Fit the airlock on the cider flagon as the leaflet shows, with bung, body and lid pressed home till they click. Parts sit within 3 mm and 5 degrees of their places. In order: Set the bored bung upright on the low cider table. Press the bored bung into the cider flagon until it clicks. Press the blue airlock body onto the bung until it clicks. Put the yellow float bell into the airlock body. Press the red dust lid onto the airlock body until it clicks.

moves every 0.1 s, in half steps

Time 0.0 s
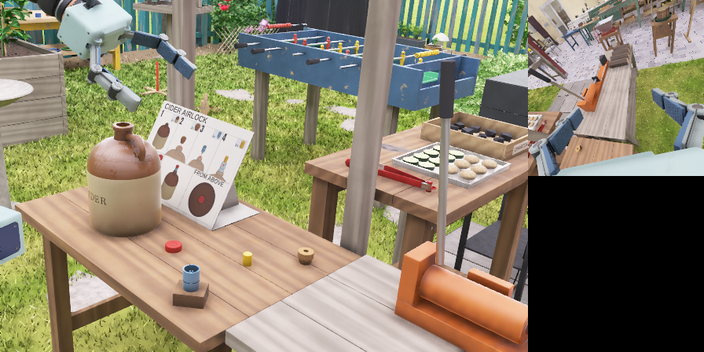C522 R471556474578555471456516412138e355498435

R500500500500500500460
R507506510500500500460e514494504
R518512525500498500460e536486512
R534524546500494500460e557478522
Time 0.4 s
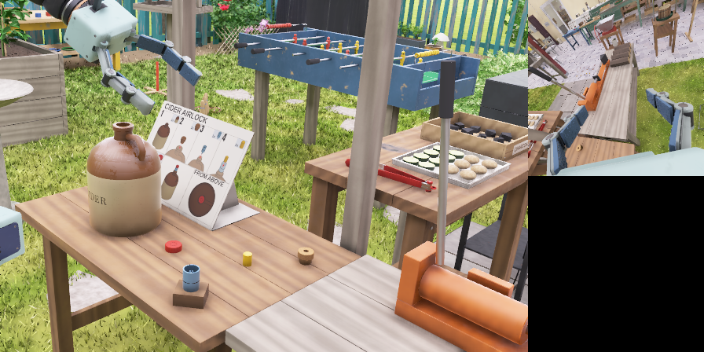C522 R473557477579555471457516411122e359497436

R546534564499488503460e561470546
R552542576499480503460e553468565
R554544580499474503470
R553548581500470504500
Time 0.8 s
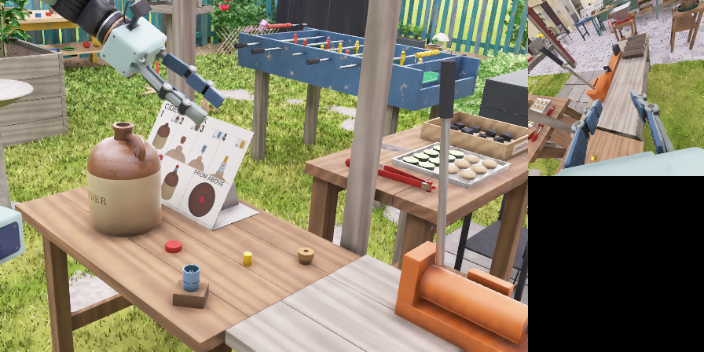C522 R486567494581557483470514406064e371490449

R551552582498472505500
R549554583497474504500
R549558583497476504500
R546560582499478503500
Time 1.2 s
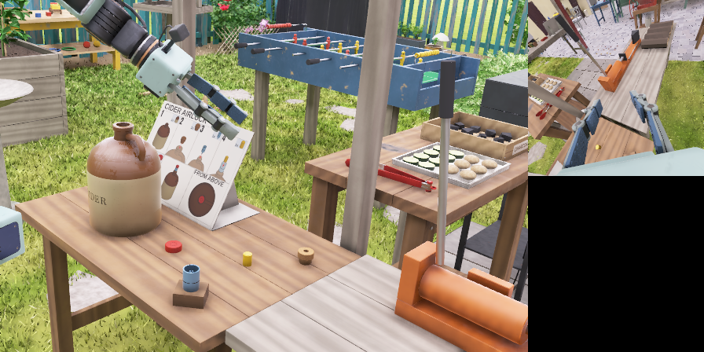C522 R497580511580559496487511402064e381487469

R544562578498482501500
R541566576498484501500
R539570577496486502500
R535572574497488499500
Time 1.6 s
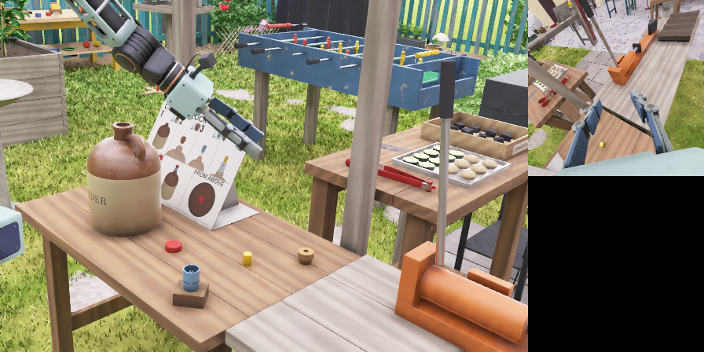C522 R506594527580561502497508400064e392490494

R533574573497488499500
R532578572497488499500
R531580570497490499500
R529584566498490496500
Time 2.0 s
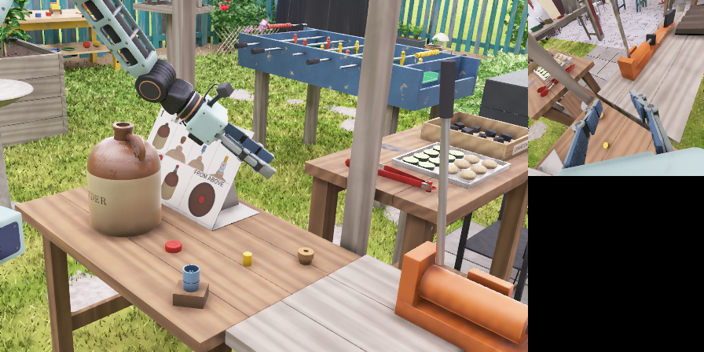C522 R513612542580560506504506400064e404500513

R530584564498488496500
R530584564498486496500
R530584564498484496500
R530584559499482494500
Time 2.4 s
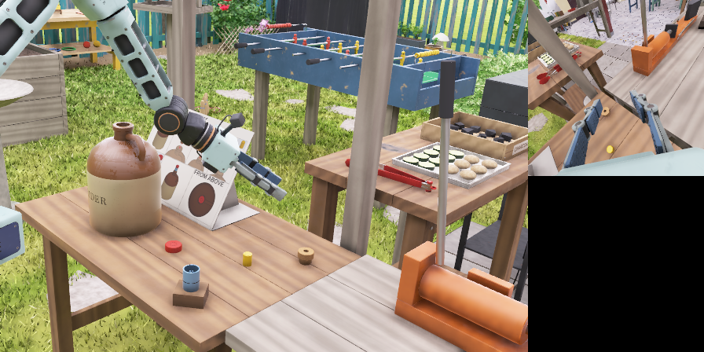C522 R519630555580558513514503401064e418514524

R530586556499480494500
R531588558499478494500
R533586557499476494500
R534586554500478496500
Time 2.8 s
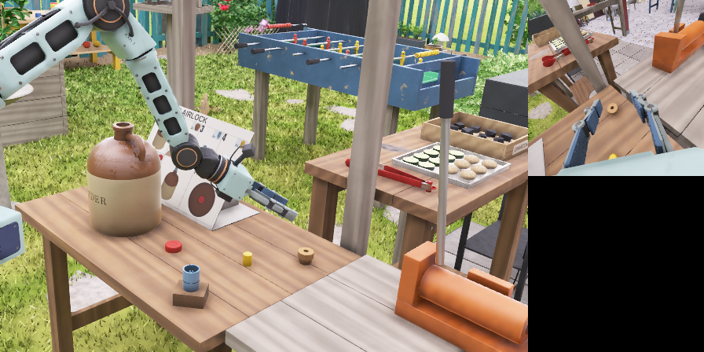C522 R526650567580555524529500404064e431531530

R536588554500482496500
R535582552501488497500
R533572544502494499500
R525552530502496499500
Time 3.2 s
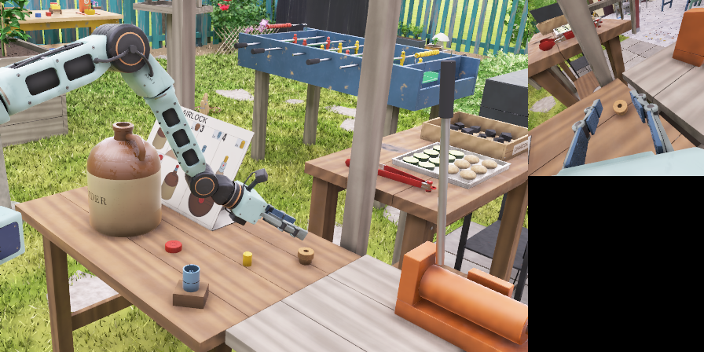C522 R534667577579554530536500407064e439551534

R516534517
R511514508
hold
R502500499
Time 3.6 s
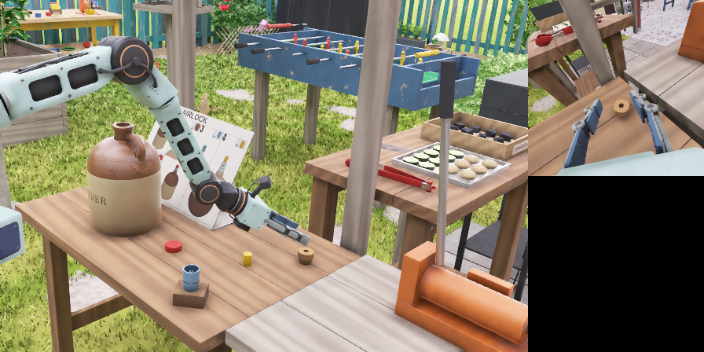C522 R535670579579554531536500407064e441557534

R500500500
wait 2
R502502499
R506516499
R511530499
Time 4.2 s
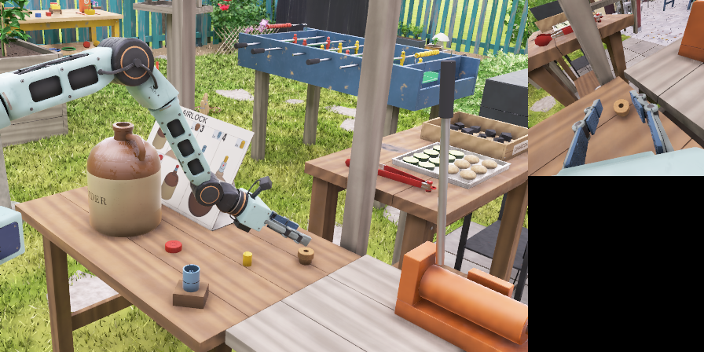C522 R536670579579554531536500407064e442558534

R518544499
R520546503
R518540504
R512526505
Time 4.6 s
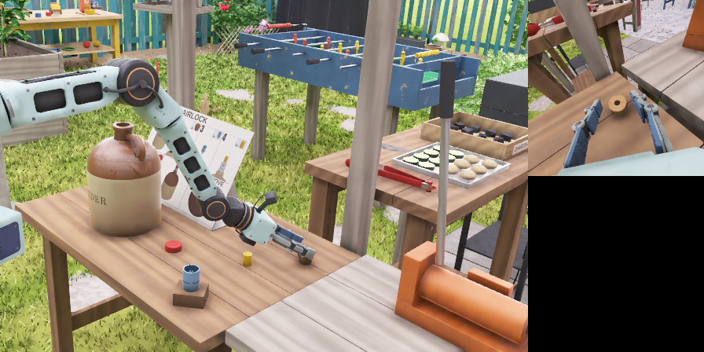C522 R540680579579554531536500407064e444568534

R508514502
hold
hold
hold
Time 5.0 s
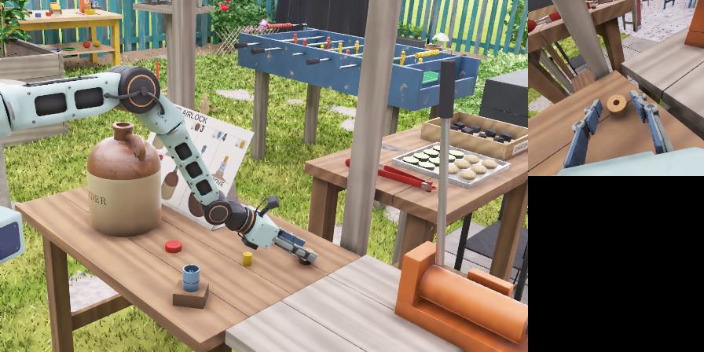C522 R541682579579554531536500407064e444571534

hold
R500500500500500500460
R500500500500500500460
R500500500500500500460
R500500500500500500460
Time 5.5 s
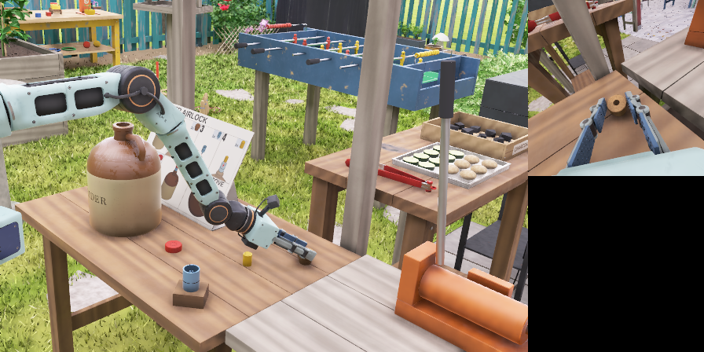C522 R541682579579554531536500407043e444571534

R500500500500500500490
R500500500500500500490
R500496500500500500490
R498480501
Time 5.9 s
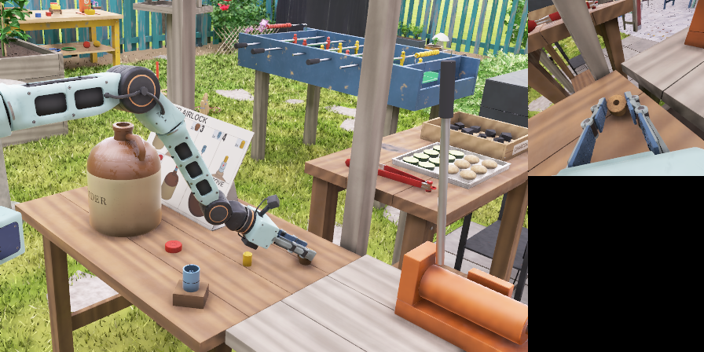C522 R541682579579554531536500407041e444571534

R490460503
R471442509
R454428516
R439424522500500500500e451418522
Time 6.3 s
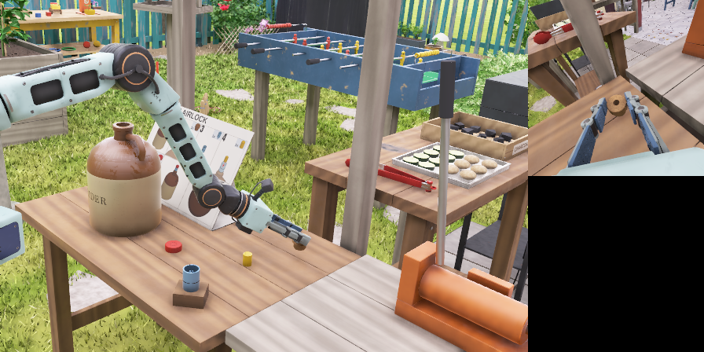C522 R535670581579553531537500407041e441558535

R428424523500498500500
R423430526500496500500
R421432527500494500500
R419436528498492501500
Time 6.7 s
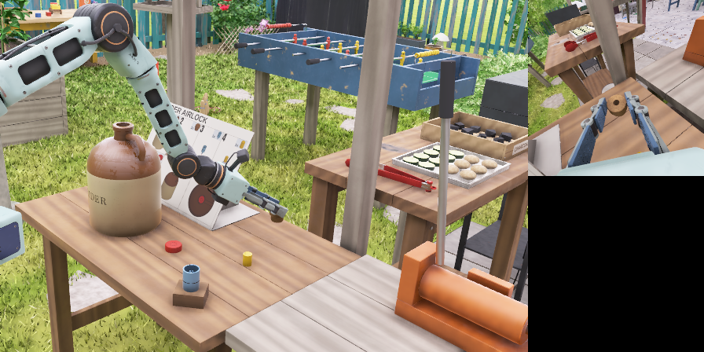C522 R519654587578553534540500408041e429540538

R419438528498490501500
R418438528500490500500
R416440529500490500500
R414440530500488500500
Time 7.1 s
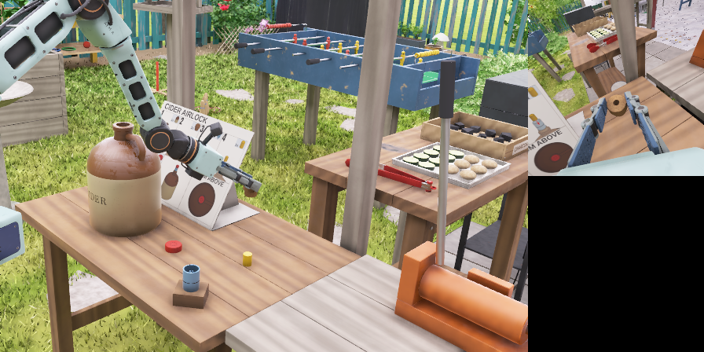C522 R501641593575554540547500412041e418526536

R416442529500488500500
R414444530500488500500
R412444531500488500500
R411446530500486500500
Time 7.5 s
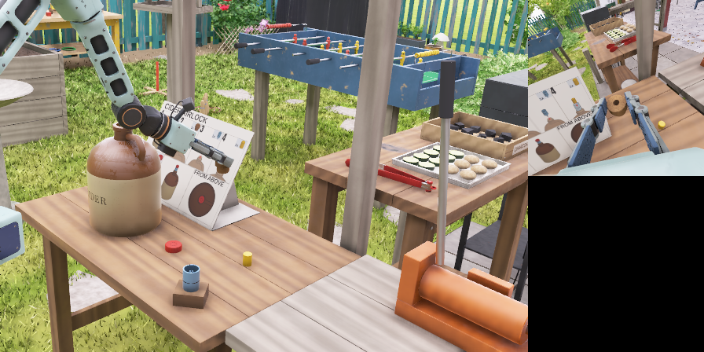C522 R483628600571553546555500416041e407515532

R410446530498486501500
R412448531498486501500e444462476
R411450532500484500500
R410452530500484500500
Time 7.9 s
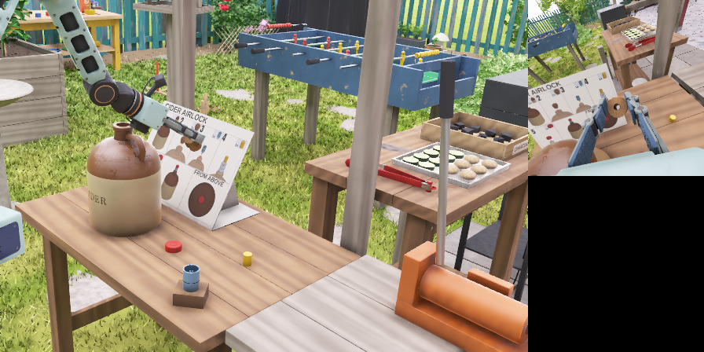C522 R464616606565554554564500423040e395505526

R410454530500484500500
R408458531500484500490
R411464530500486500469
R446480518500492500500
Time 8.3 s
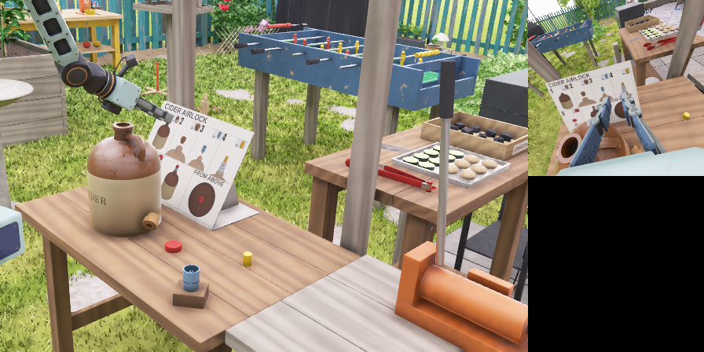C522 R446608612559554560572500430024e387500519

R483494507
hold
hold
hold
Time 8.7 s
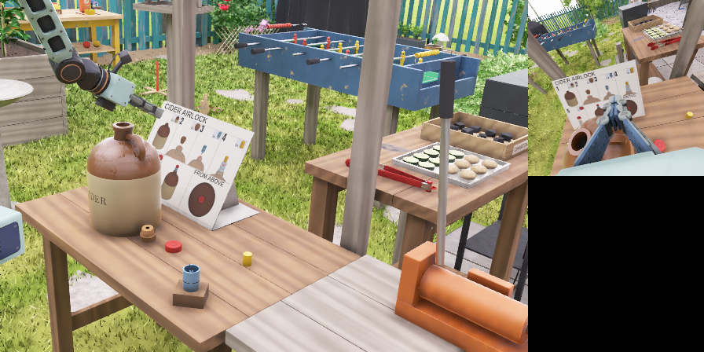C522 R442606614558554562573500432000e386499519

R500500500
hold
R500500500500500500540
R508512489500502504540
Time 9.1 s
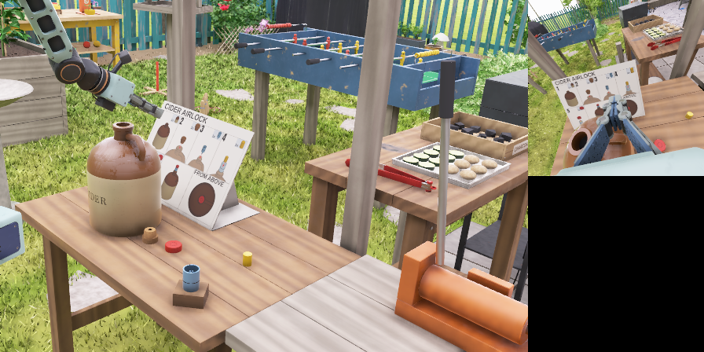C522 R442606614557554562573500432000e386499519

R519526476500504509540
R525534471501508518540
R525536471501512527540
R523534472500514534530
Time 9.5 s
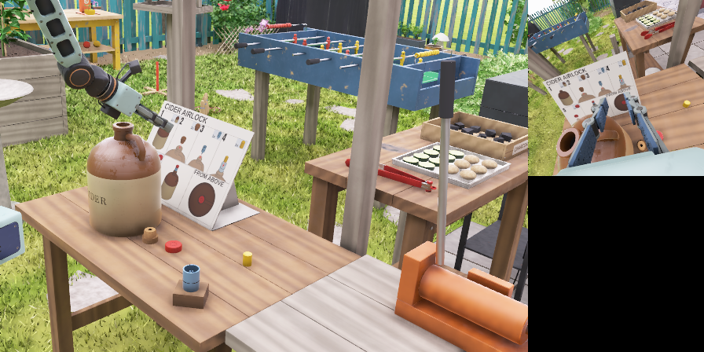C522 R446613608554560559568510428045e390500518

R520534473498516535500
R516532475498516535500
R513534477497516533500
R514536479496518534500
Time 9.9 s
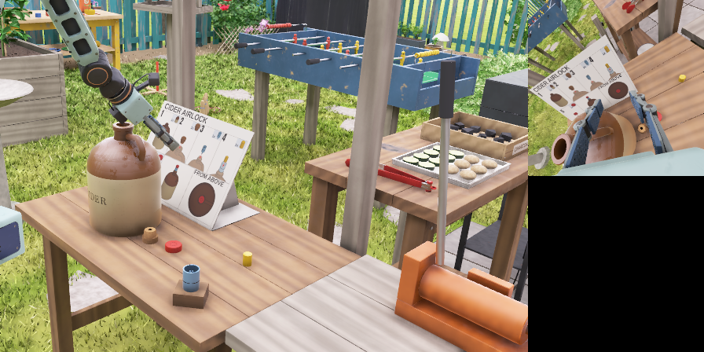C522 R450620603543573552554525420060e396500517

R512538480496518534500
R508536482496518534500
R507534483495520532500
R504536486496518531500
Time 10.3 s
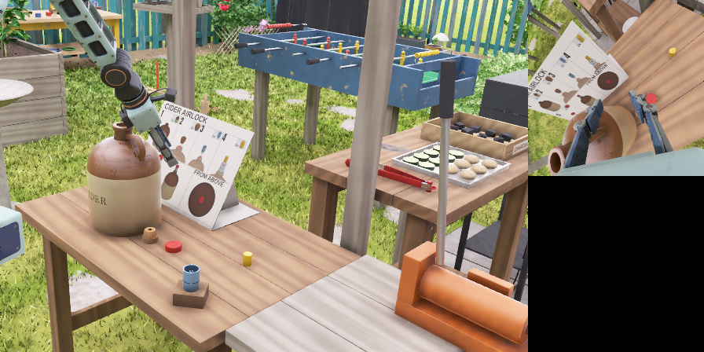C522 R451628599530584545534534412060e394503522

R504538486496520531500e502524533
R506536486494520531500e506526533
R499536489494520531500
R500538491495520532500
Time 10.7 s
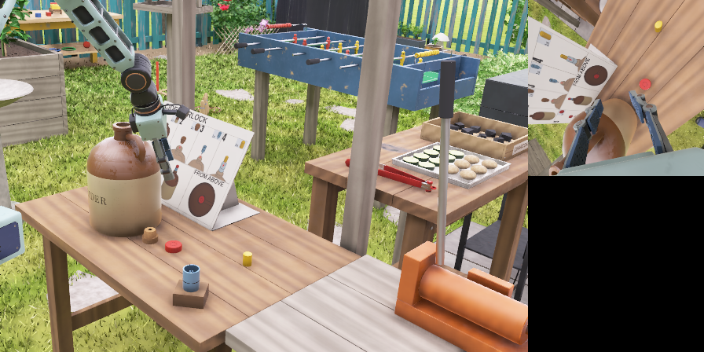C522 R452635596517591539515537408060e395508529

R500538491495520532500
R498538492495520532500
R497536495496520531500
R497534495496520531500
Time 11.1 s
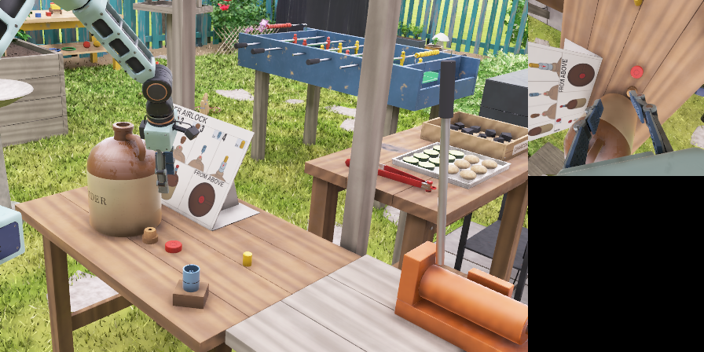C522 R451644595498594534489533406060e401516535

R495534496496520531500
R495534496497522529500
R495534496497522529500
R494534497498520530500
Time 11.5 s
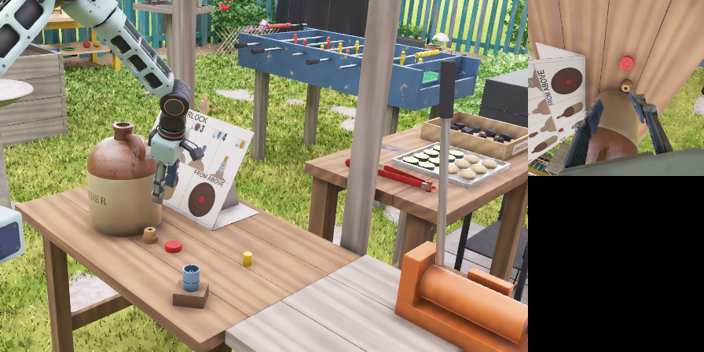C522 R450650594484593533469527409060e409523539

R493534499499522532500
R493532499499522532500
R493532499499522532500
R491532500500522530500
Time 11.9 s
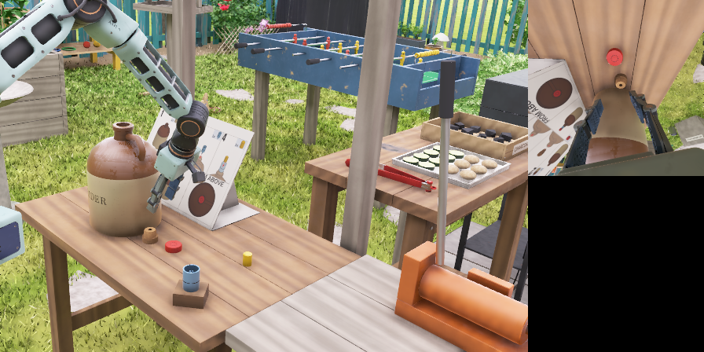C522 R449658594466587537447514416060e419533540

R491534500500522530500
R488544502500522530500
R484556504501520527500
R484556504501512515500
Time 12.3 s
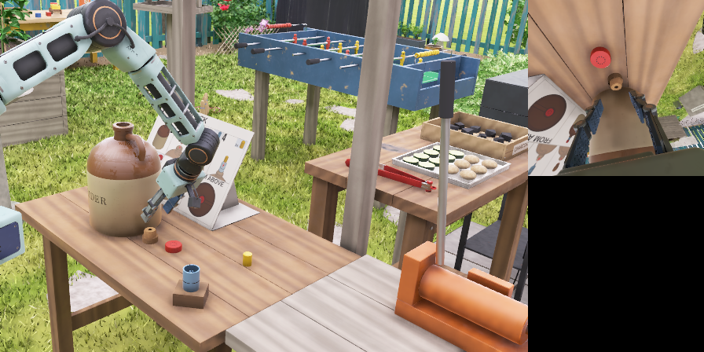C522 R446668594454578543432501426060e428544541

R487548505501504506500
R489532506
R495520503
R498508501
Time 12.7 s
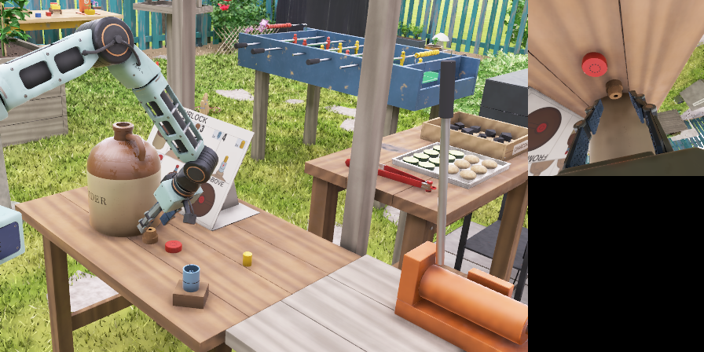C522 R444675595453576544431499428060e430551542

R498502501
hold
hold
hold
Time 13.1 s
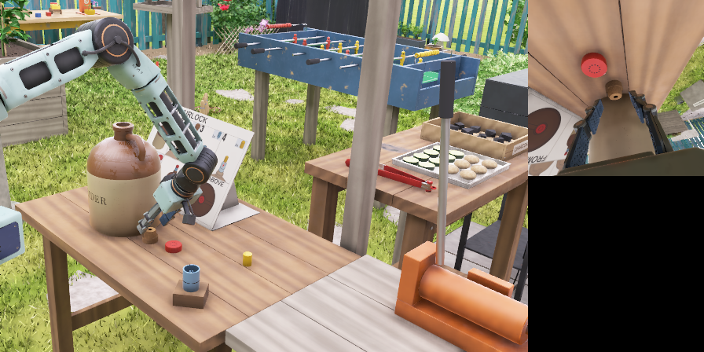C522 R443676595453576544431499428061e430551542

R496512502
R491526505
R490532507
R491532509
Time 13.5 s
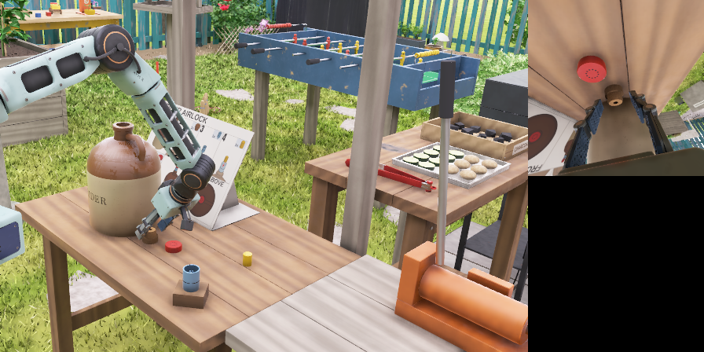C522 R442681597453576544431499427060e430554543

R493528508
R494520506
R496510502
R498504501
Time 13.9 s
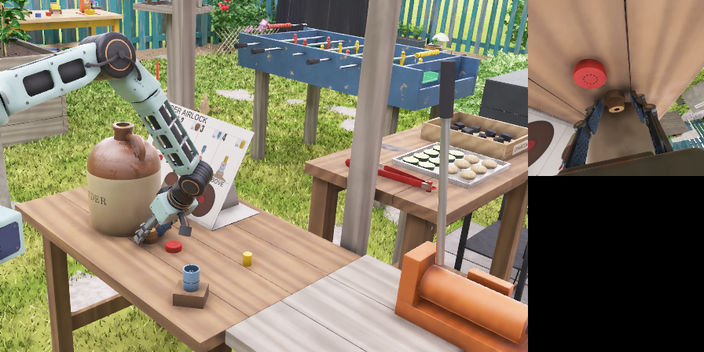C522 R441685598453576544431499427060e430558544

hold
hold
R500500500500502500460
R500500500500502500460
R500500500500500500460
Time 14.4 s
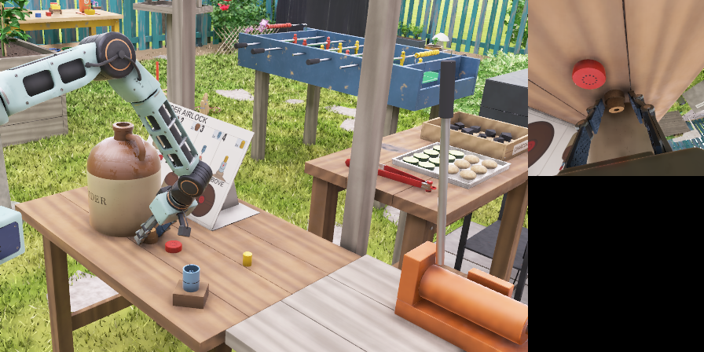C522 R441685598453576545431499428050e430558544

R500500500500500500460
R500500500500500500460
hold
R500496500
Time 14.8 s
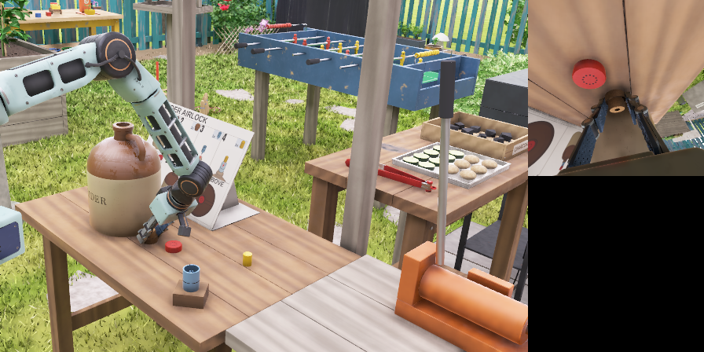C522 R441685598453576544431499428040e430558544

R502478499
R503460496499498498500
R505450488496494488500
R509452479492490477500
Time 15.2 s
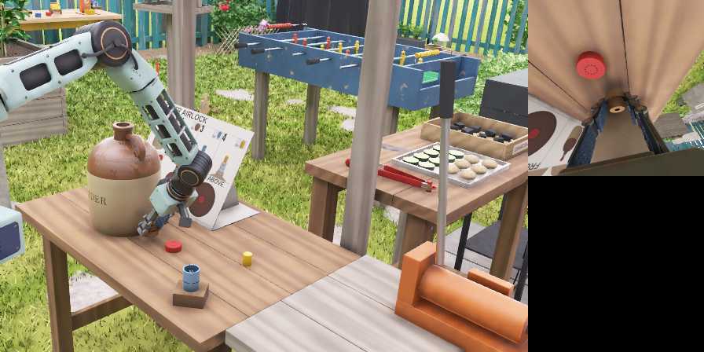C522 R441678596455578543432501427040e427550544

R510464476488488470500
R511474478487486468500
R512482480487484468500
R514484479486486466500
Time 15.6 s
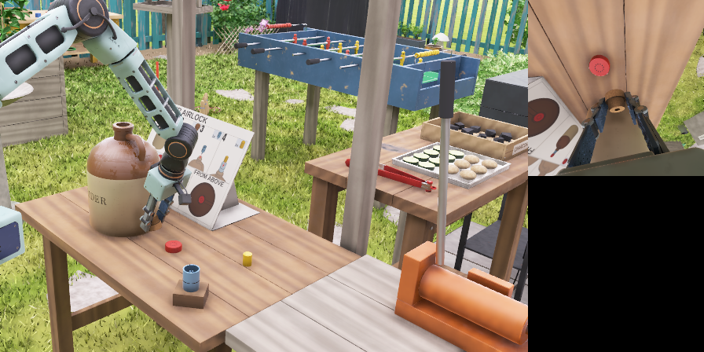C522 R444671591471590532441510420040e416538545

R513486477486486466500
R513486477486486466500
R514488476486486466500
R516492475488486465500
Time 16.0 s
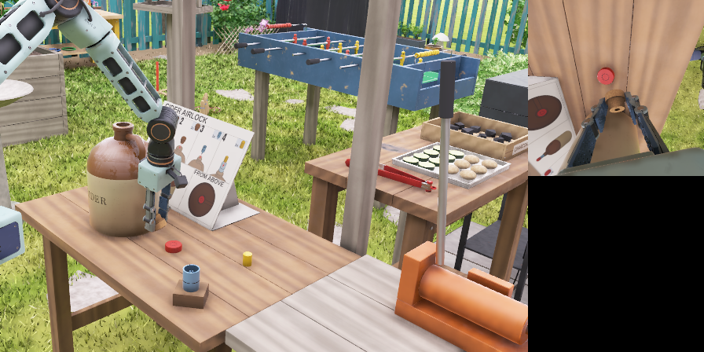C522 R447668586492597521453515413040e403531547

R515494474488486465500
R515496474486486466500
R516498475486486466500
R516502475488486465500
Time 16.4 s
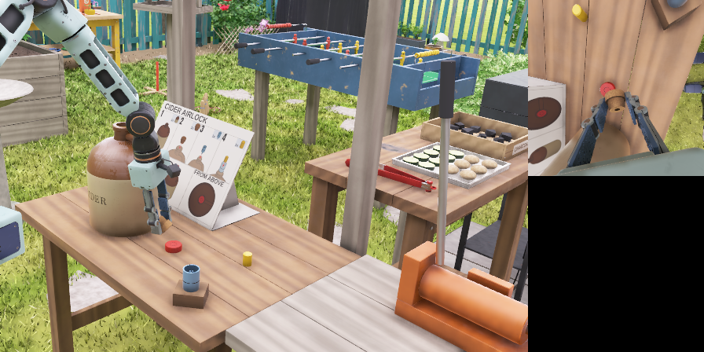C522 R450668580515598512467516407040e390530549

R515504474488486465500
R515506474488486465500
R514510476488488465500
R514512476488488465500
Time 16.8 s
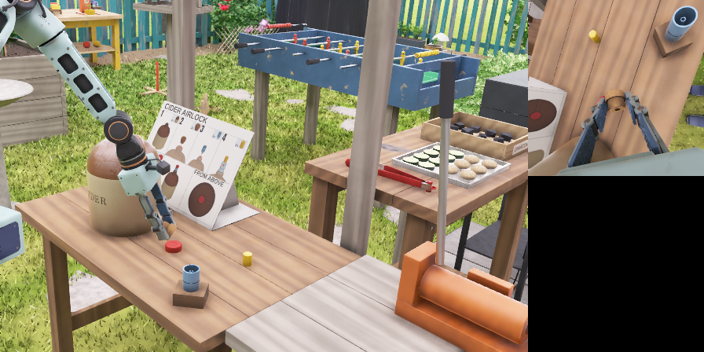C522 R453668575535593507479515403040e378533552

R514512476488486465500
R515514478488486465500
R514516479488488465500
R512518480488488465500
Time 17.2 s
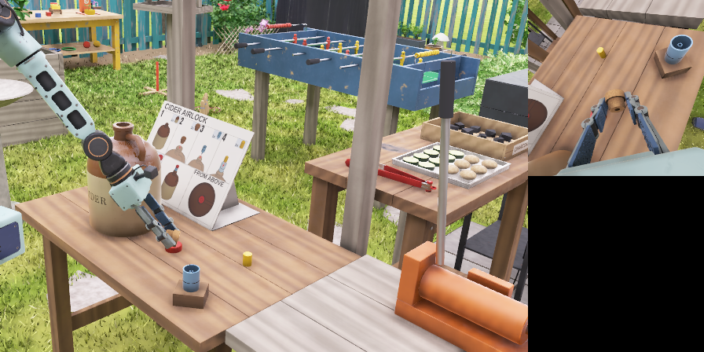C522 R457672570560580503494509401040e363545556

R513524477488488465500
R513530477487488468500e414620501
R513534482493492479500e450596500
R511538483497496490500e488560504
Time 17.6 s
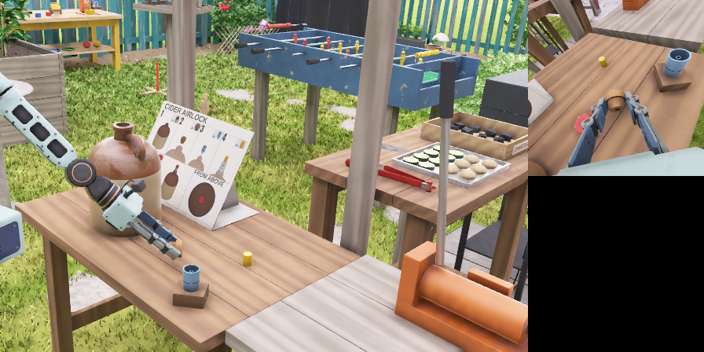C522 R460677565575566503503501400040e347567557

R506530490499498498500e507526505
R501518497e506510503
R500508500e508502502
Re505498502
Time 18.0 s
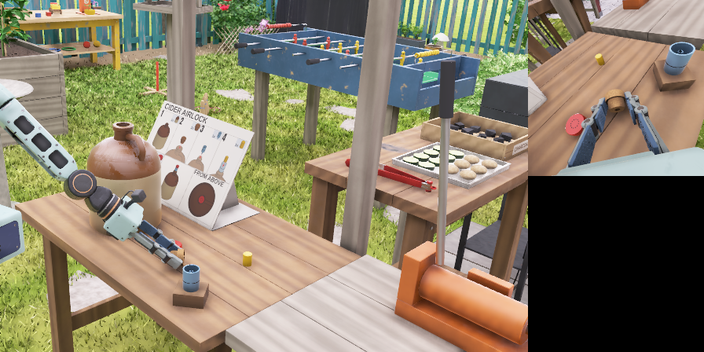C522 R461682564576565503504500400040e348572558

hold
hold
hold
R500502500
R499504498
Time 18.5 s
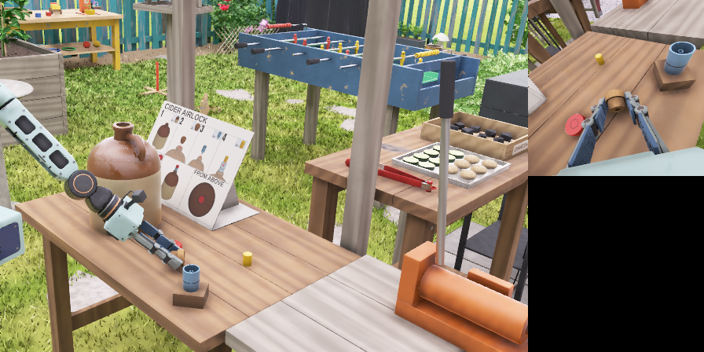C522 R461682564576565503504500400040e349571558

R499508498
R500510500
R501508502
R498506501
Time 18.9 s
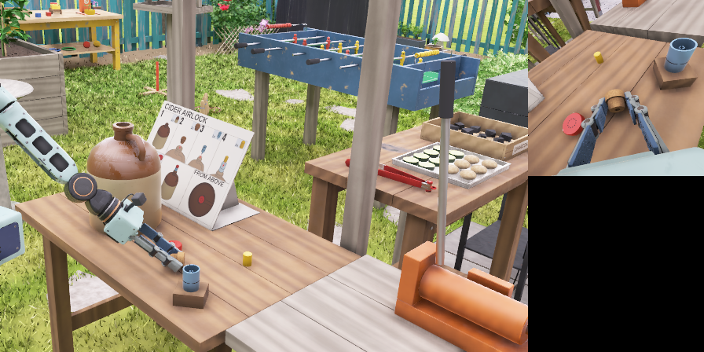C522 R461684563576565503504500400040e349573558

R500506500
hold
hold
hold
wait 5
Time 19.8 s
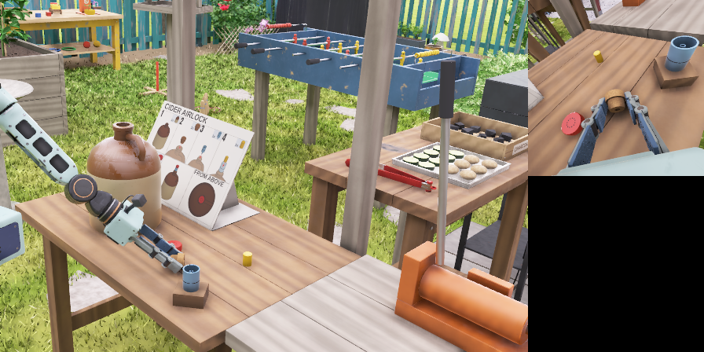C522 R461685563576565503504500400040e349574559

R500500500500500500528
hold
hold
hold
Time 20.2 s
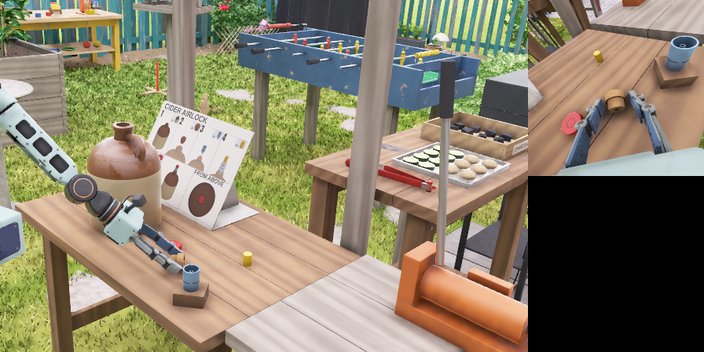C522 R461685563576565503504500400064e349574559

hold
hold
hold
R502498499499500507500
R503496501498500517500
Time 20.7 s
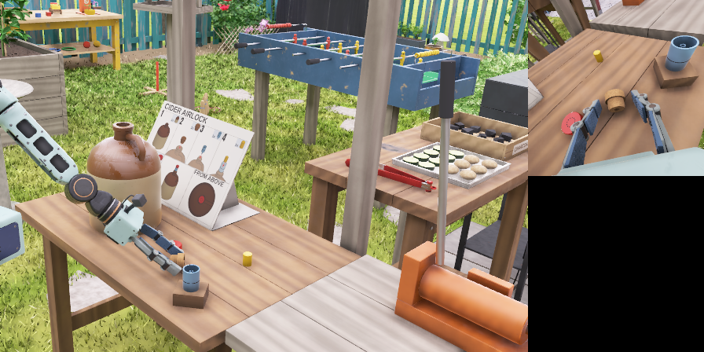C522 R461685563575566503504500400068e352571559

R507494501498500526500
R507494501498500530500
R510492501498500535500
R508492502499500537500
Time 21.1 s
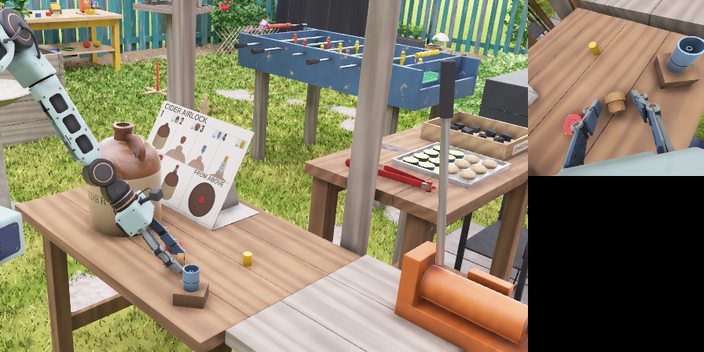C522 R462684564559581502504499400068e377551559

R510492501499502537500
R509496500497500536500
R509496500497500536500
R509496500499500537500e588474464
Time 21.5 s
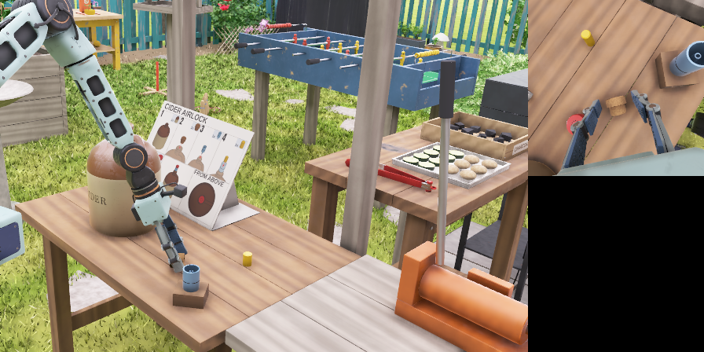C522 R464682564536593500503499400068e399539552

R509498500499500537500
R506500503499500537500
R510500501498500538500
R509502500498500538500
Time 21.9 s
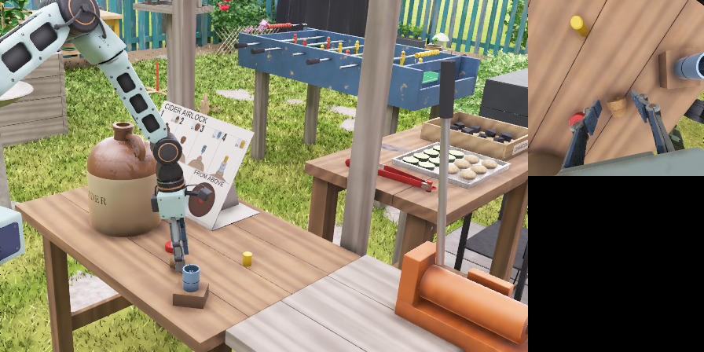C522 R465682564512599500503500400068e414539546

R507502501499500537500
R507504501499500537500
R506504499498500535500
R506504499498500530500
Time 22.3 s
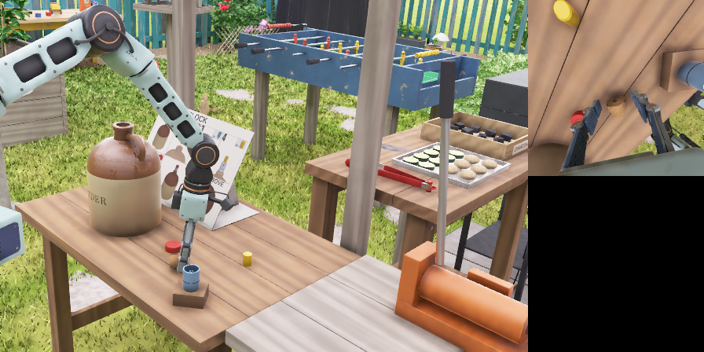C522 R467682565481598499504499400068e427547542

R504504500500500525500
R503504501500500521500
R501502502500500513500
hold
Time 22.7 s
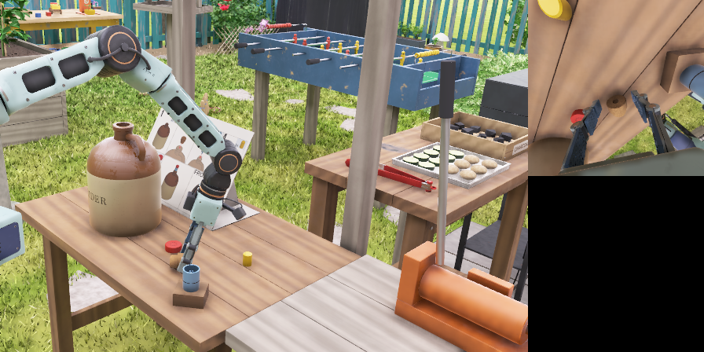C522 R468683565466594498504500400068e434555540

hold
R502502499500502500460
R502502499500502500460
R500500500500500500460
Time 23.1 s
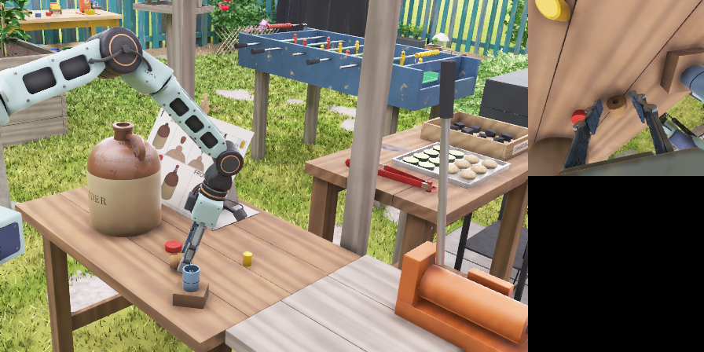C522 R468683565466594499503500400057e435555540

R498498501500500500460
R500500500500500500460
R500500500500500500490
R500500500500500500490
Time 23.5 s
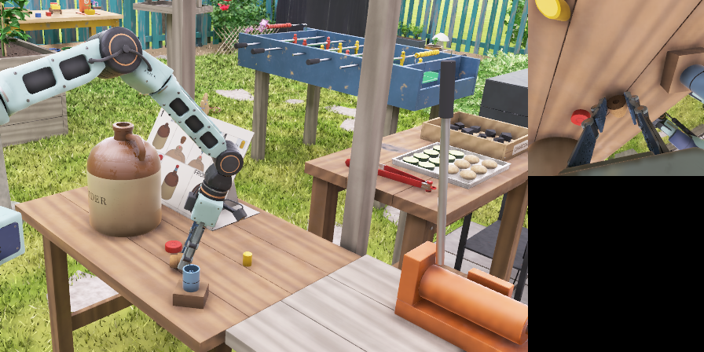C522 R468683565466594499503500400040e435555540

R500488500500500500490
R500468500
R491440505
R478420514499498498500e470434496
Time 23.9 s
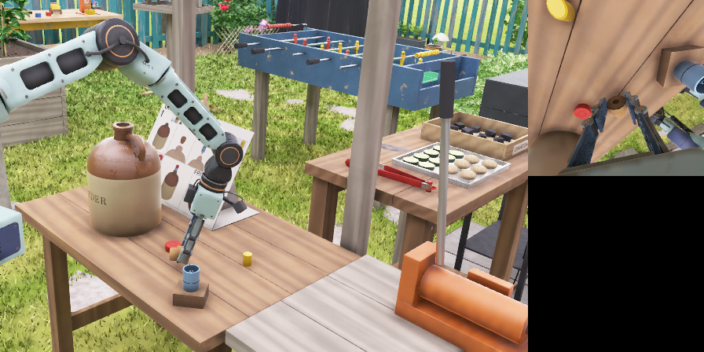C522 R467676565466594499503500400040e432549539

R472412520501494490500
R469414523507488480500
R471428522511486474500e414412501
R475442520512484471500e415426498
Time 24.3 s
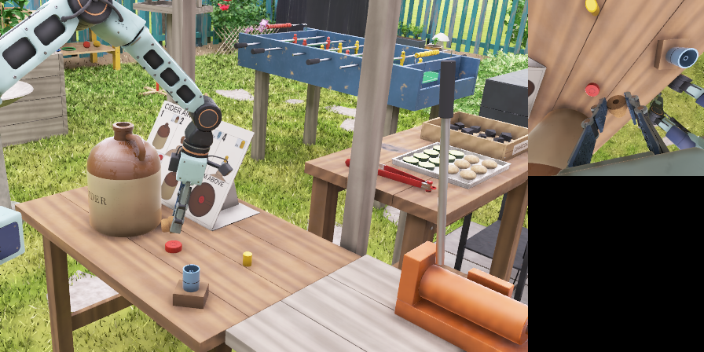C522 R461658570479598502510504401040e419530538

R477448521512484471500
R480448518513484470500
R479450520513484470500
R476450522515486469500
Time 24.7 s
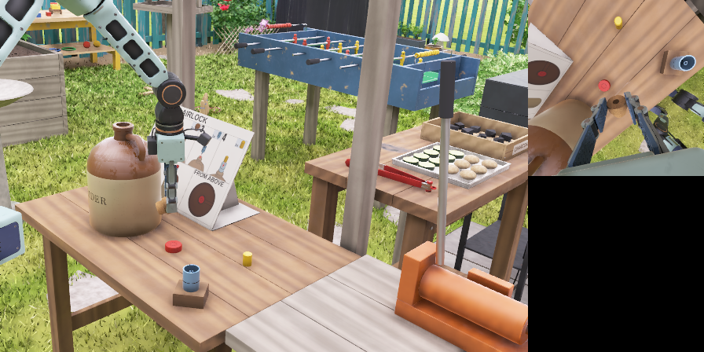C522 R456647574501599511524510403040e403515534

R474450523516486471500
R474448523514486472500e438456465
R473448526514486472500e436462466
R471450527516486471500
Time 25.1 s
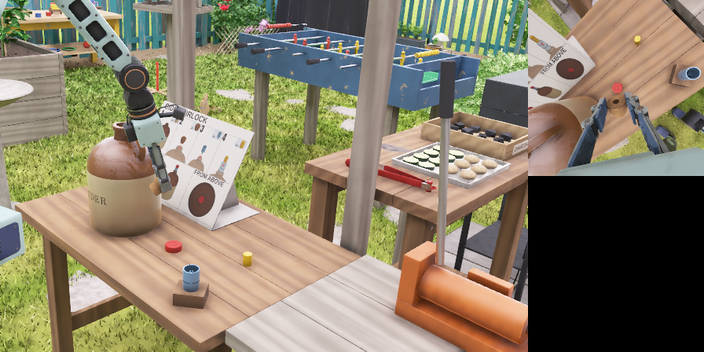C522 R451636579521595524537515408040e390505526

R471450527518486470500
R469448530518486470500
R467448531516488471500
R467450531515488469500
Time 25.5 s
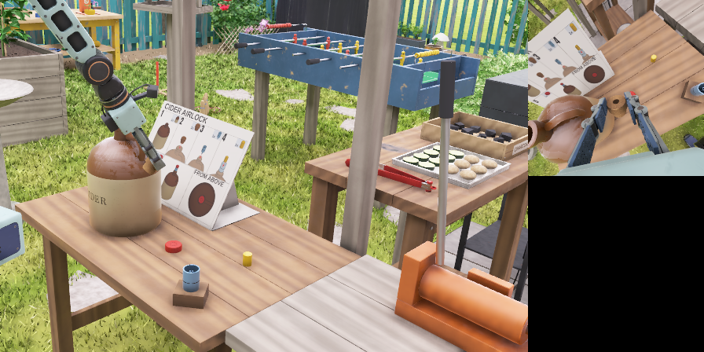C522 R445625586539584538550516415040e380498518

R464450535517488468500e456488478
R463450536518488470500e465492482
R464450538518490470500e462496489
R459452542517490468500
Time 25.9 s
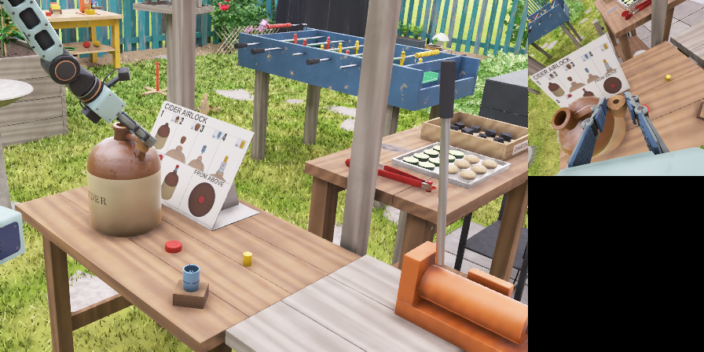C522 R437614594553567552561513422040e370496514

R456456544516490466500
R455456547516490466500
R452460553515490469500
R447464562515492469500
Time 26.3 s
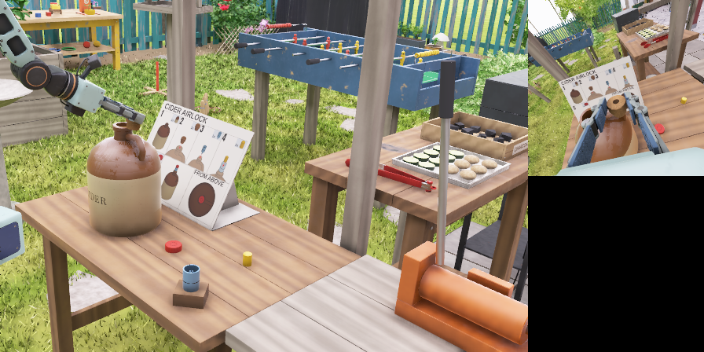C522 R428605604562547563569506428040e361499516

R443476572511494474500
R440494578507496483500
R454512566e452546537
R475526546e469540535
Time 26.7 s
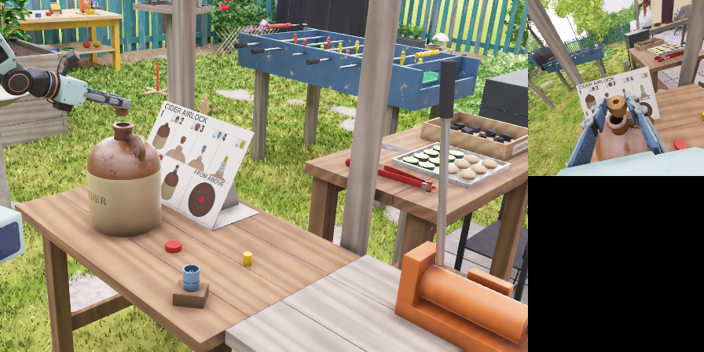C522 R416603620566535567571500430040e349508524

R491524525
R500516509
R501508502
R500504500
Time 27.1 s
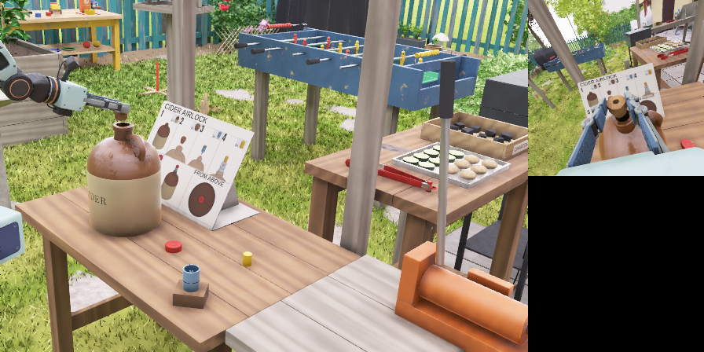C522 R416607623566535567571500430040e347512528

hold
hold
hold
R504502500502500499500
R508504498
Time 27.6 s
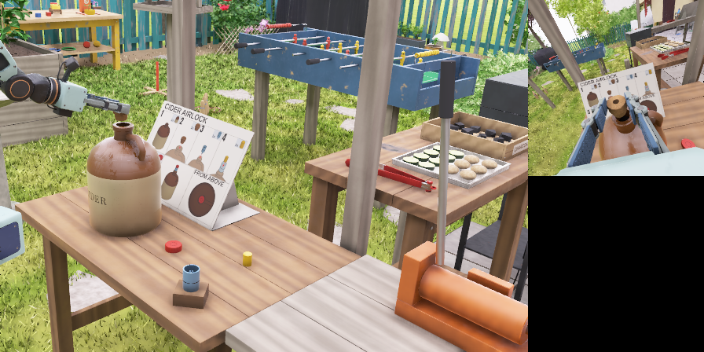C522 R416607623566534567571500430040e347512528

R506512499
R502518499
R500520500
R500518500
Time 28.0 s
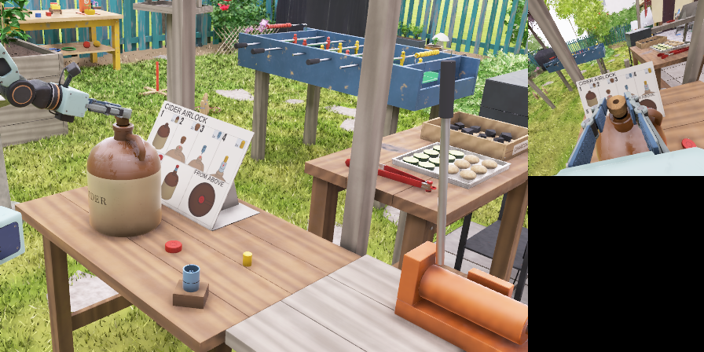C522 R417610623566534567571500430040e347514531

R501518502
R500520500
R498522501
R498526501
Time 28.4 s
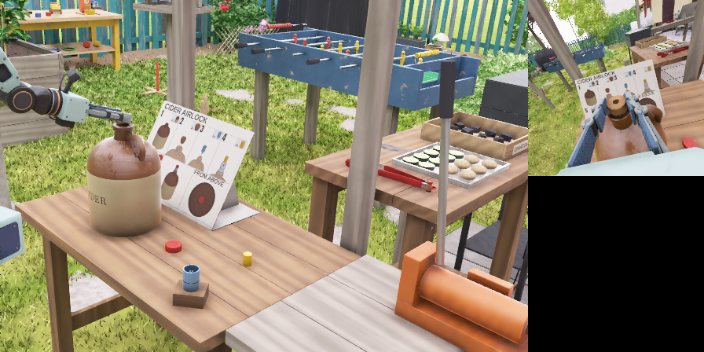C522 R417613623566533567571500430040e347517533

R497524499
R497528499
R497530499
R497530499
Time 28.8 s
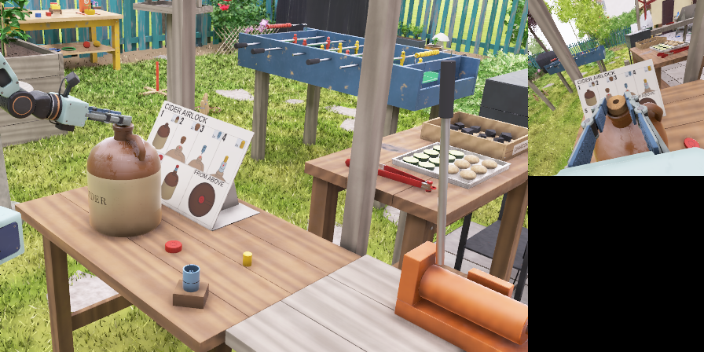C522 R417615622567531568571501430040e346519535

hold
hold
R498514501
R499504503
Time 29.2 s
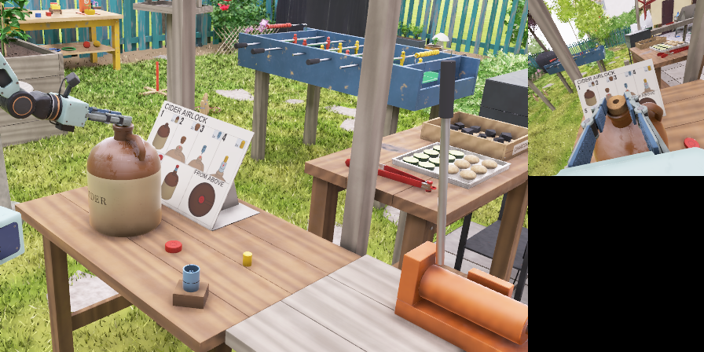C522 R417615623567532567571501430040e346519534

R501502502
R501502502496498502500
hold
hold
R498502501498498501520
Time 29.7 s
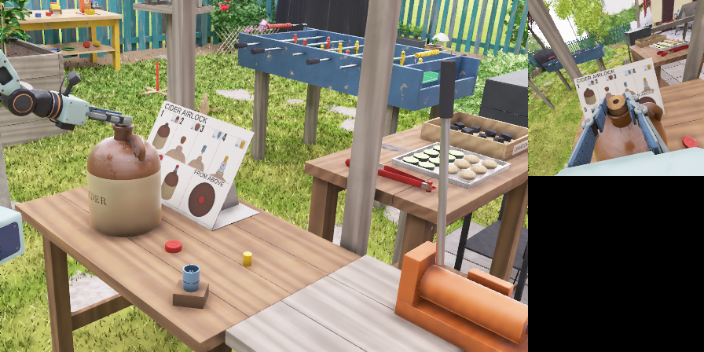C522 R417615623566533567571500430040e347518534

hold
hold
hold
hold
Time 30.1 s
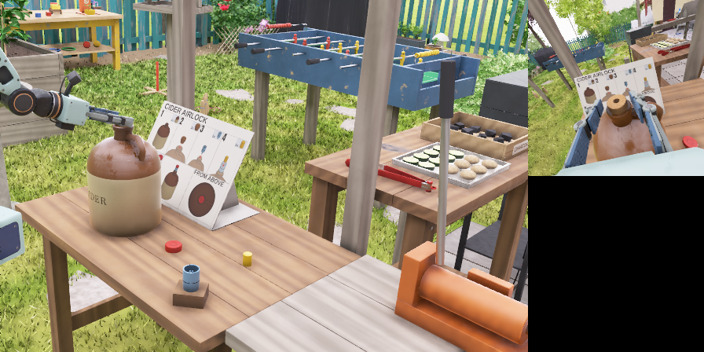C522 R416615623566534567572500430060e347517533

hold
R494494494
R484486483
R479478466500502500500
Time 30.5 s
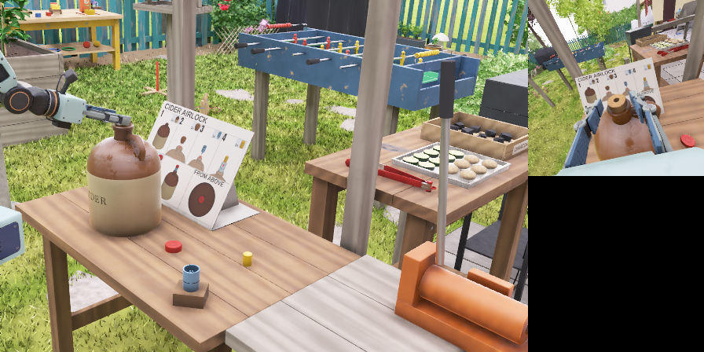C522 R414613620566534567572500430060e347516532

R480474447
R495480432500504500500
R520496419499510503500e501476468
R538514411497516504500
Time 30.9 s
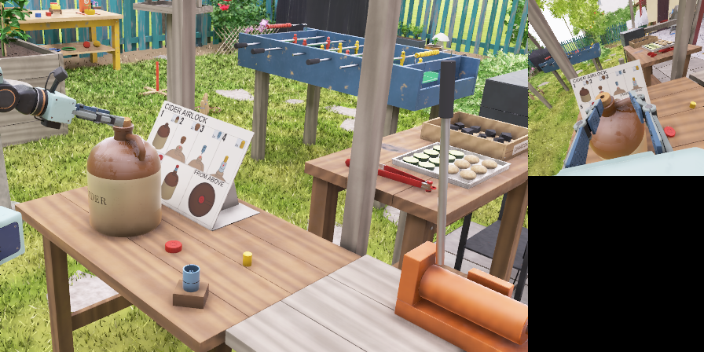C522 R415610604568535564568501427060e347509523

R547526411498522505500
R554534414497526506500
R557540420495526507500
R558546419495528507500
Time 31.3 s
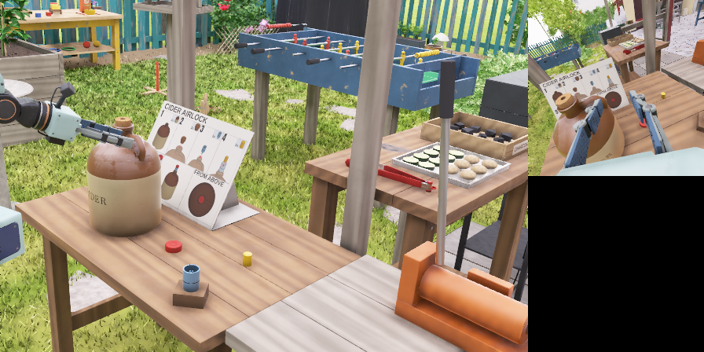C522 R426618586577540550554502416060e348508524

R557548420496528509500
R556548422496526509500e507522530
R556550422496524509500
R553552426496524509500
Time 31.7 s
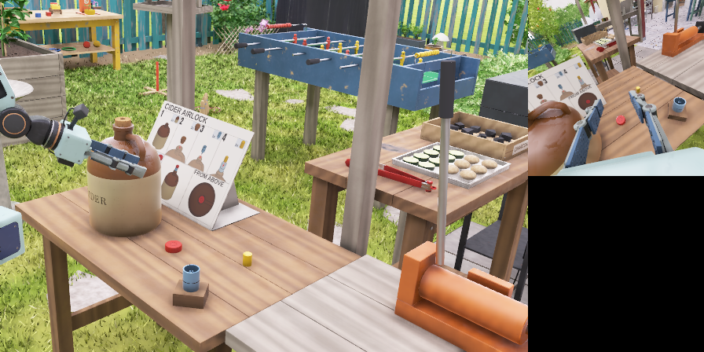C522 R438628568582546534537502407060e350513531

R555554425494524510500
R554554428494522510500
R556556427496520509500
R554556428496520509500
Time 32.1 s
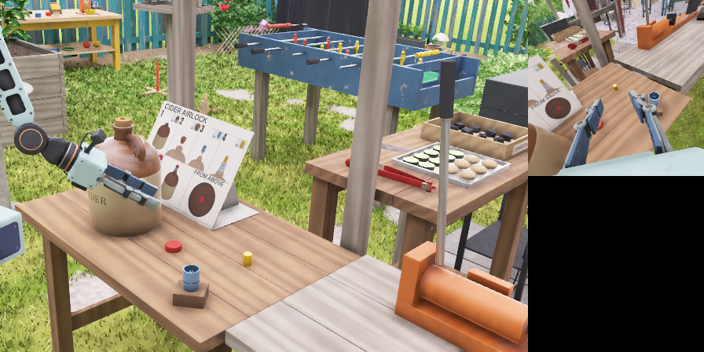C522 R448638554583552520523502403060e358520540

R552558429494518510500e551540543
R552558431496514509500e562544544
R553560430498512508500e576552543
R548558438498508505500
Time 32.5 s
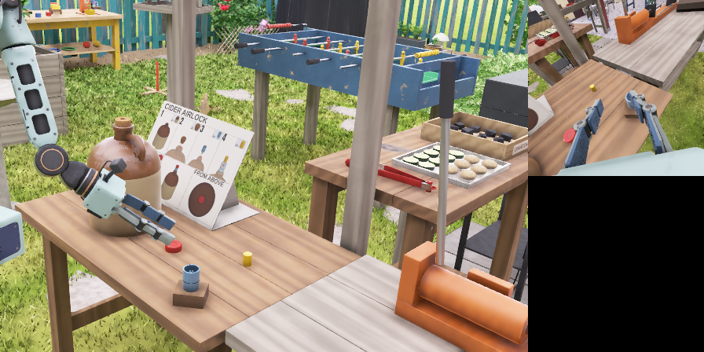C522 R461653537581558508510500401060e372530550

R542552448
R532540462
R520528478
R509514491
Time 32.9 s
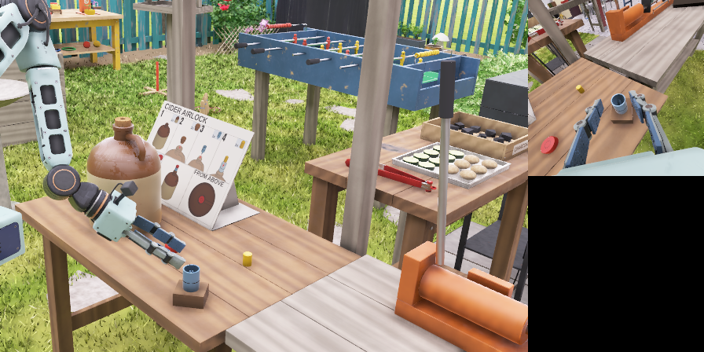C522 R466661530581558508510500400060e384541556

R505506497
hold
hold
hold
R504510500
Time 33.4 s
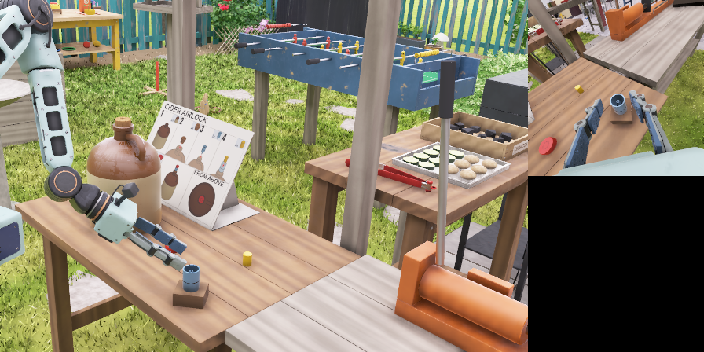C522 R467661529581558508510500400060e386542556

R512522501
R519534501
R522542502
R522542504e520546512
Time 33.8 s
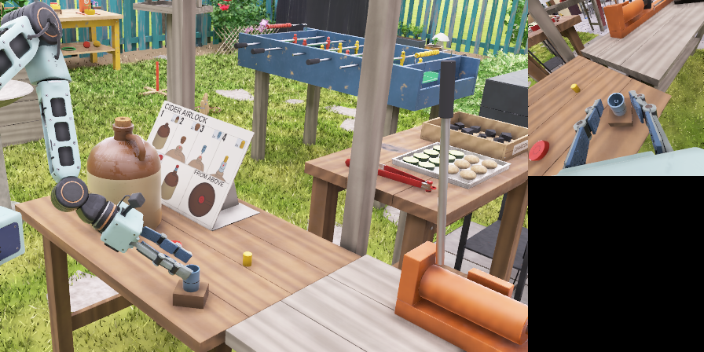C522 R470667529581558508510500400060e390549558

R520536503e515540510
R515528503
R508520502
R504510500
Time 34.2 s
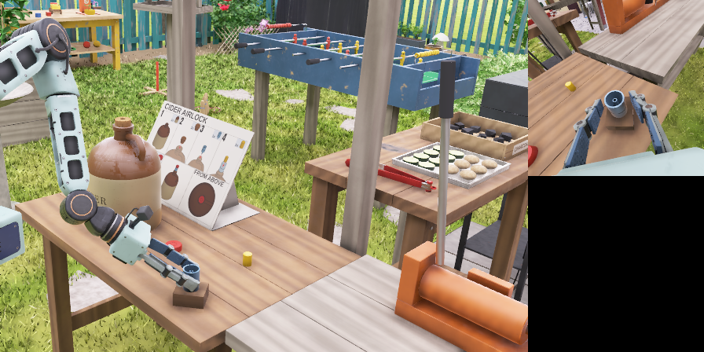C522 R474674530581558508510499400060e393557560

hold
hold
R500500500
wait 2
R500500500500500500460
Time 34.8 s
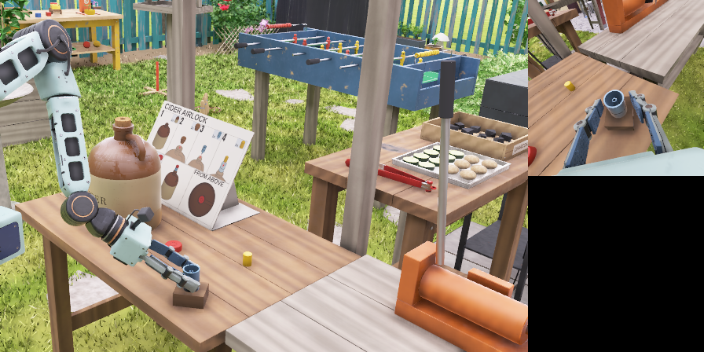C522 R474675530581558508510500400060e393557560

R500500500500500500460
R500500500500500500460
R500500500500500500460
R500500500500500500463
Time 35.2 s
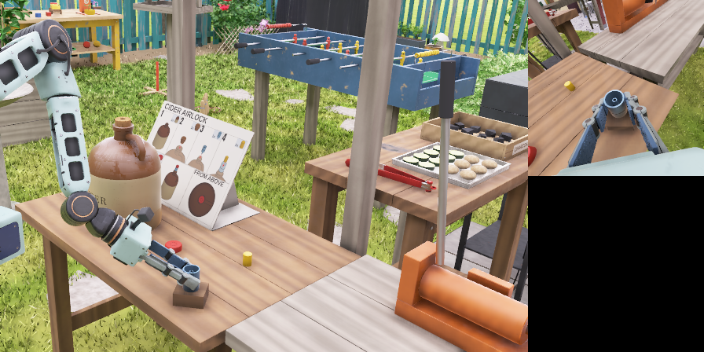C522 R474675530581558508510500400036e393557560

hold
R500490500
R500472500
R499454503
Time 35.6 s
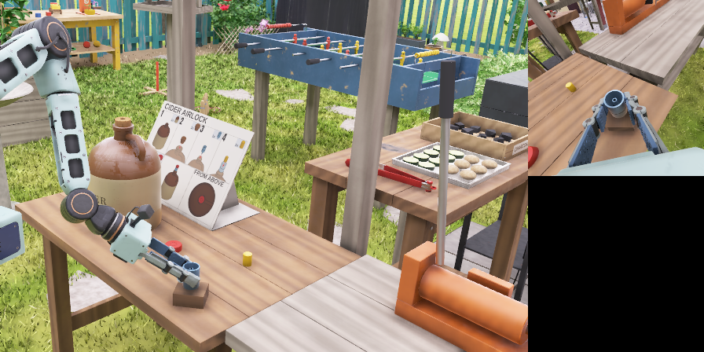C522 R474673530581558508510500400036e393554559

R497442504
R492432515e469426476
R484422534500498500500e449414468
R475418550499492498500e439412462
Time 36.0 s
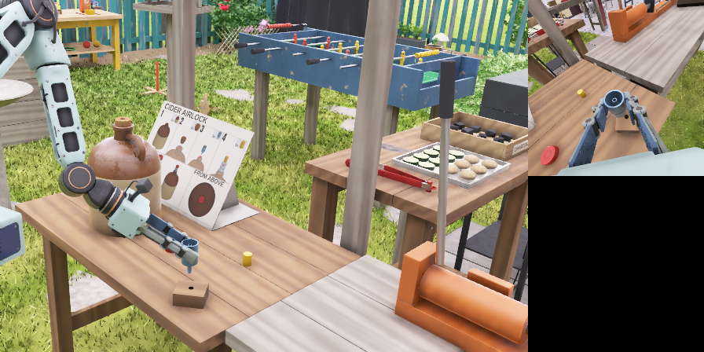C522 R472658534580559509511500401036e387537554

R470422562499484498500e442418456
R466426568499480498500e448424451
R464430572500478500500e455428447
R464432572502476499500e461434444
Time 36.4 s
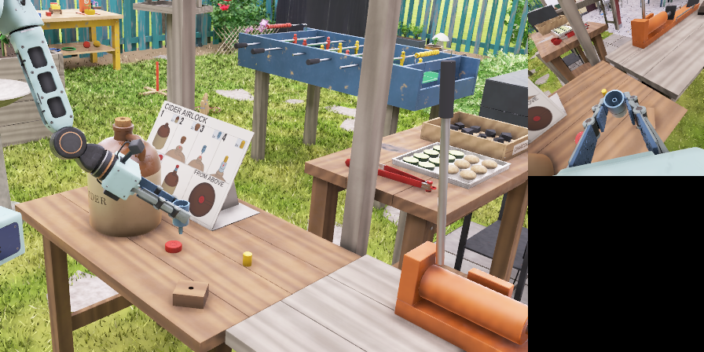C522 R465641549578559519525499403036e375519543

R462434573502476499500e464442442
R461436575499476498500
R459436576499476498500
R458438575502478499500
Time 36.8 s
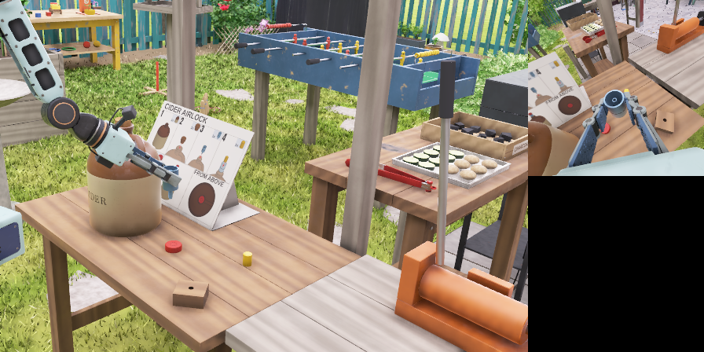C522 R457627565574559533542499409036e368507530

R458438577502478499500
R456440578500478500500e478470451
R454440579500478500500e477476453
R452444576502478499500e479482461
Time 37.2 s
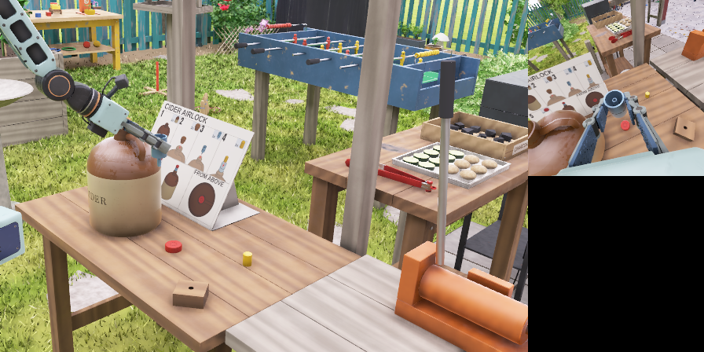C522 R448614582567559545556499417036e363500518

R450444579502478499500
R449448578500480500500
R448452576500480500500
R442454579502480499500
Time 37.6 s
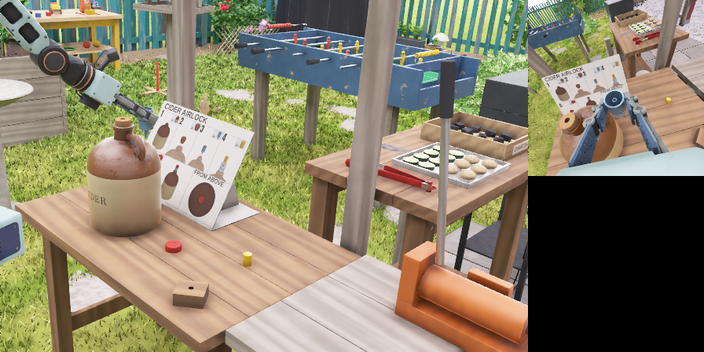C522 R438604597560559554567499426036e357498513

R440460578502484499500
R437470577500490500500
R437484573500494500500
R443496563
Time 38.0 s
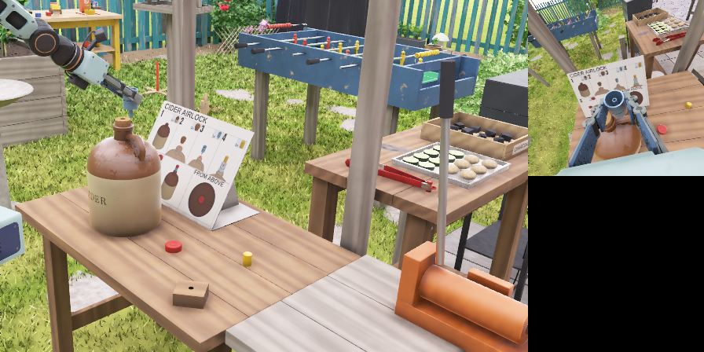C522 R424597616554559560574500433036e343506516

R459506547
R475508529
R490506515e489514508
R495502507e499502503
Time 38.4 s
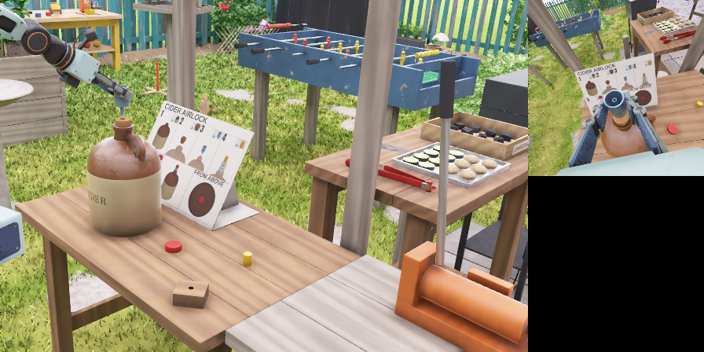C522 R418598624554559560574500433036e332515520

Re501500502
hold
hold
hold
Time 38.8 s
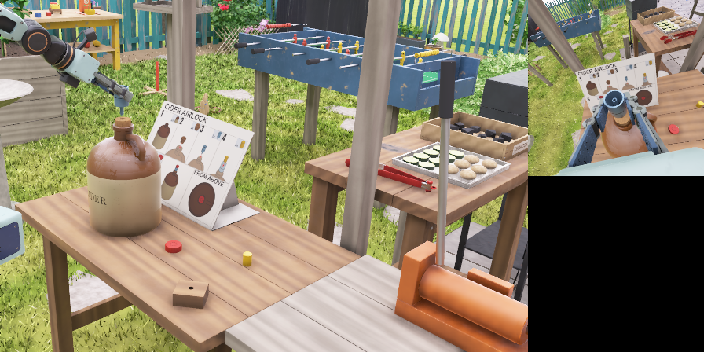C522 R418598624554558560574500433036e332515521

R500500500
R500502500
R503506501
R503516501
R501526502
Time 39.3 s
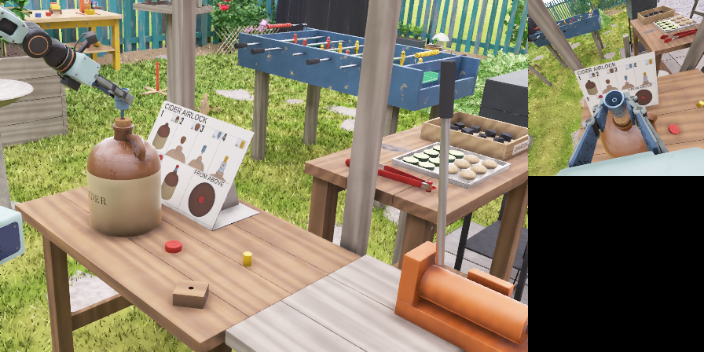C522 R418600624554558560574500433036e333515521

R501528502
R500530500
R499528498e517498511
R499524498e512500509
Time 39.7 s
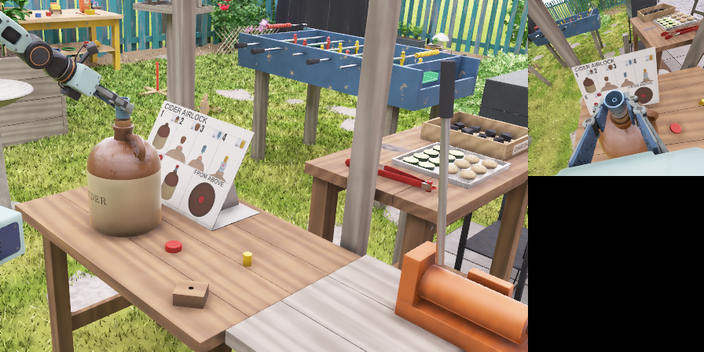C522 R418607624554558560574499433036e338514524

R497520499e512500509
R499520498e511500508
R497524499e509502509
R497526499e507504508
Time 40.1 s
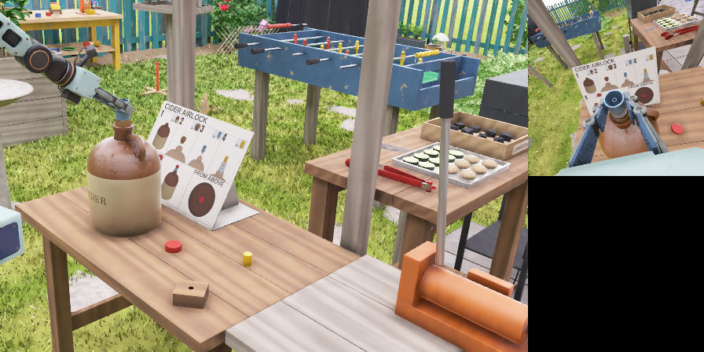C522 R418607624555557561574500433036e340513525

R497526499e505504509
Re504504507
R497520499
R500508500
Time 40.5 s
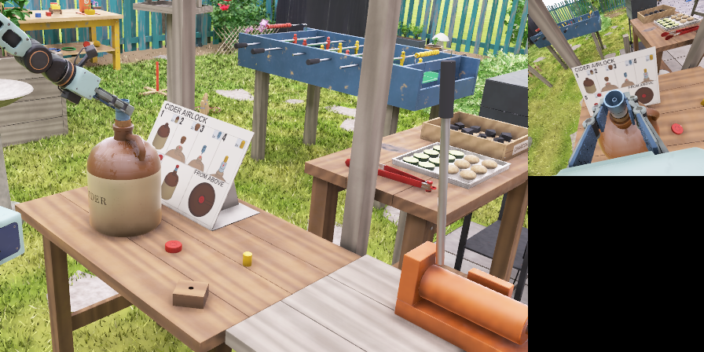C522 R418607624555557561574500433036e340513525

R500502500
hold
R500500500
hold
hold
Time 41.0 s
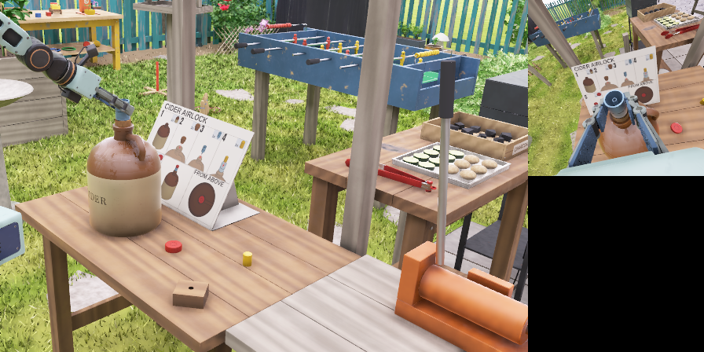C522 R418607624554558561574500433036e339513524

R500500500498500501520
hold
hold
hold
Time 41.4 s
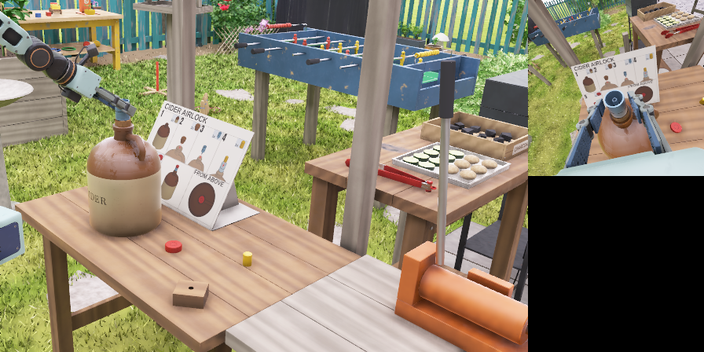C522 R418607624554559560574500433056e339514524

hold
hold
R492500493
R479496477
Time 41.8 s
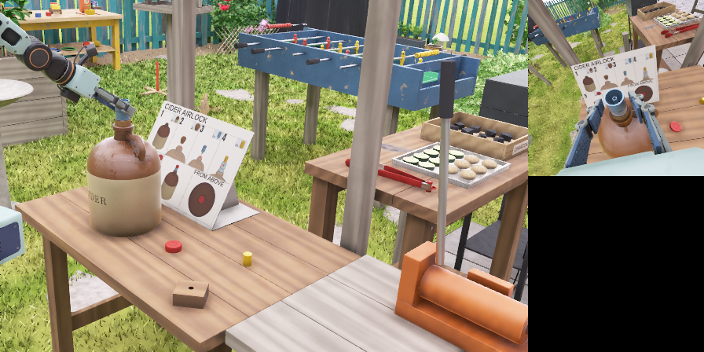C522 R417607623554559560574500433056e338514524

R471492454
R473490433
R496500420500504500500
R527514415496508502500
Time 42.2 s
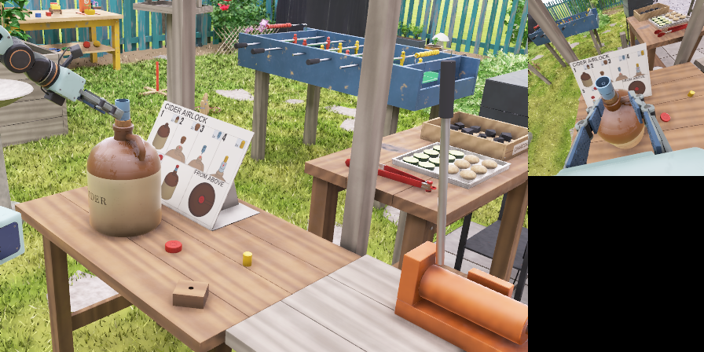C522 R413606610555558560574500433056e337507513

R557530420495512503500
R575540428496518505500e550486516
R585548438496520505500e546498534
R587552446496520505500e551506548
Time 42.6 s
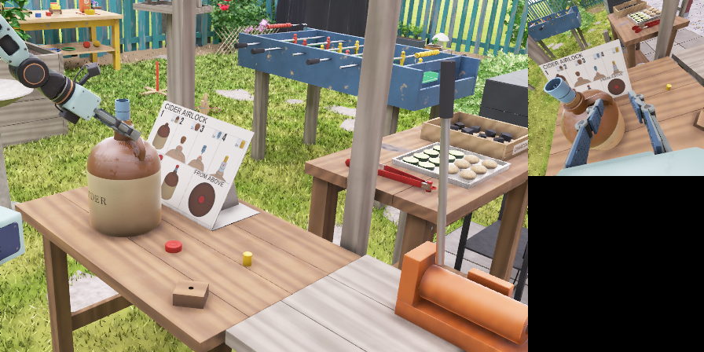C522 R429615593560562550564500423056e348503515

R588554453496520505500e556512554
R586558458496518502500e558522557
R588560462498518501500e561530563
R588562466500518500500e563538566
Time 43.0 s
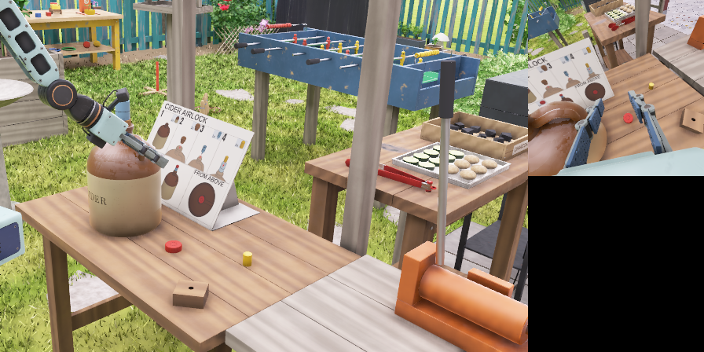C522 R446626585565564541554499416056e361507528

R586562470502516499500e565544565
R587564471502514499500e565552562
R586564474501514497500e564560561
R585566477502512495500e565568558
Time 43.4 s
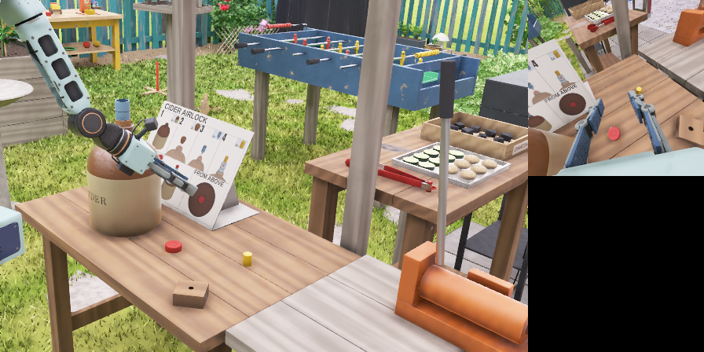C522 R467642577572562533543499410056e376519542

R584568480503510494500e568576554
R583570480505510493500e565582549
R582574483505508493500e567588544
R581574486502504492500
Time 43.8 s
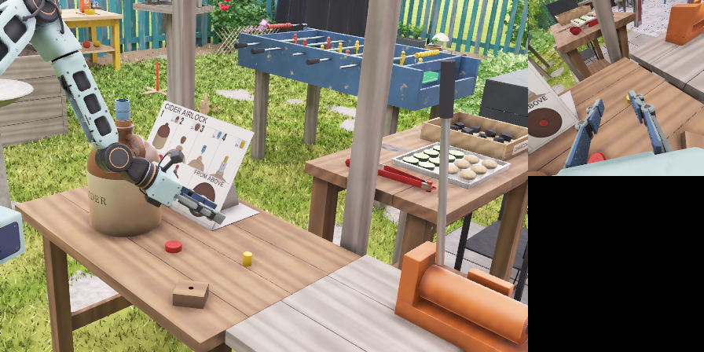C522 R485658573577557530536500407056e390537553

R576572489502502495500
R565566494
R551552498
R530534502
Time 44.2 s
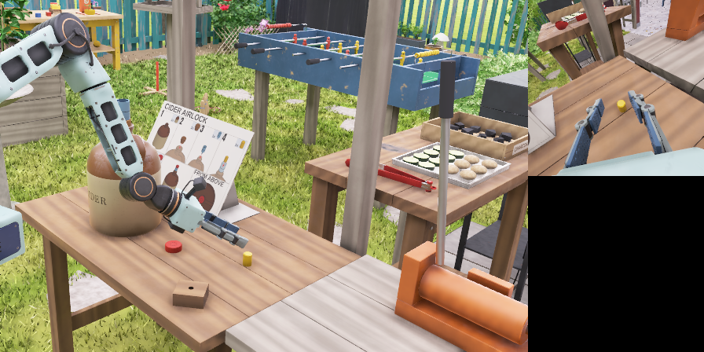C522 R498671571578555530536500407056e404553556

R513516502
R504506503
hold
hold
R505510502
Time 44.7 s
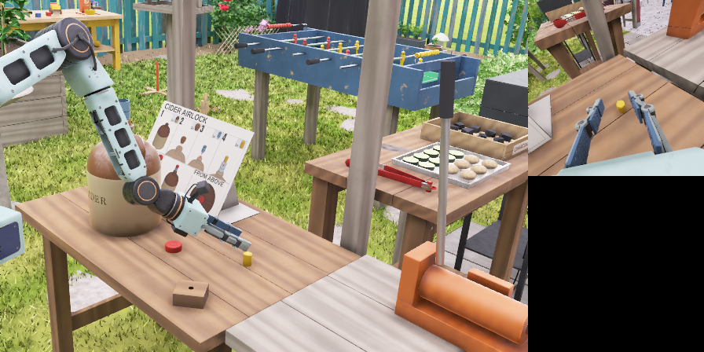C522 R499673572578555530536500407056e405555556

R513522502
R515528503e509534504
R516528505
R514524504
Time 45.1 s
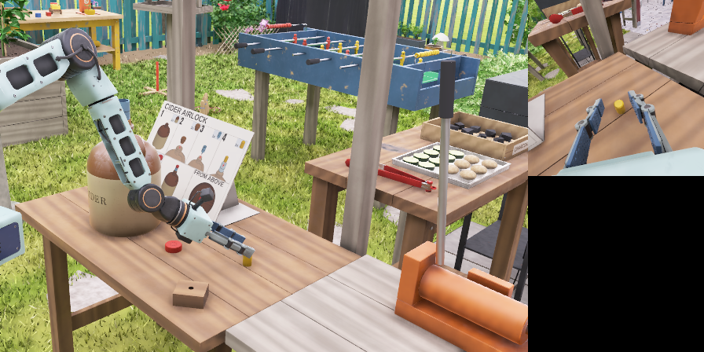C522 R502678572578555530536500407056e407561557

R512518501
R505510502
hold
hold
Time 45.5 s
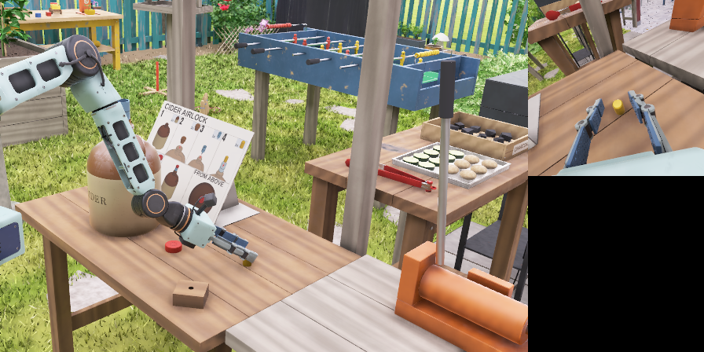C522 R504681573578555530536500407056e409564557

hold
R500500500502500499460
R500500500502500499460
R500502500500500500460
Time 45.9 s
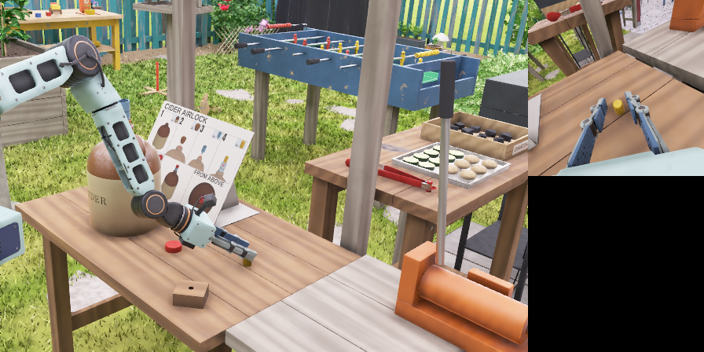C522 R504681573578555530536500407036e409564557

R500500500500500500460
R500500500500500500471
hold
hold
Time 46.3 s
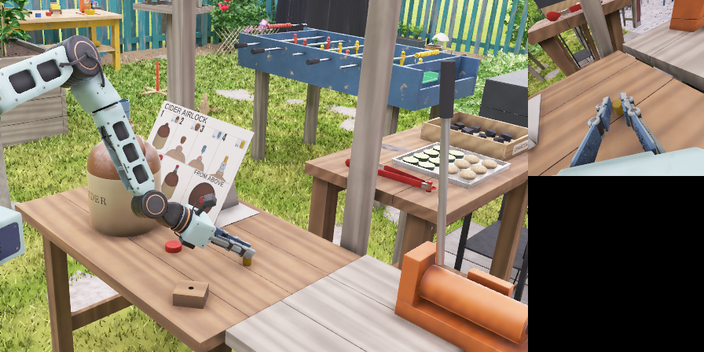C522 R504681573578555530536500407022e409564557

hold
R500488500
R496468500
R485446506
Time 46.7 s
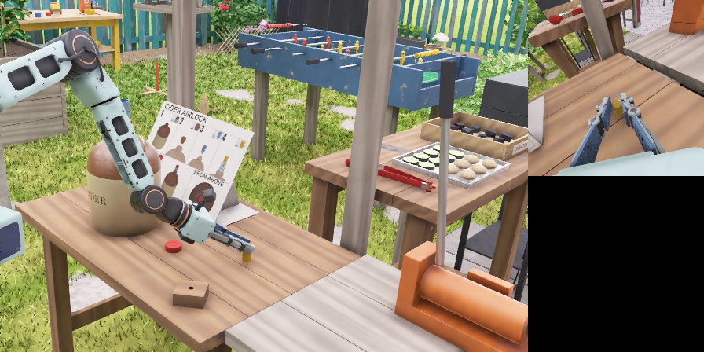C522 R503678573578555530536500407022e409561556

R466426514
R450414520e436420496
R440412523497498499500e427420491
R436416525497494499500e430422483
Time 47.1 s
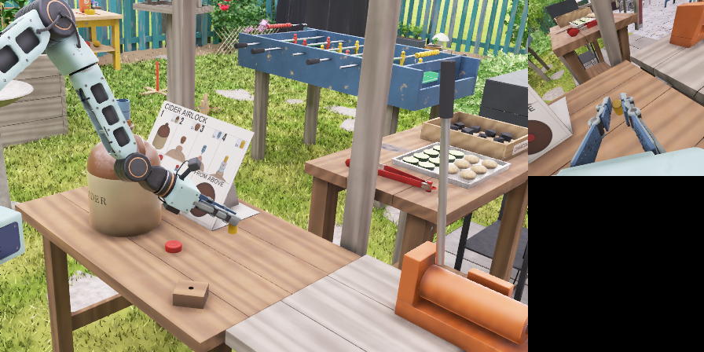C522 R492658577577555531538500407022e397544555

R433416527500492500500e432422475
R431418528500490500500
R430418531500490500500
R431420533500490500500
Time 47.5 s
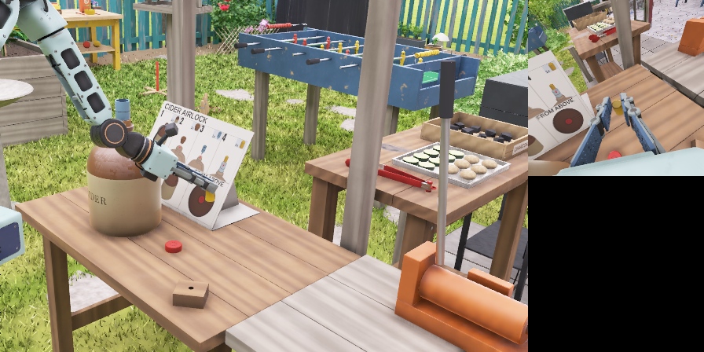C522 R477640584575555537544500410022e384527548

R431422533499488498500
R429420533500486500500e438440447
R429422533500488500500e440444444
R429420536502486499500e446446438
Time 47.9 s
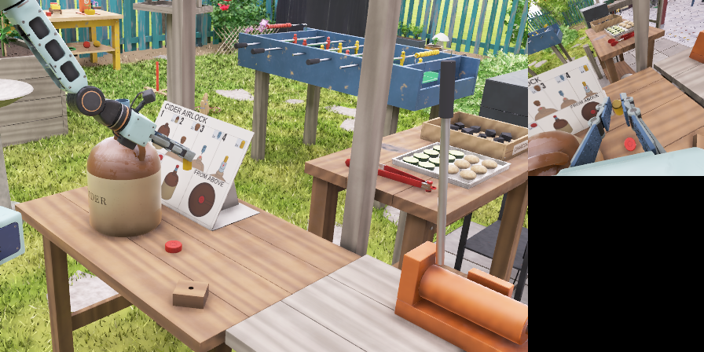C522 R462623592571556544553500415022e371513536

R429422536502486499500
R428422539500484500500
R429424541499484498500
R430426542499484498500
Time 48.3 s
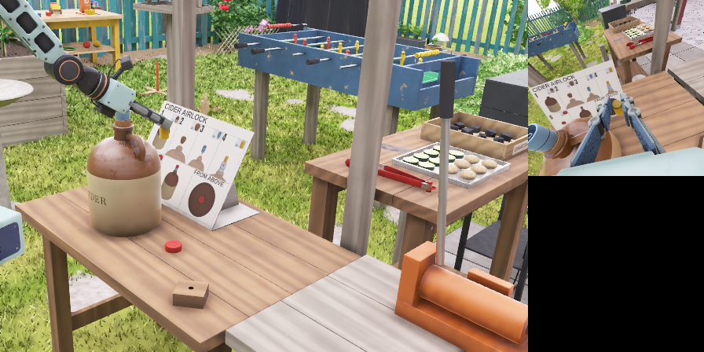C522 R446606600565555552563499423022e360503522

R429428545500482500500e453480446
R430430547500482500500
R430434551500484500500
R428448557500490500500
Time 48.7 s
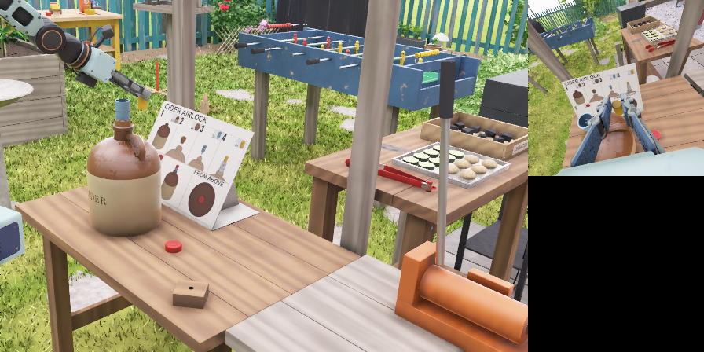C522 R431591611557556560572500431022e349501512

R428464564502494499500
R434482558
R449500544
R467508527
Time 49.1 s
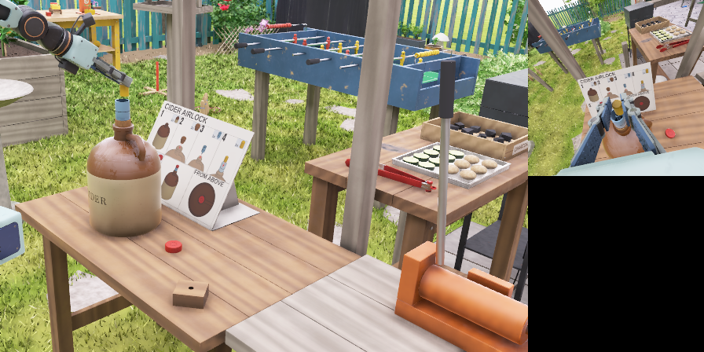C522 R418588622557555561573500432022e328515516

R484508513500498500500
R493504504
R498502501
R498500501
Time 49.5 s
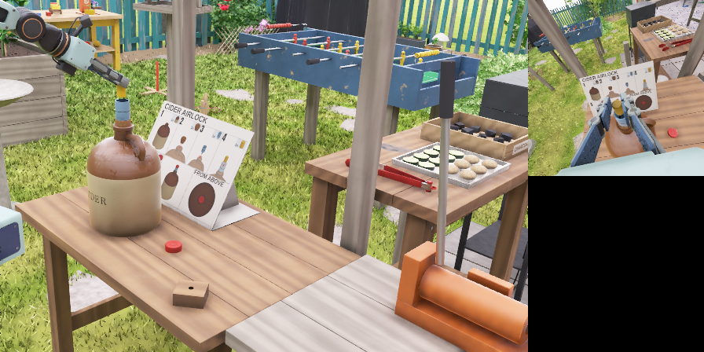C522 R417589623556555561574500433022e326517517

hold
hold
hold
R502506499
R502512499
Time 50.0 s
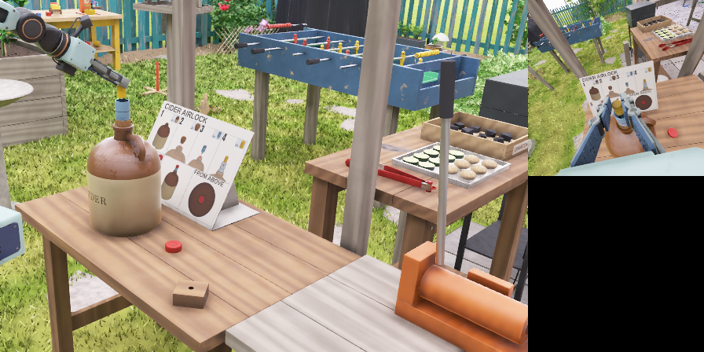C522 R417589623556555561574500433022e326517517

R502520499
R502524499
R500526500
R500526500
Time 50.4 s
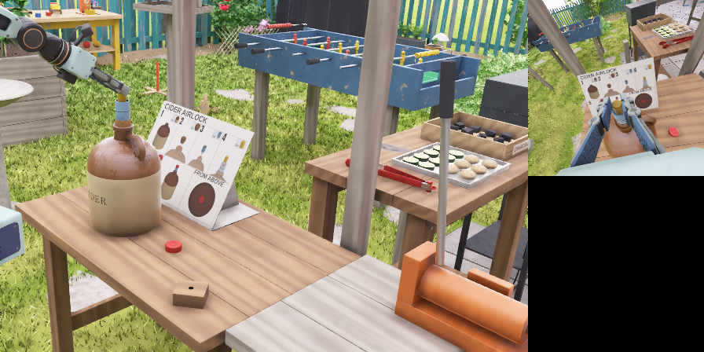C522 R417595623556555561574500433022e329516518

R500520500
R501514502
R500508500
hold
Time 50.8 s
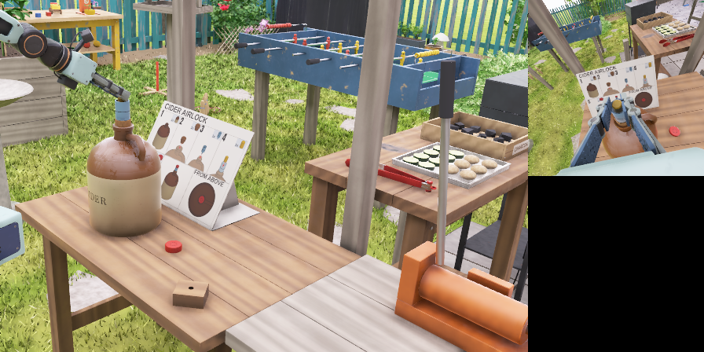C522 R417598623556555561574500433022e331515520

hold
hold
R500500500500500500540
R500500500500500500540
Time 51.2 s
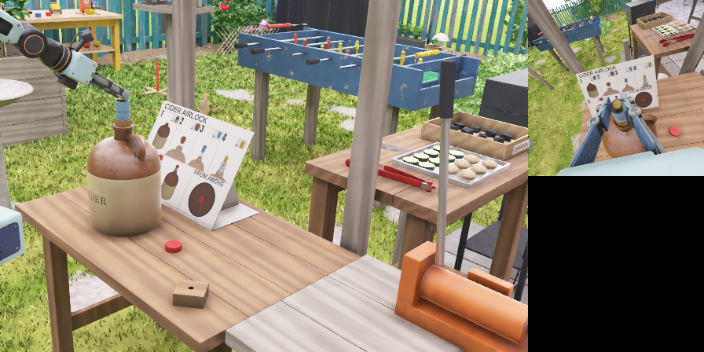C522 R417598623556555561574500433028e331515520

R500500500500500500540
hold
hold
hold
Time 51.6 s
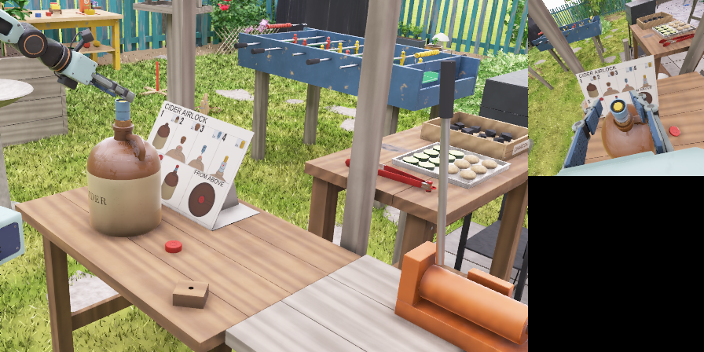C522 R417598623556555561574500433064e331515520

R497500499
R488496486
R478490471
R478492451
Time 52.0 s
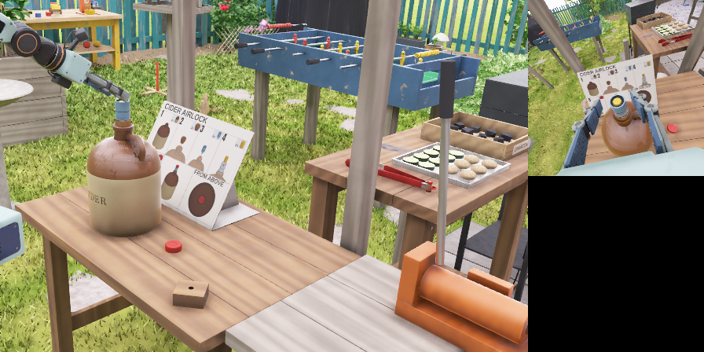C522 R414596619556555562574500433064e329515516

R487502434
R509518420496502502500e531452456
R527536415496504505500e560446472
R539552420496504505500e581450490
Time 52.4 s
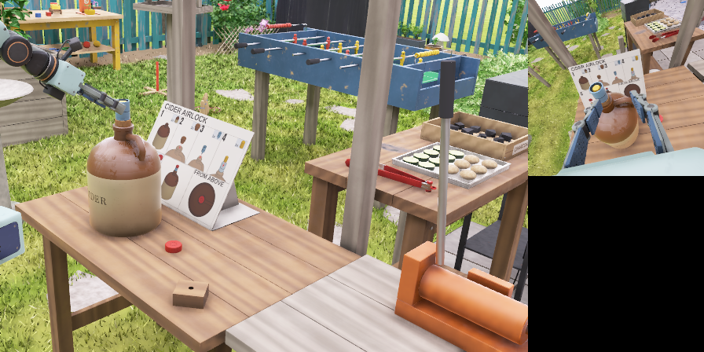C522 R416601602556557560573500432064e336504507

R547560427496506505500e583464510
R549566439495508503500
R548572447495508503500
R548580454497508504500
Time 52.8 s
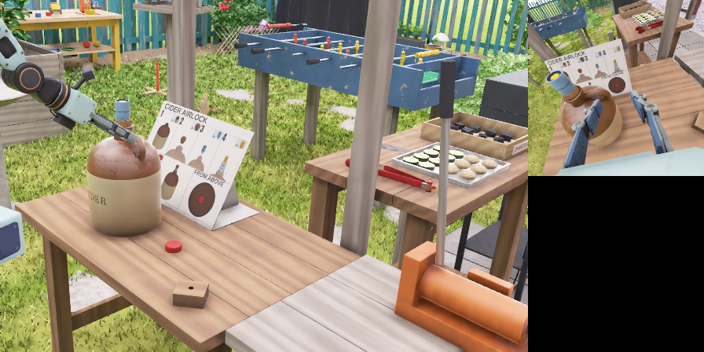C522 R426616588558560555569499428064e351500512

R549584460499508503500
R546588468498508501500e527552588
R544592476498508501500e521566593
R543594483500508500500e523580597
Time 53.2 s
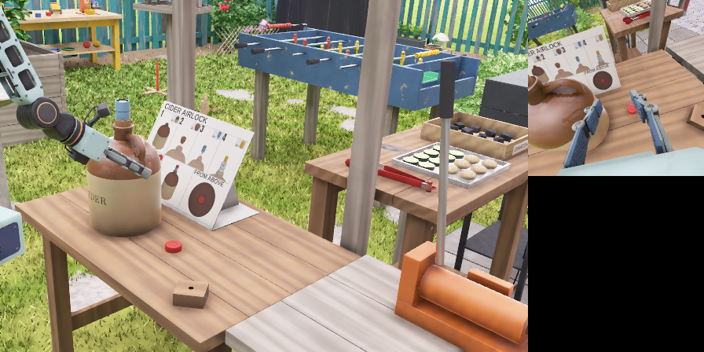C522 R436636582561560551564499423064e359511531

R543596488502506499500e525590593
R538598495504504498500e527602588
R536598499503502496500e527608579
R533596507503500496500e524610566
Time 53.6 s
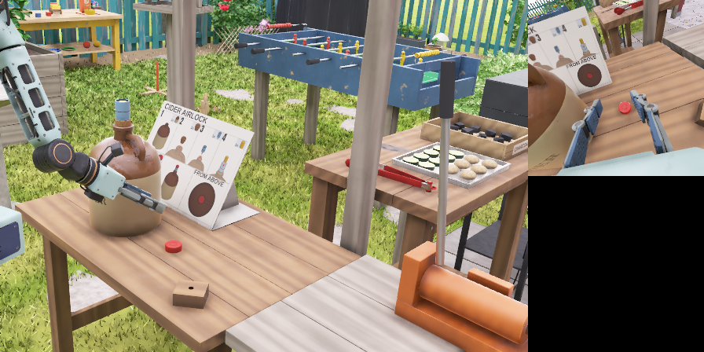C522 R445657581564558550562500422064e364533551

R530594513503498496500e524608553
R525588516e524596540
R520572516e523576526
R514548513e515548515
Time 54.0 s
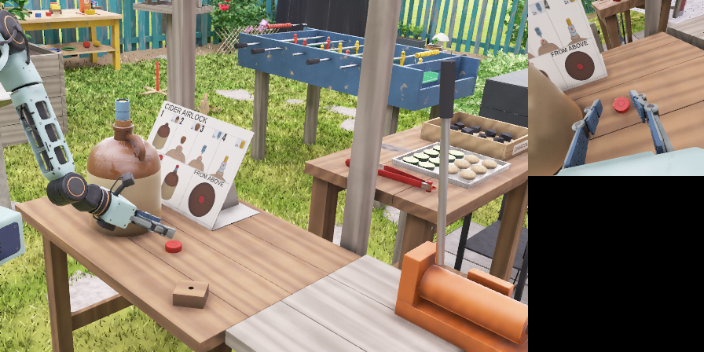C522 R450674584565556552563500422064e369554560

R508526507
R504510503
hold
R501500502
hold
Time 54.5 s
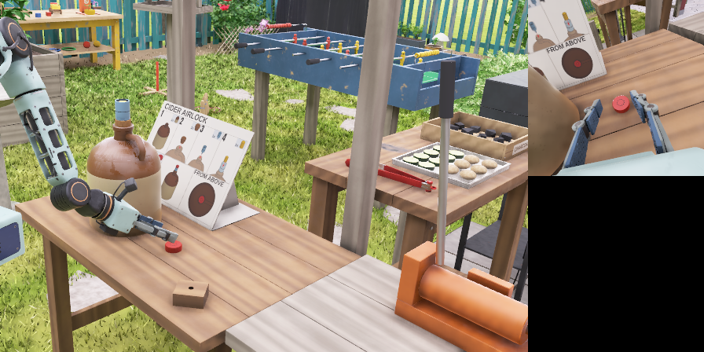C522 R451677584564556552563500422064e370557561

hold
hold
R507510501
R515522503
R519532506
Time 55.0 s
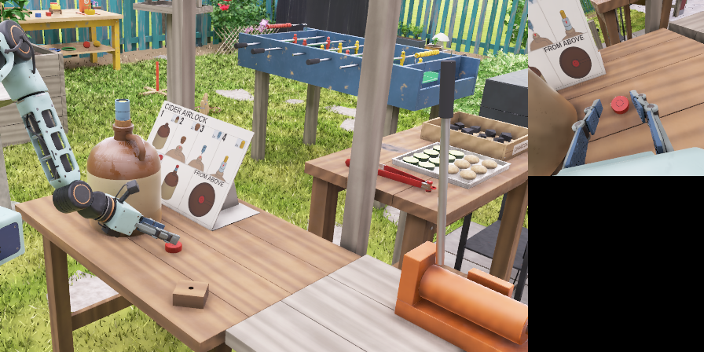C522 R453679585565556551563499422064e372560561

R518532508
R513528507
R508520507
R504510503
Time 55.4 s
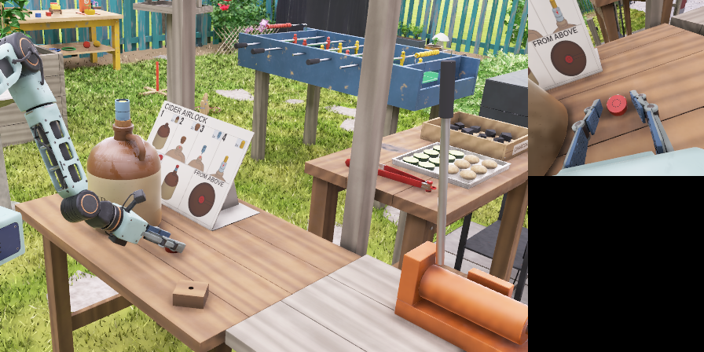C522 R456685586565556552563500422064e375566563

R503504501
hold
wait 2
R500500500500500500460
R500500500500500500460
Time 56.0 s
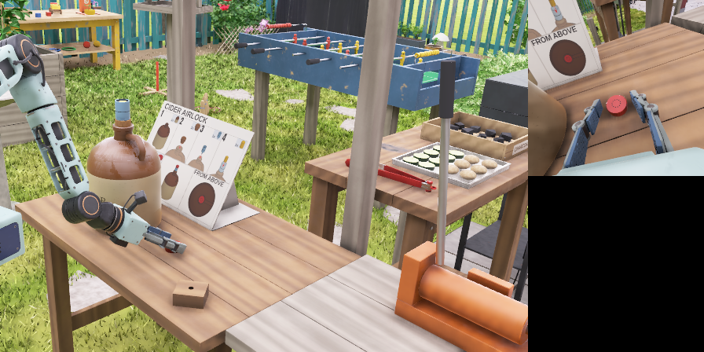C522 R456685587564556552563500422063e376566563

R500500500500500500460
R500500500500500500460
R500500500500500500460
R500500500500500500490
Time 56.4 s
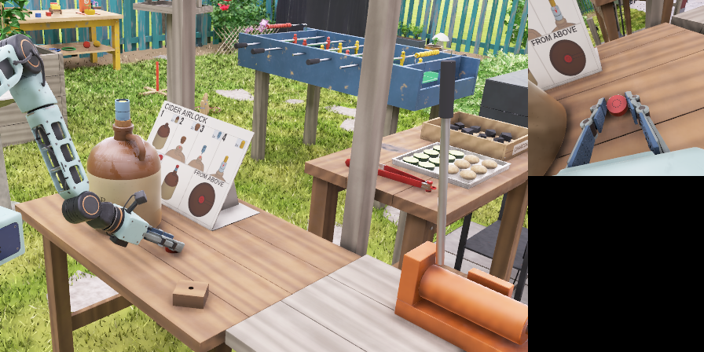C522 R456685587564556552563500422043e376566563

R498490501500500500490
R497472499500500500490
R495446498e488450491
R488424499e480426484
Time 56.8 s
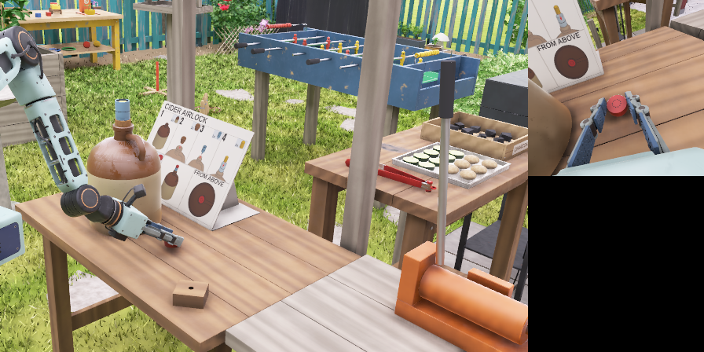C522 R456679586564557552563500422043e374560562

R485408501500502500500e471410475
R480398501500506500500
R479398502500508500500
R477398503500508500500
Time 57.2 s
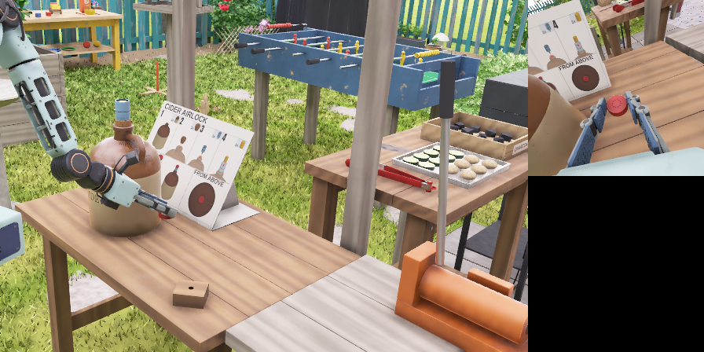C522 R451658587566557550560500420043e368539554

R478398505501508497500e453410441
R476400506e450420436
R473400510e453424430
R473398512500502500500e457426423
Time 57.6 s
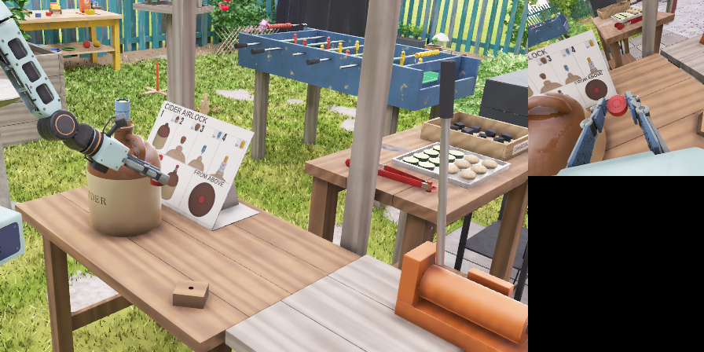C522 R446636588567557548558500419043e359520540

R470400516500500500500e458436423
R468400522500496500500e457446421
R468406524501494497500e456460426
R464406531501492497500e453470430
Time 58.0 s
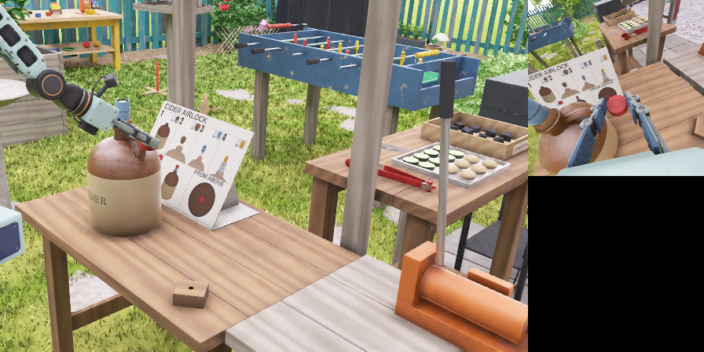C522 R439615593566557549560500420043e350507523

R462410539501490497500
R459416547499488498500
R454424559500486500500
R450440568502486499500
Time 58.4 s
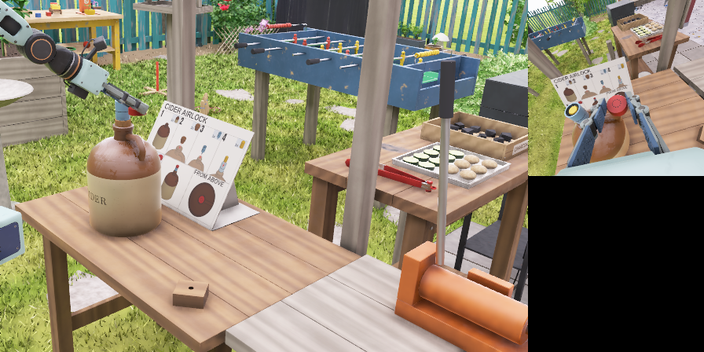C522 R430597603561557555567500426043e339505512

R450462577501488497500
R450486579
R457502568502496499500
R467510549
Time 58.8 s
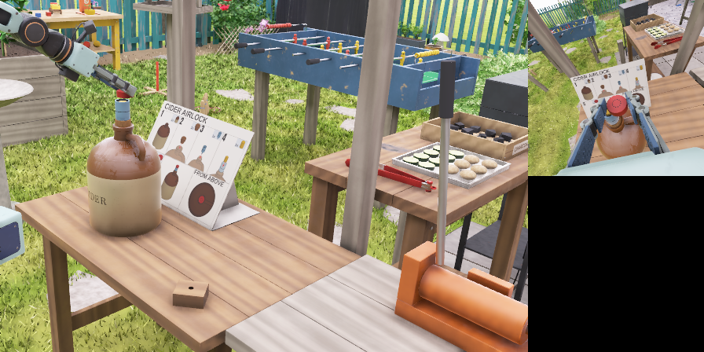C522 R420592619558557558571499430043e327516517

R483510527
R490506515500500500500
R492504507
R496502502
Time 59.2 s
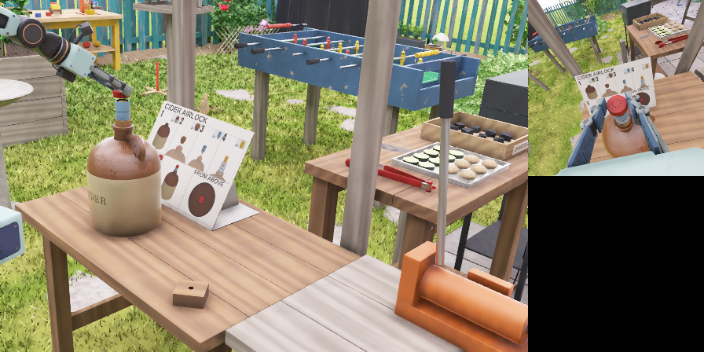C522 R417594623558557558571499430043e324521520

hold
hold
R500500500
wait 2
R500502500
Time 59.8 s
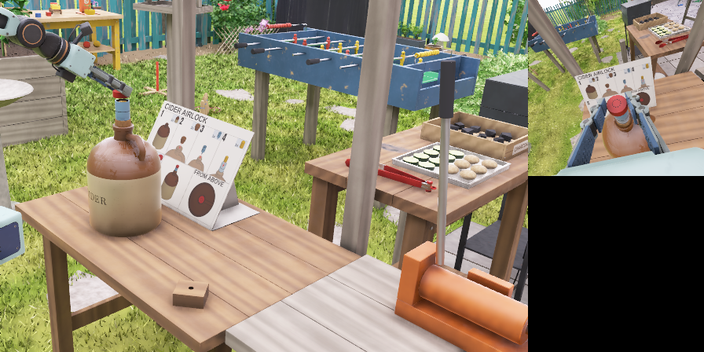C522 R417594623558557558571499430043e324521520

R501508502
R503510501
R502512499
R500512500
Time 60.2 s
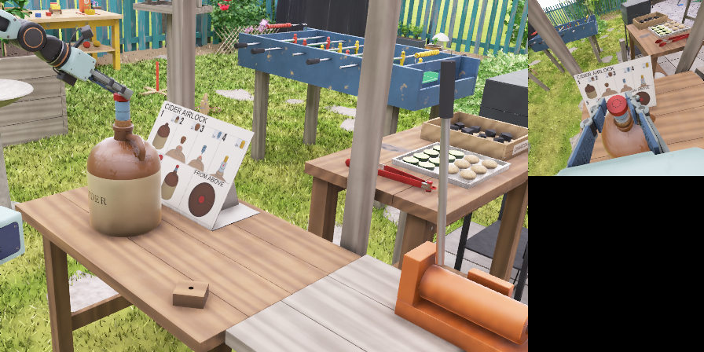C522 R417596623558557558571499430043e325521520

R500512500
R500510500
R500510500
R500512500
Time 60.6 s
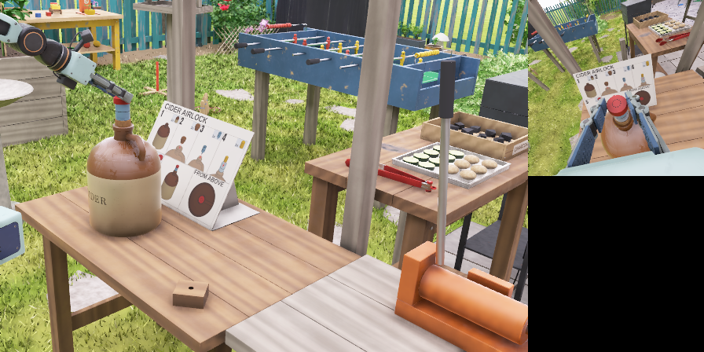C522 R417599623558557558571499430043e326521521

R500512500
R499512498
R499512498
R499516498
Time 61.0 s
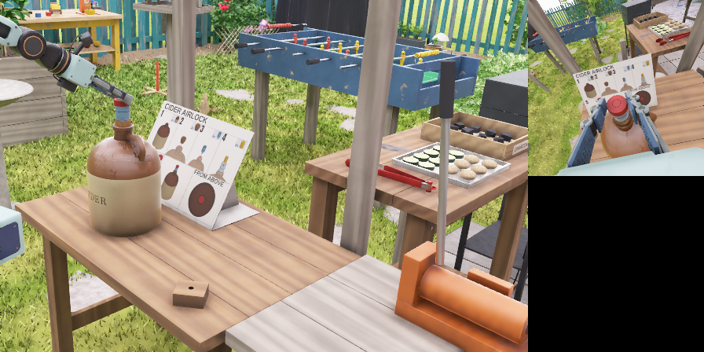C522 R417600623559555559571500430043e327521522

R499522498
R497524499
R501502502498500501500
R501502502496500502500
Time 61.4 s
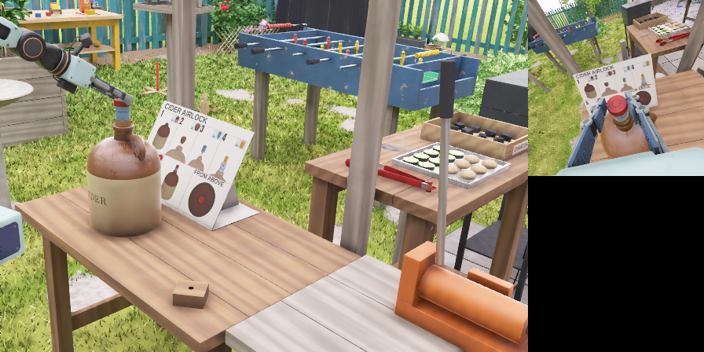C522 R417600623559555559571500430043e327520522

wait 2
R500502500
hold
R500502500498500501537
hold
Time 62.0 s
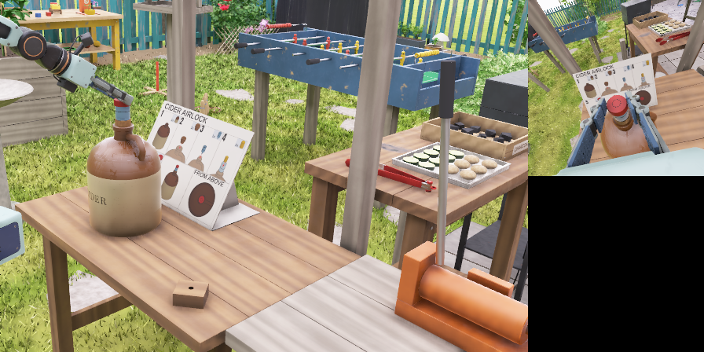C522 R417600623558556559571500430045e327520522

hold
R500500500498500501500
hold
hold
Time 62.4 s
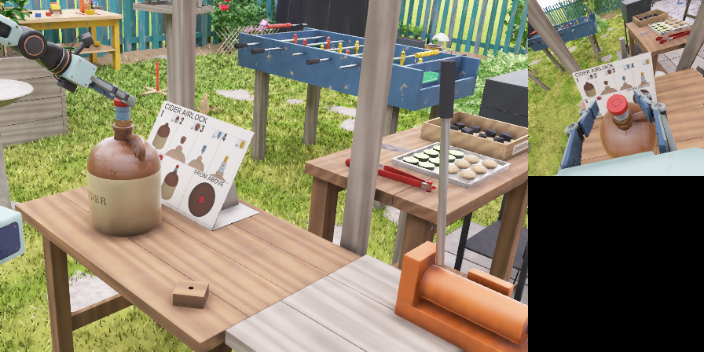C522 R417600623558557558571500430080e327521522

R499498498
R491490491
R482478483
R470462470
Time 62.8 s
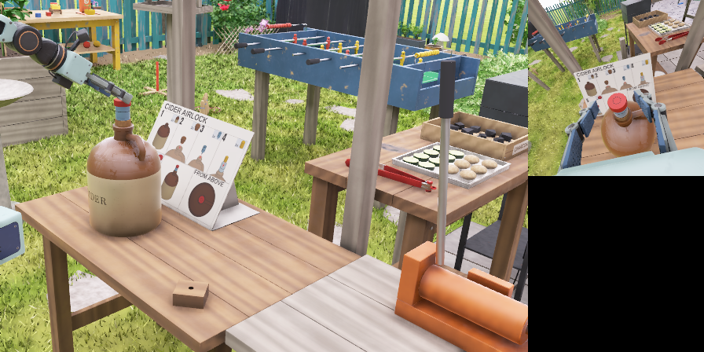C522 R415597621558557559571500430080e324521519

R463450461
R459444458
R462446459
R470458469
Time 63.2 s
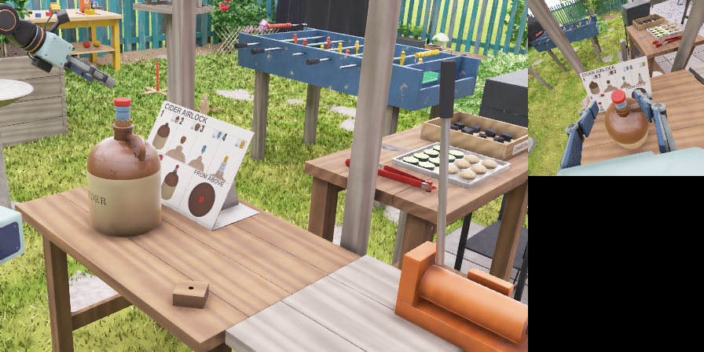C522 R407586613558557559572500430080e313523506

R482472480
R491486491
hold
R500500500
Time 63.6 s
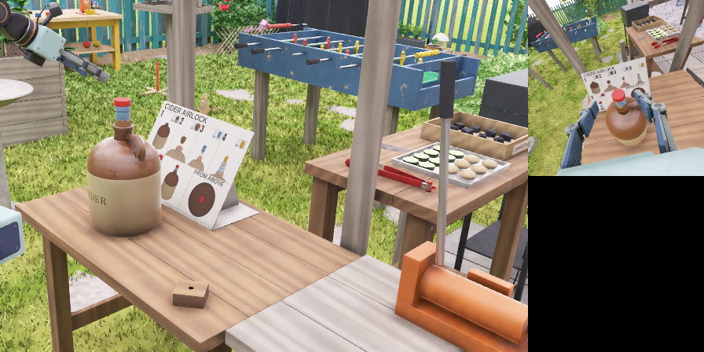C522 R404582610558557559571500430080e310525502

hold
hold
hold
hold
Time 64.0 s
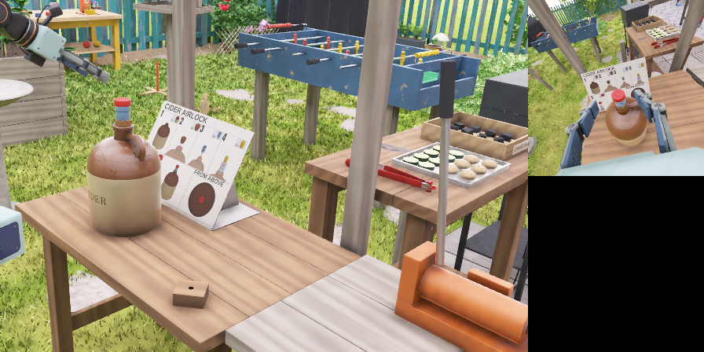C522 R404582610558557558571500430080e310525502

hold
hold
hold
hold
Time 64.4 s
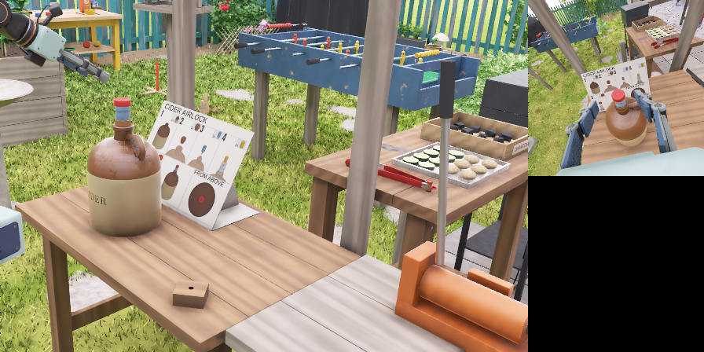C522 R404582610558557558571500430080e310525502

done
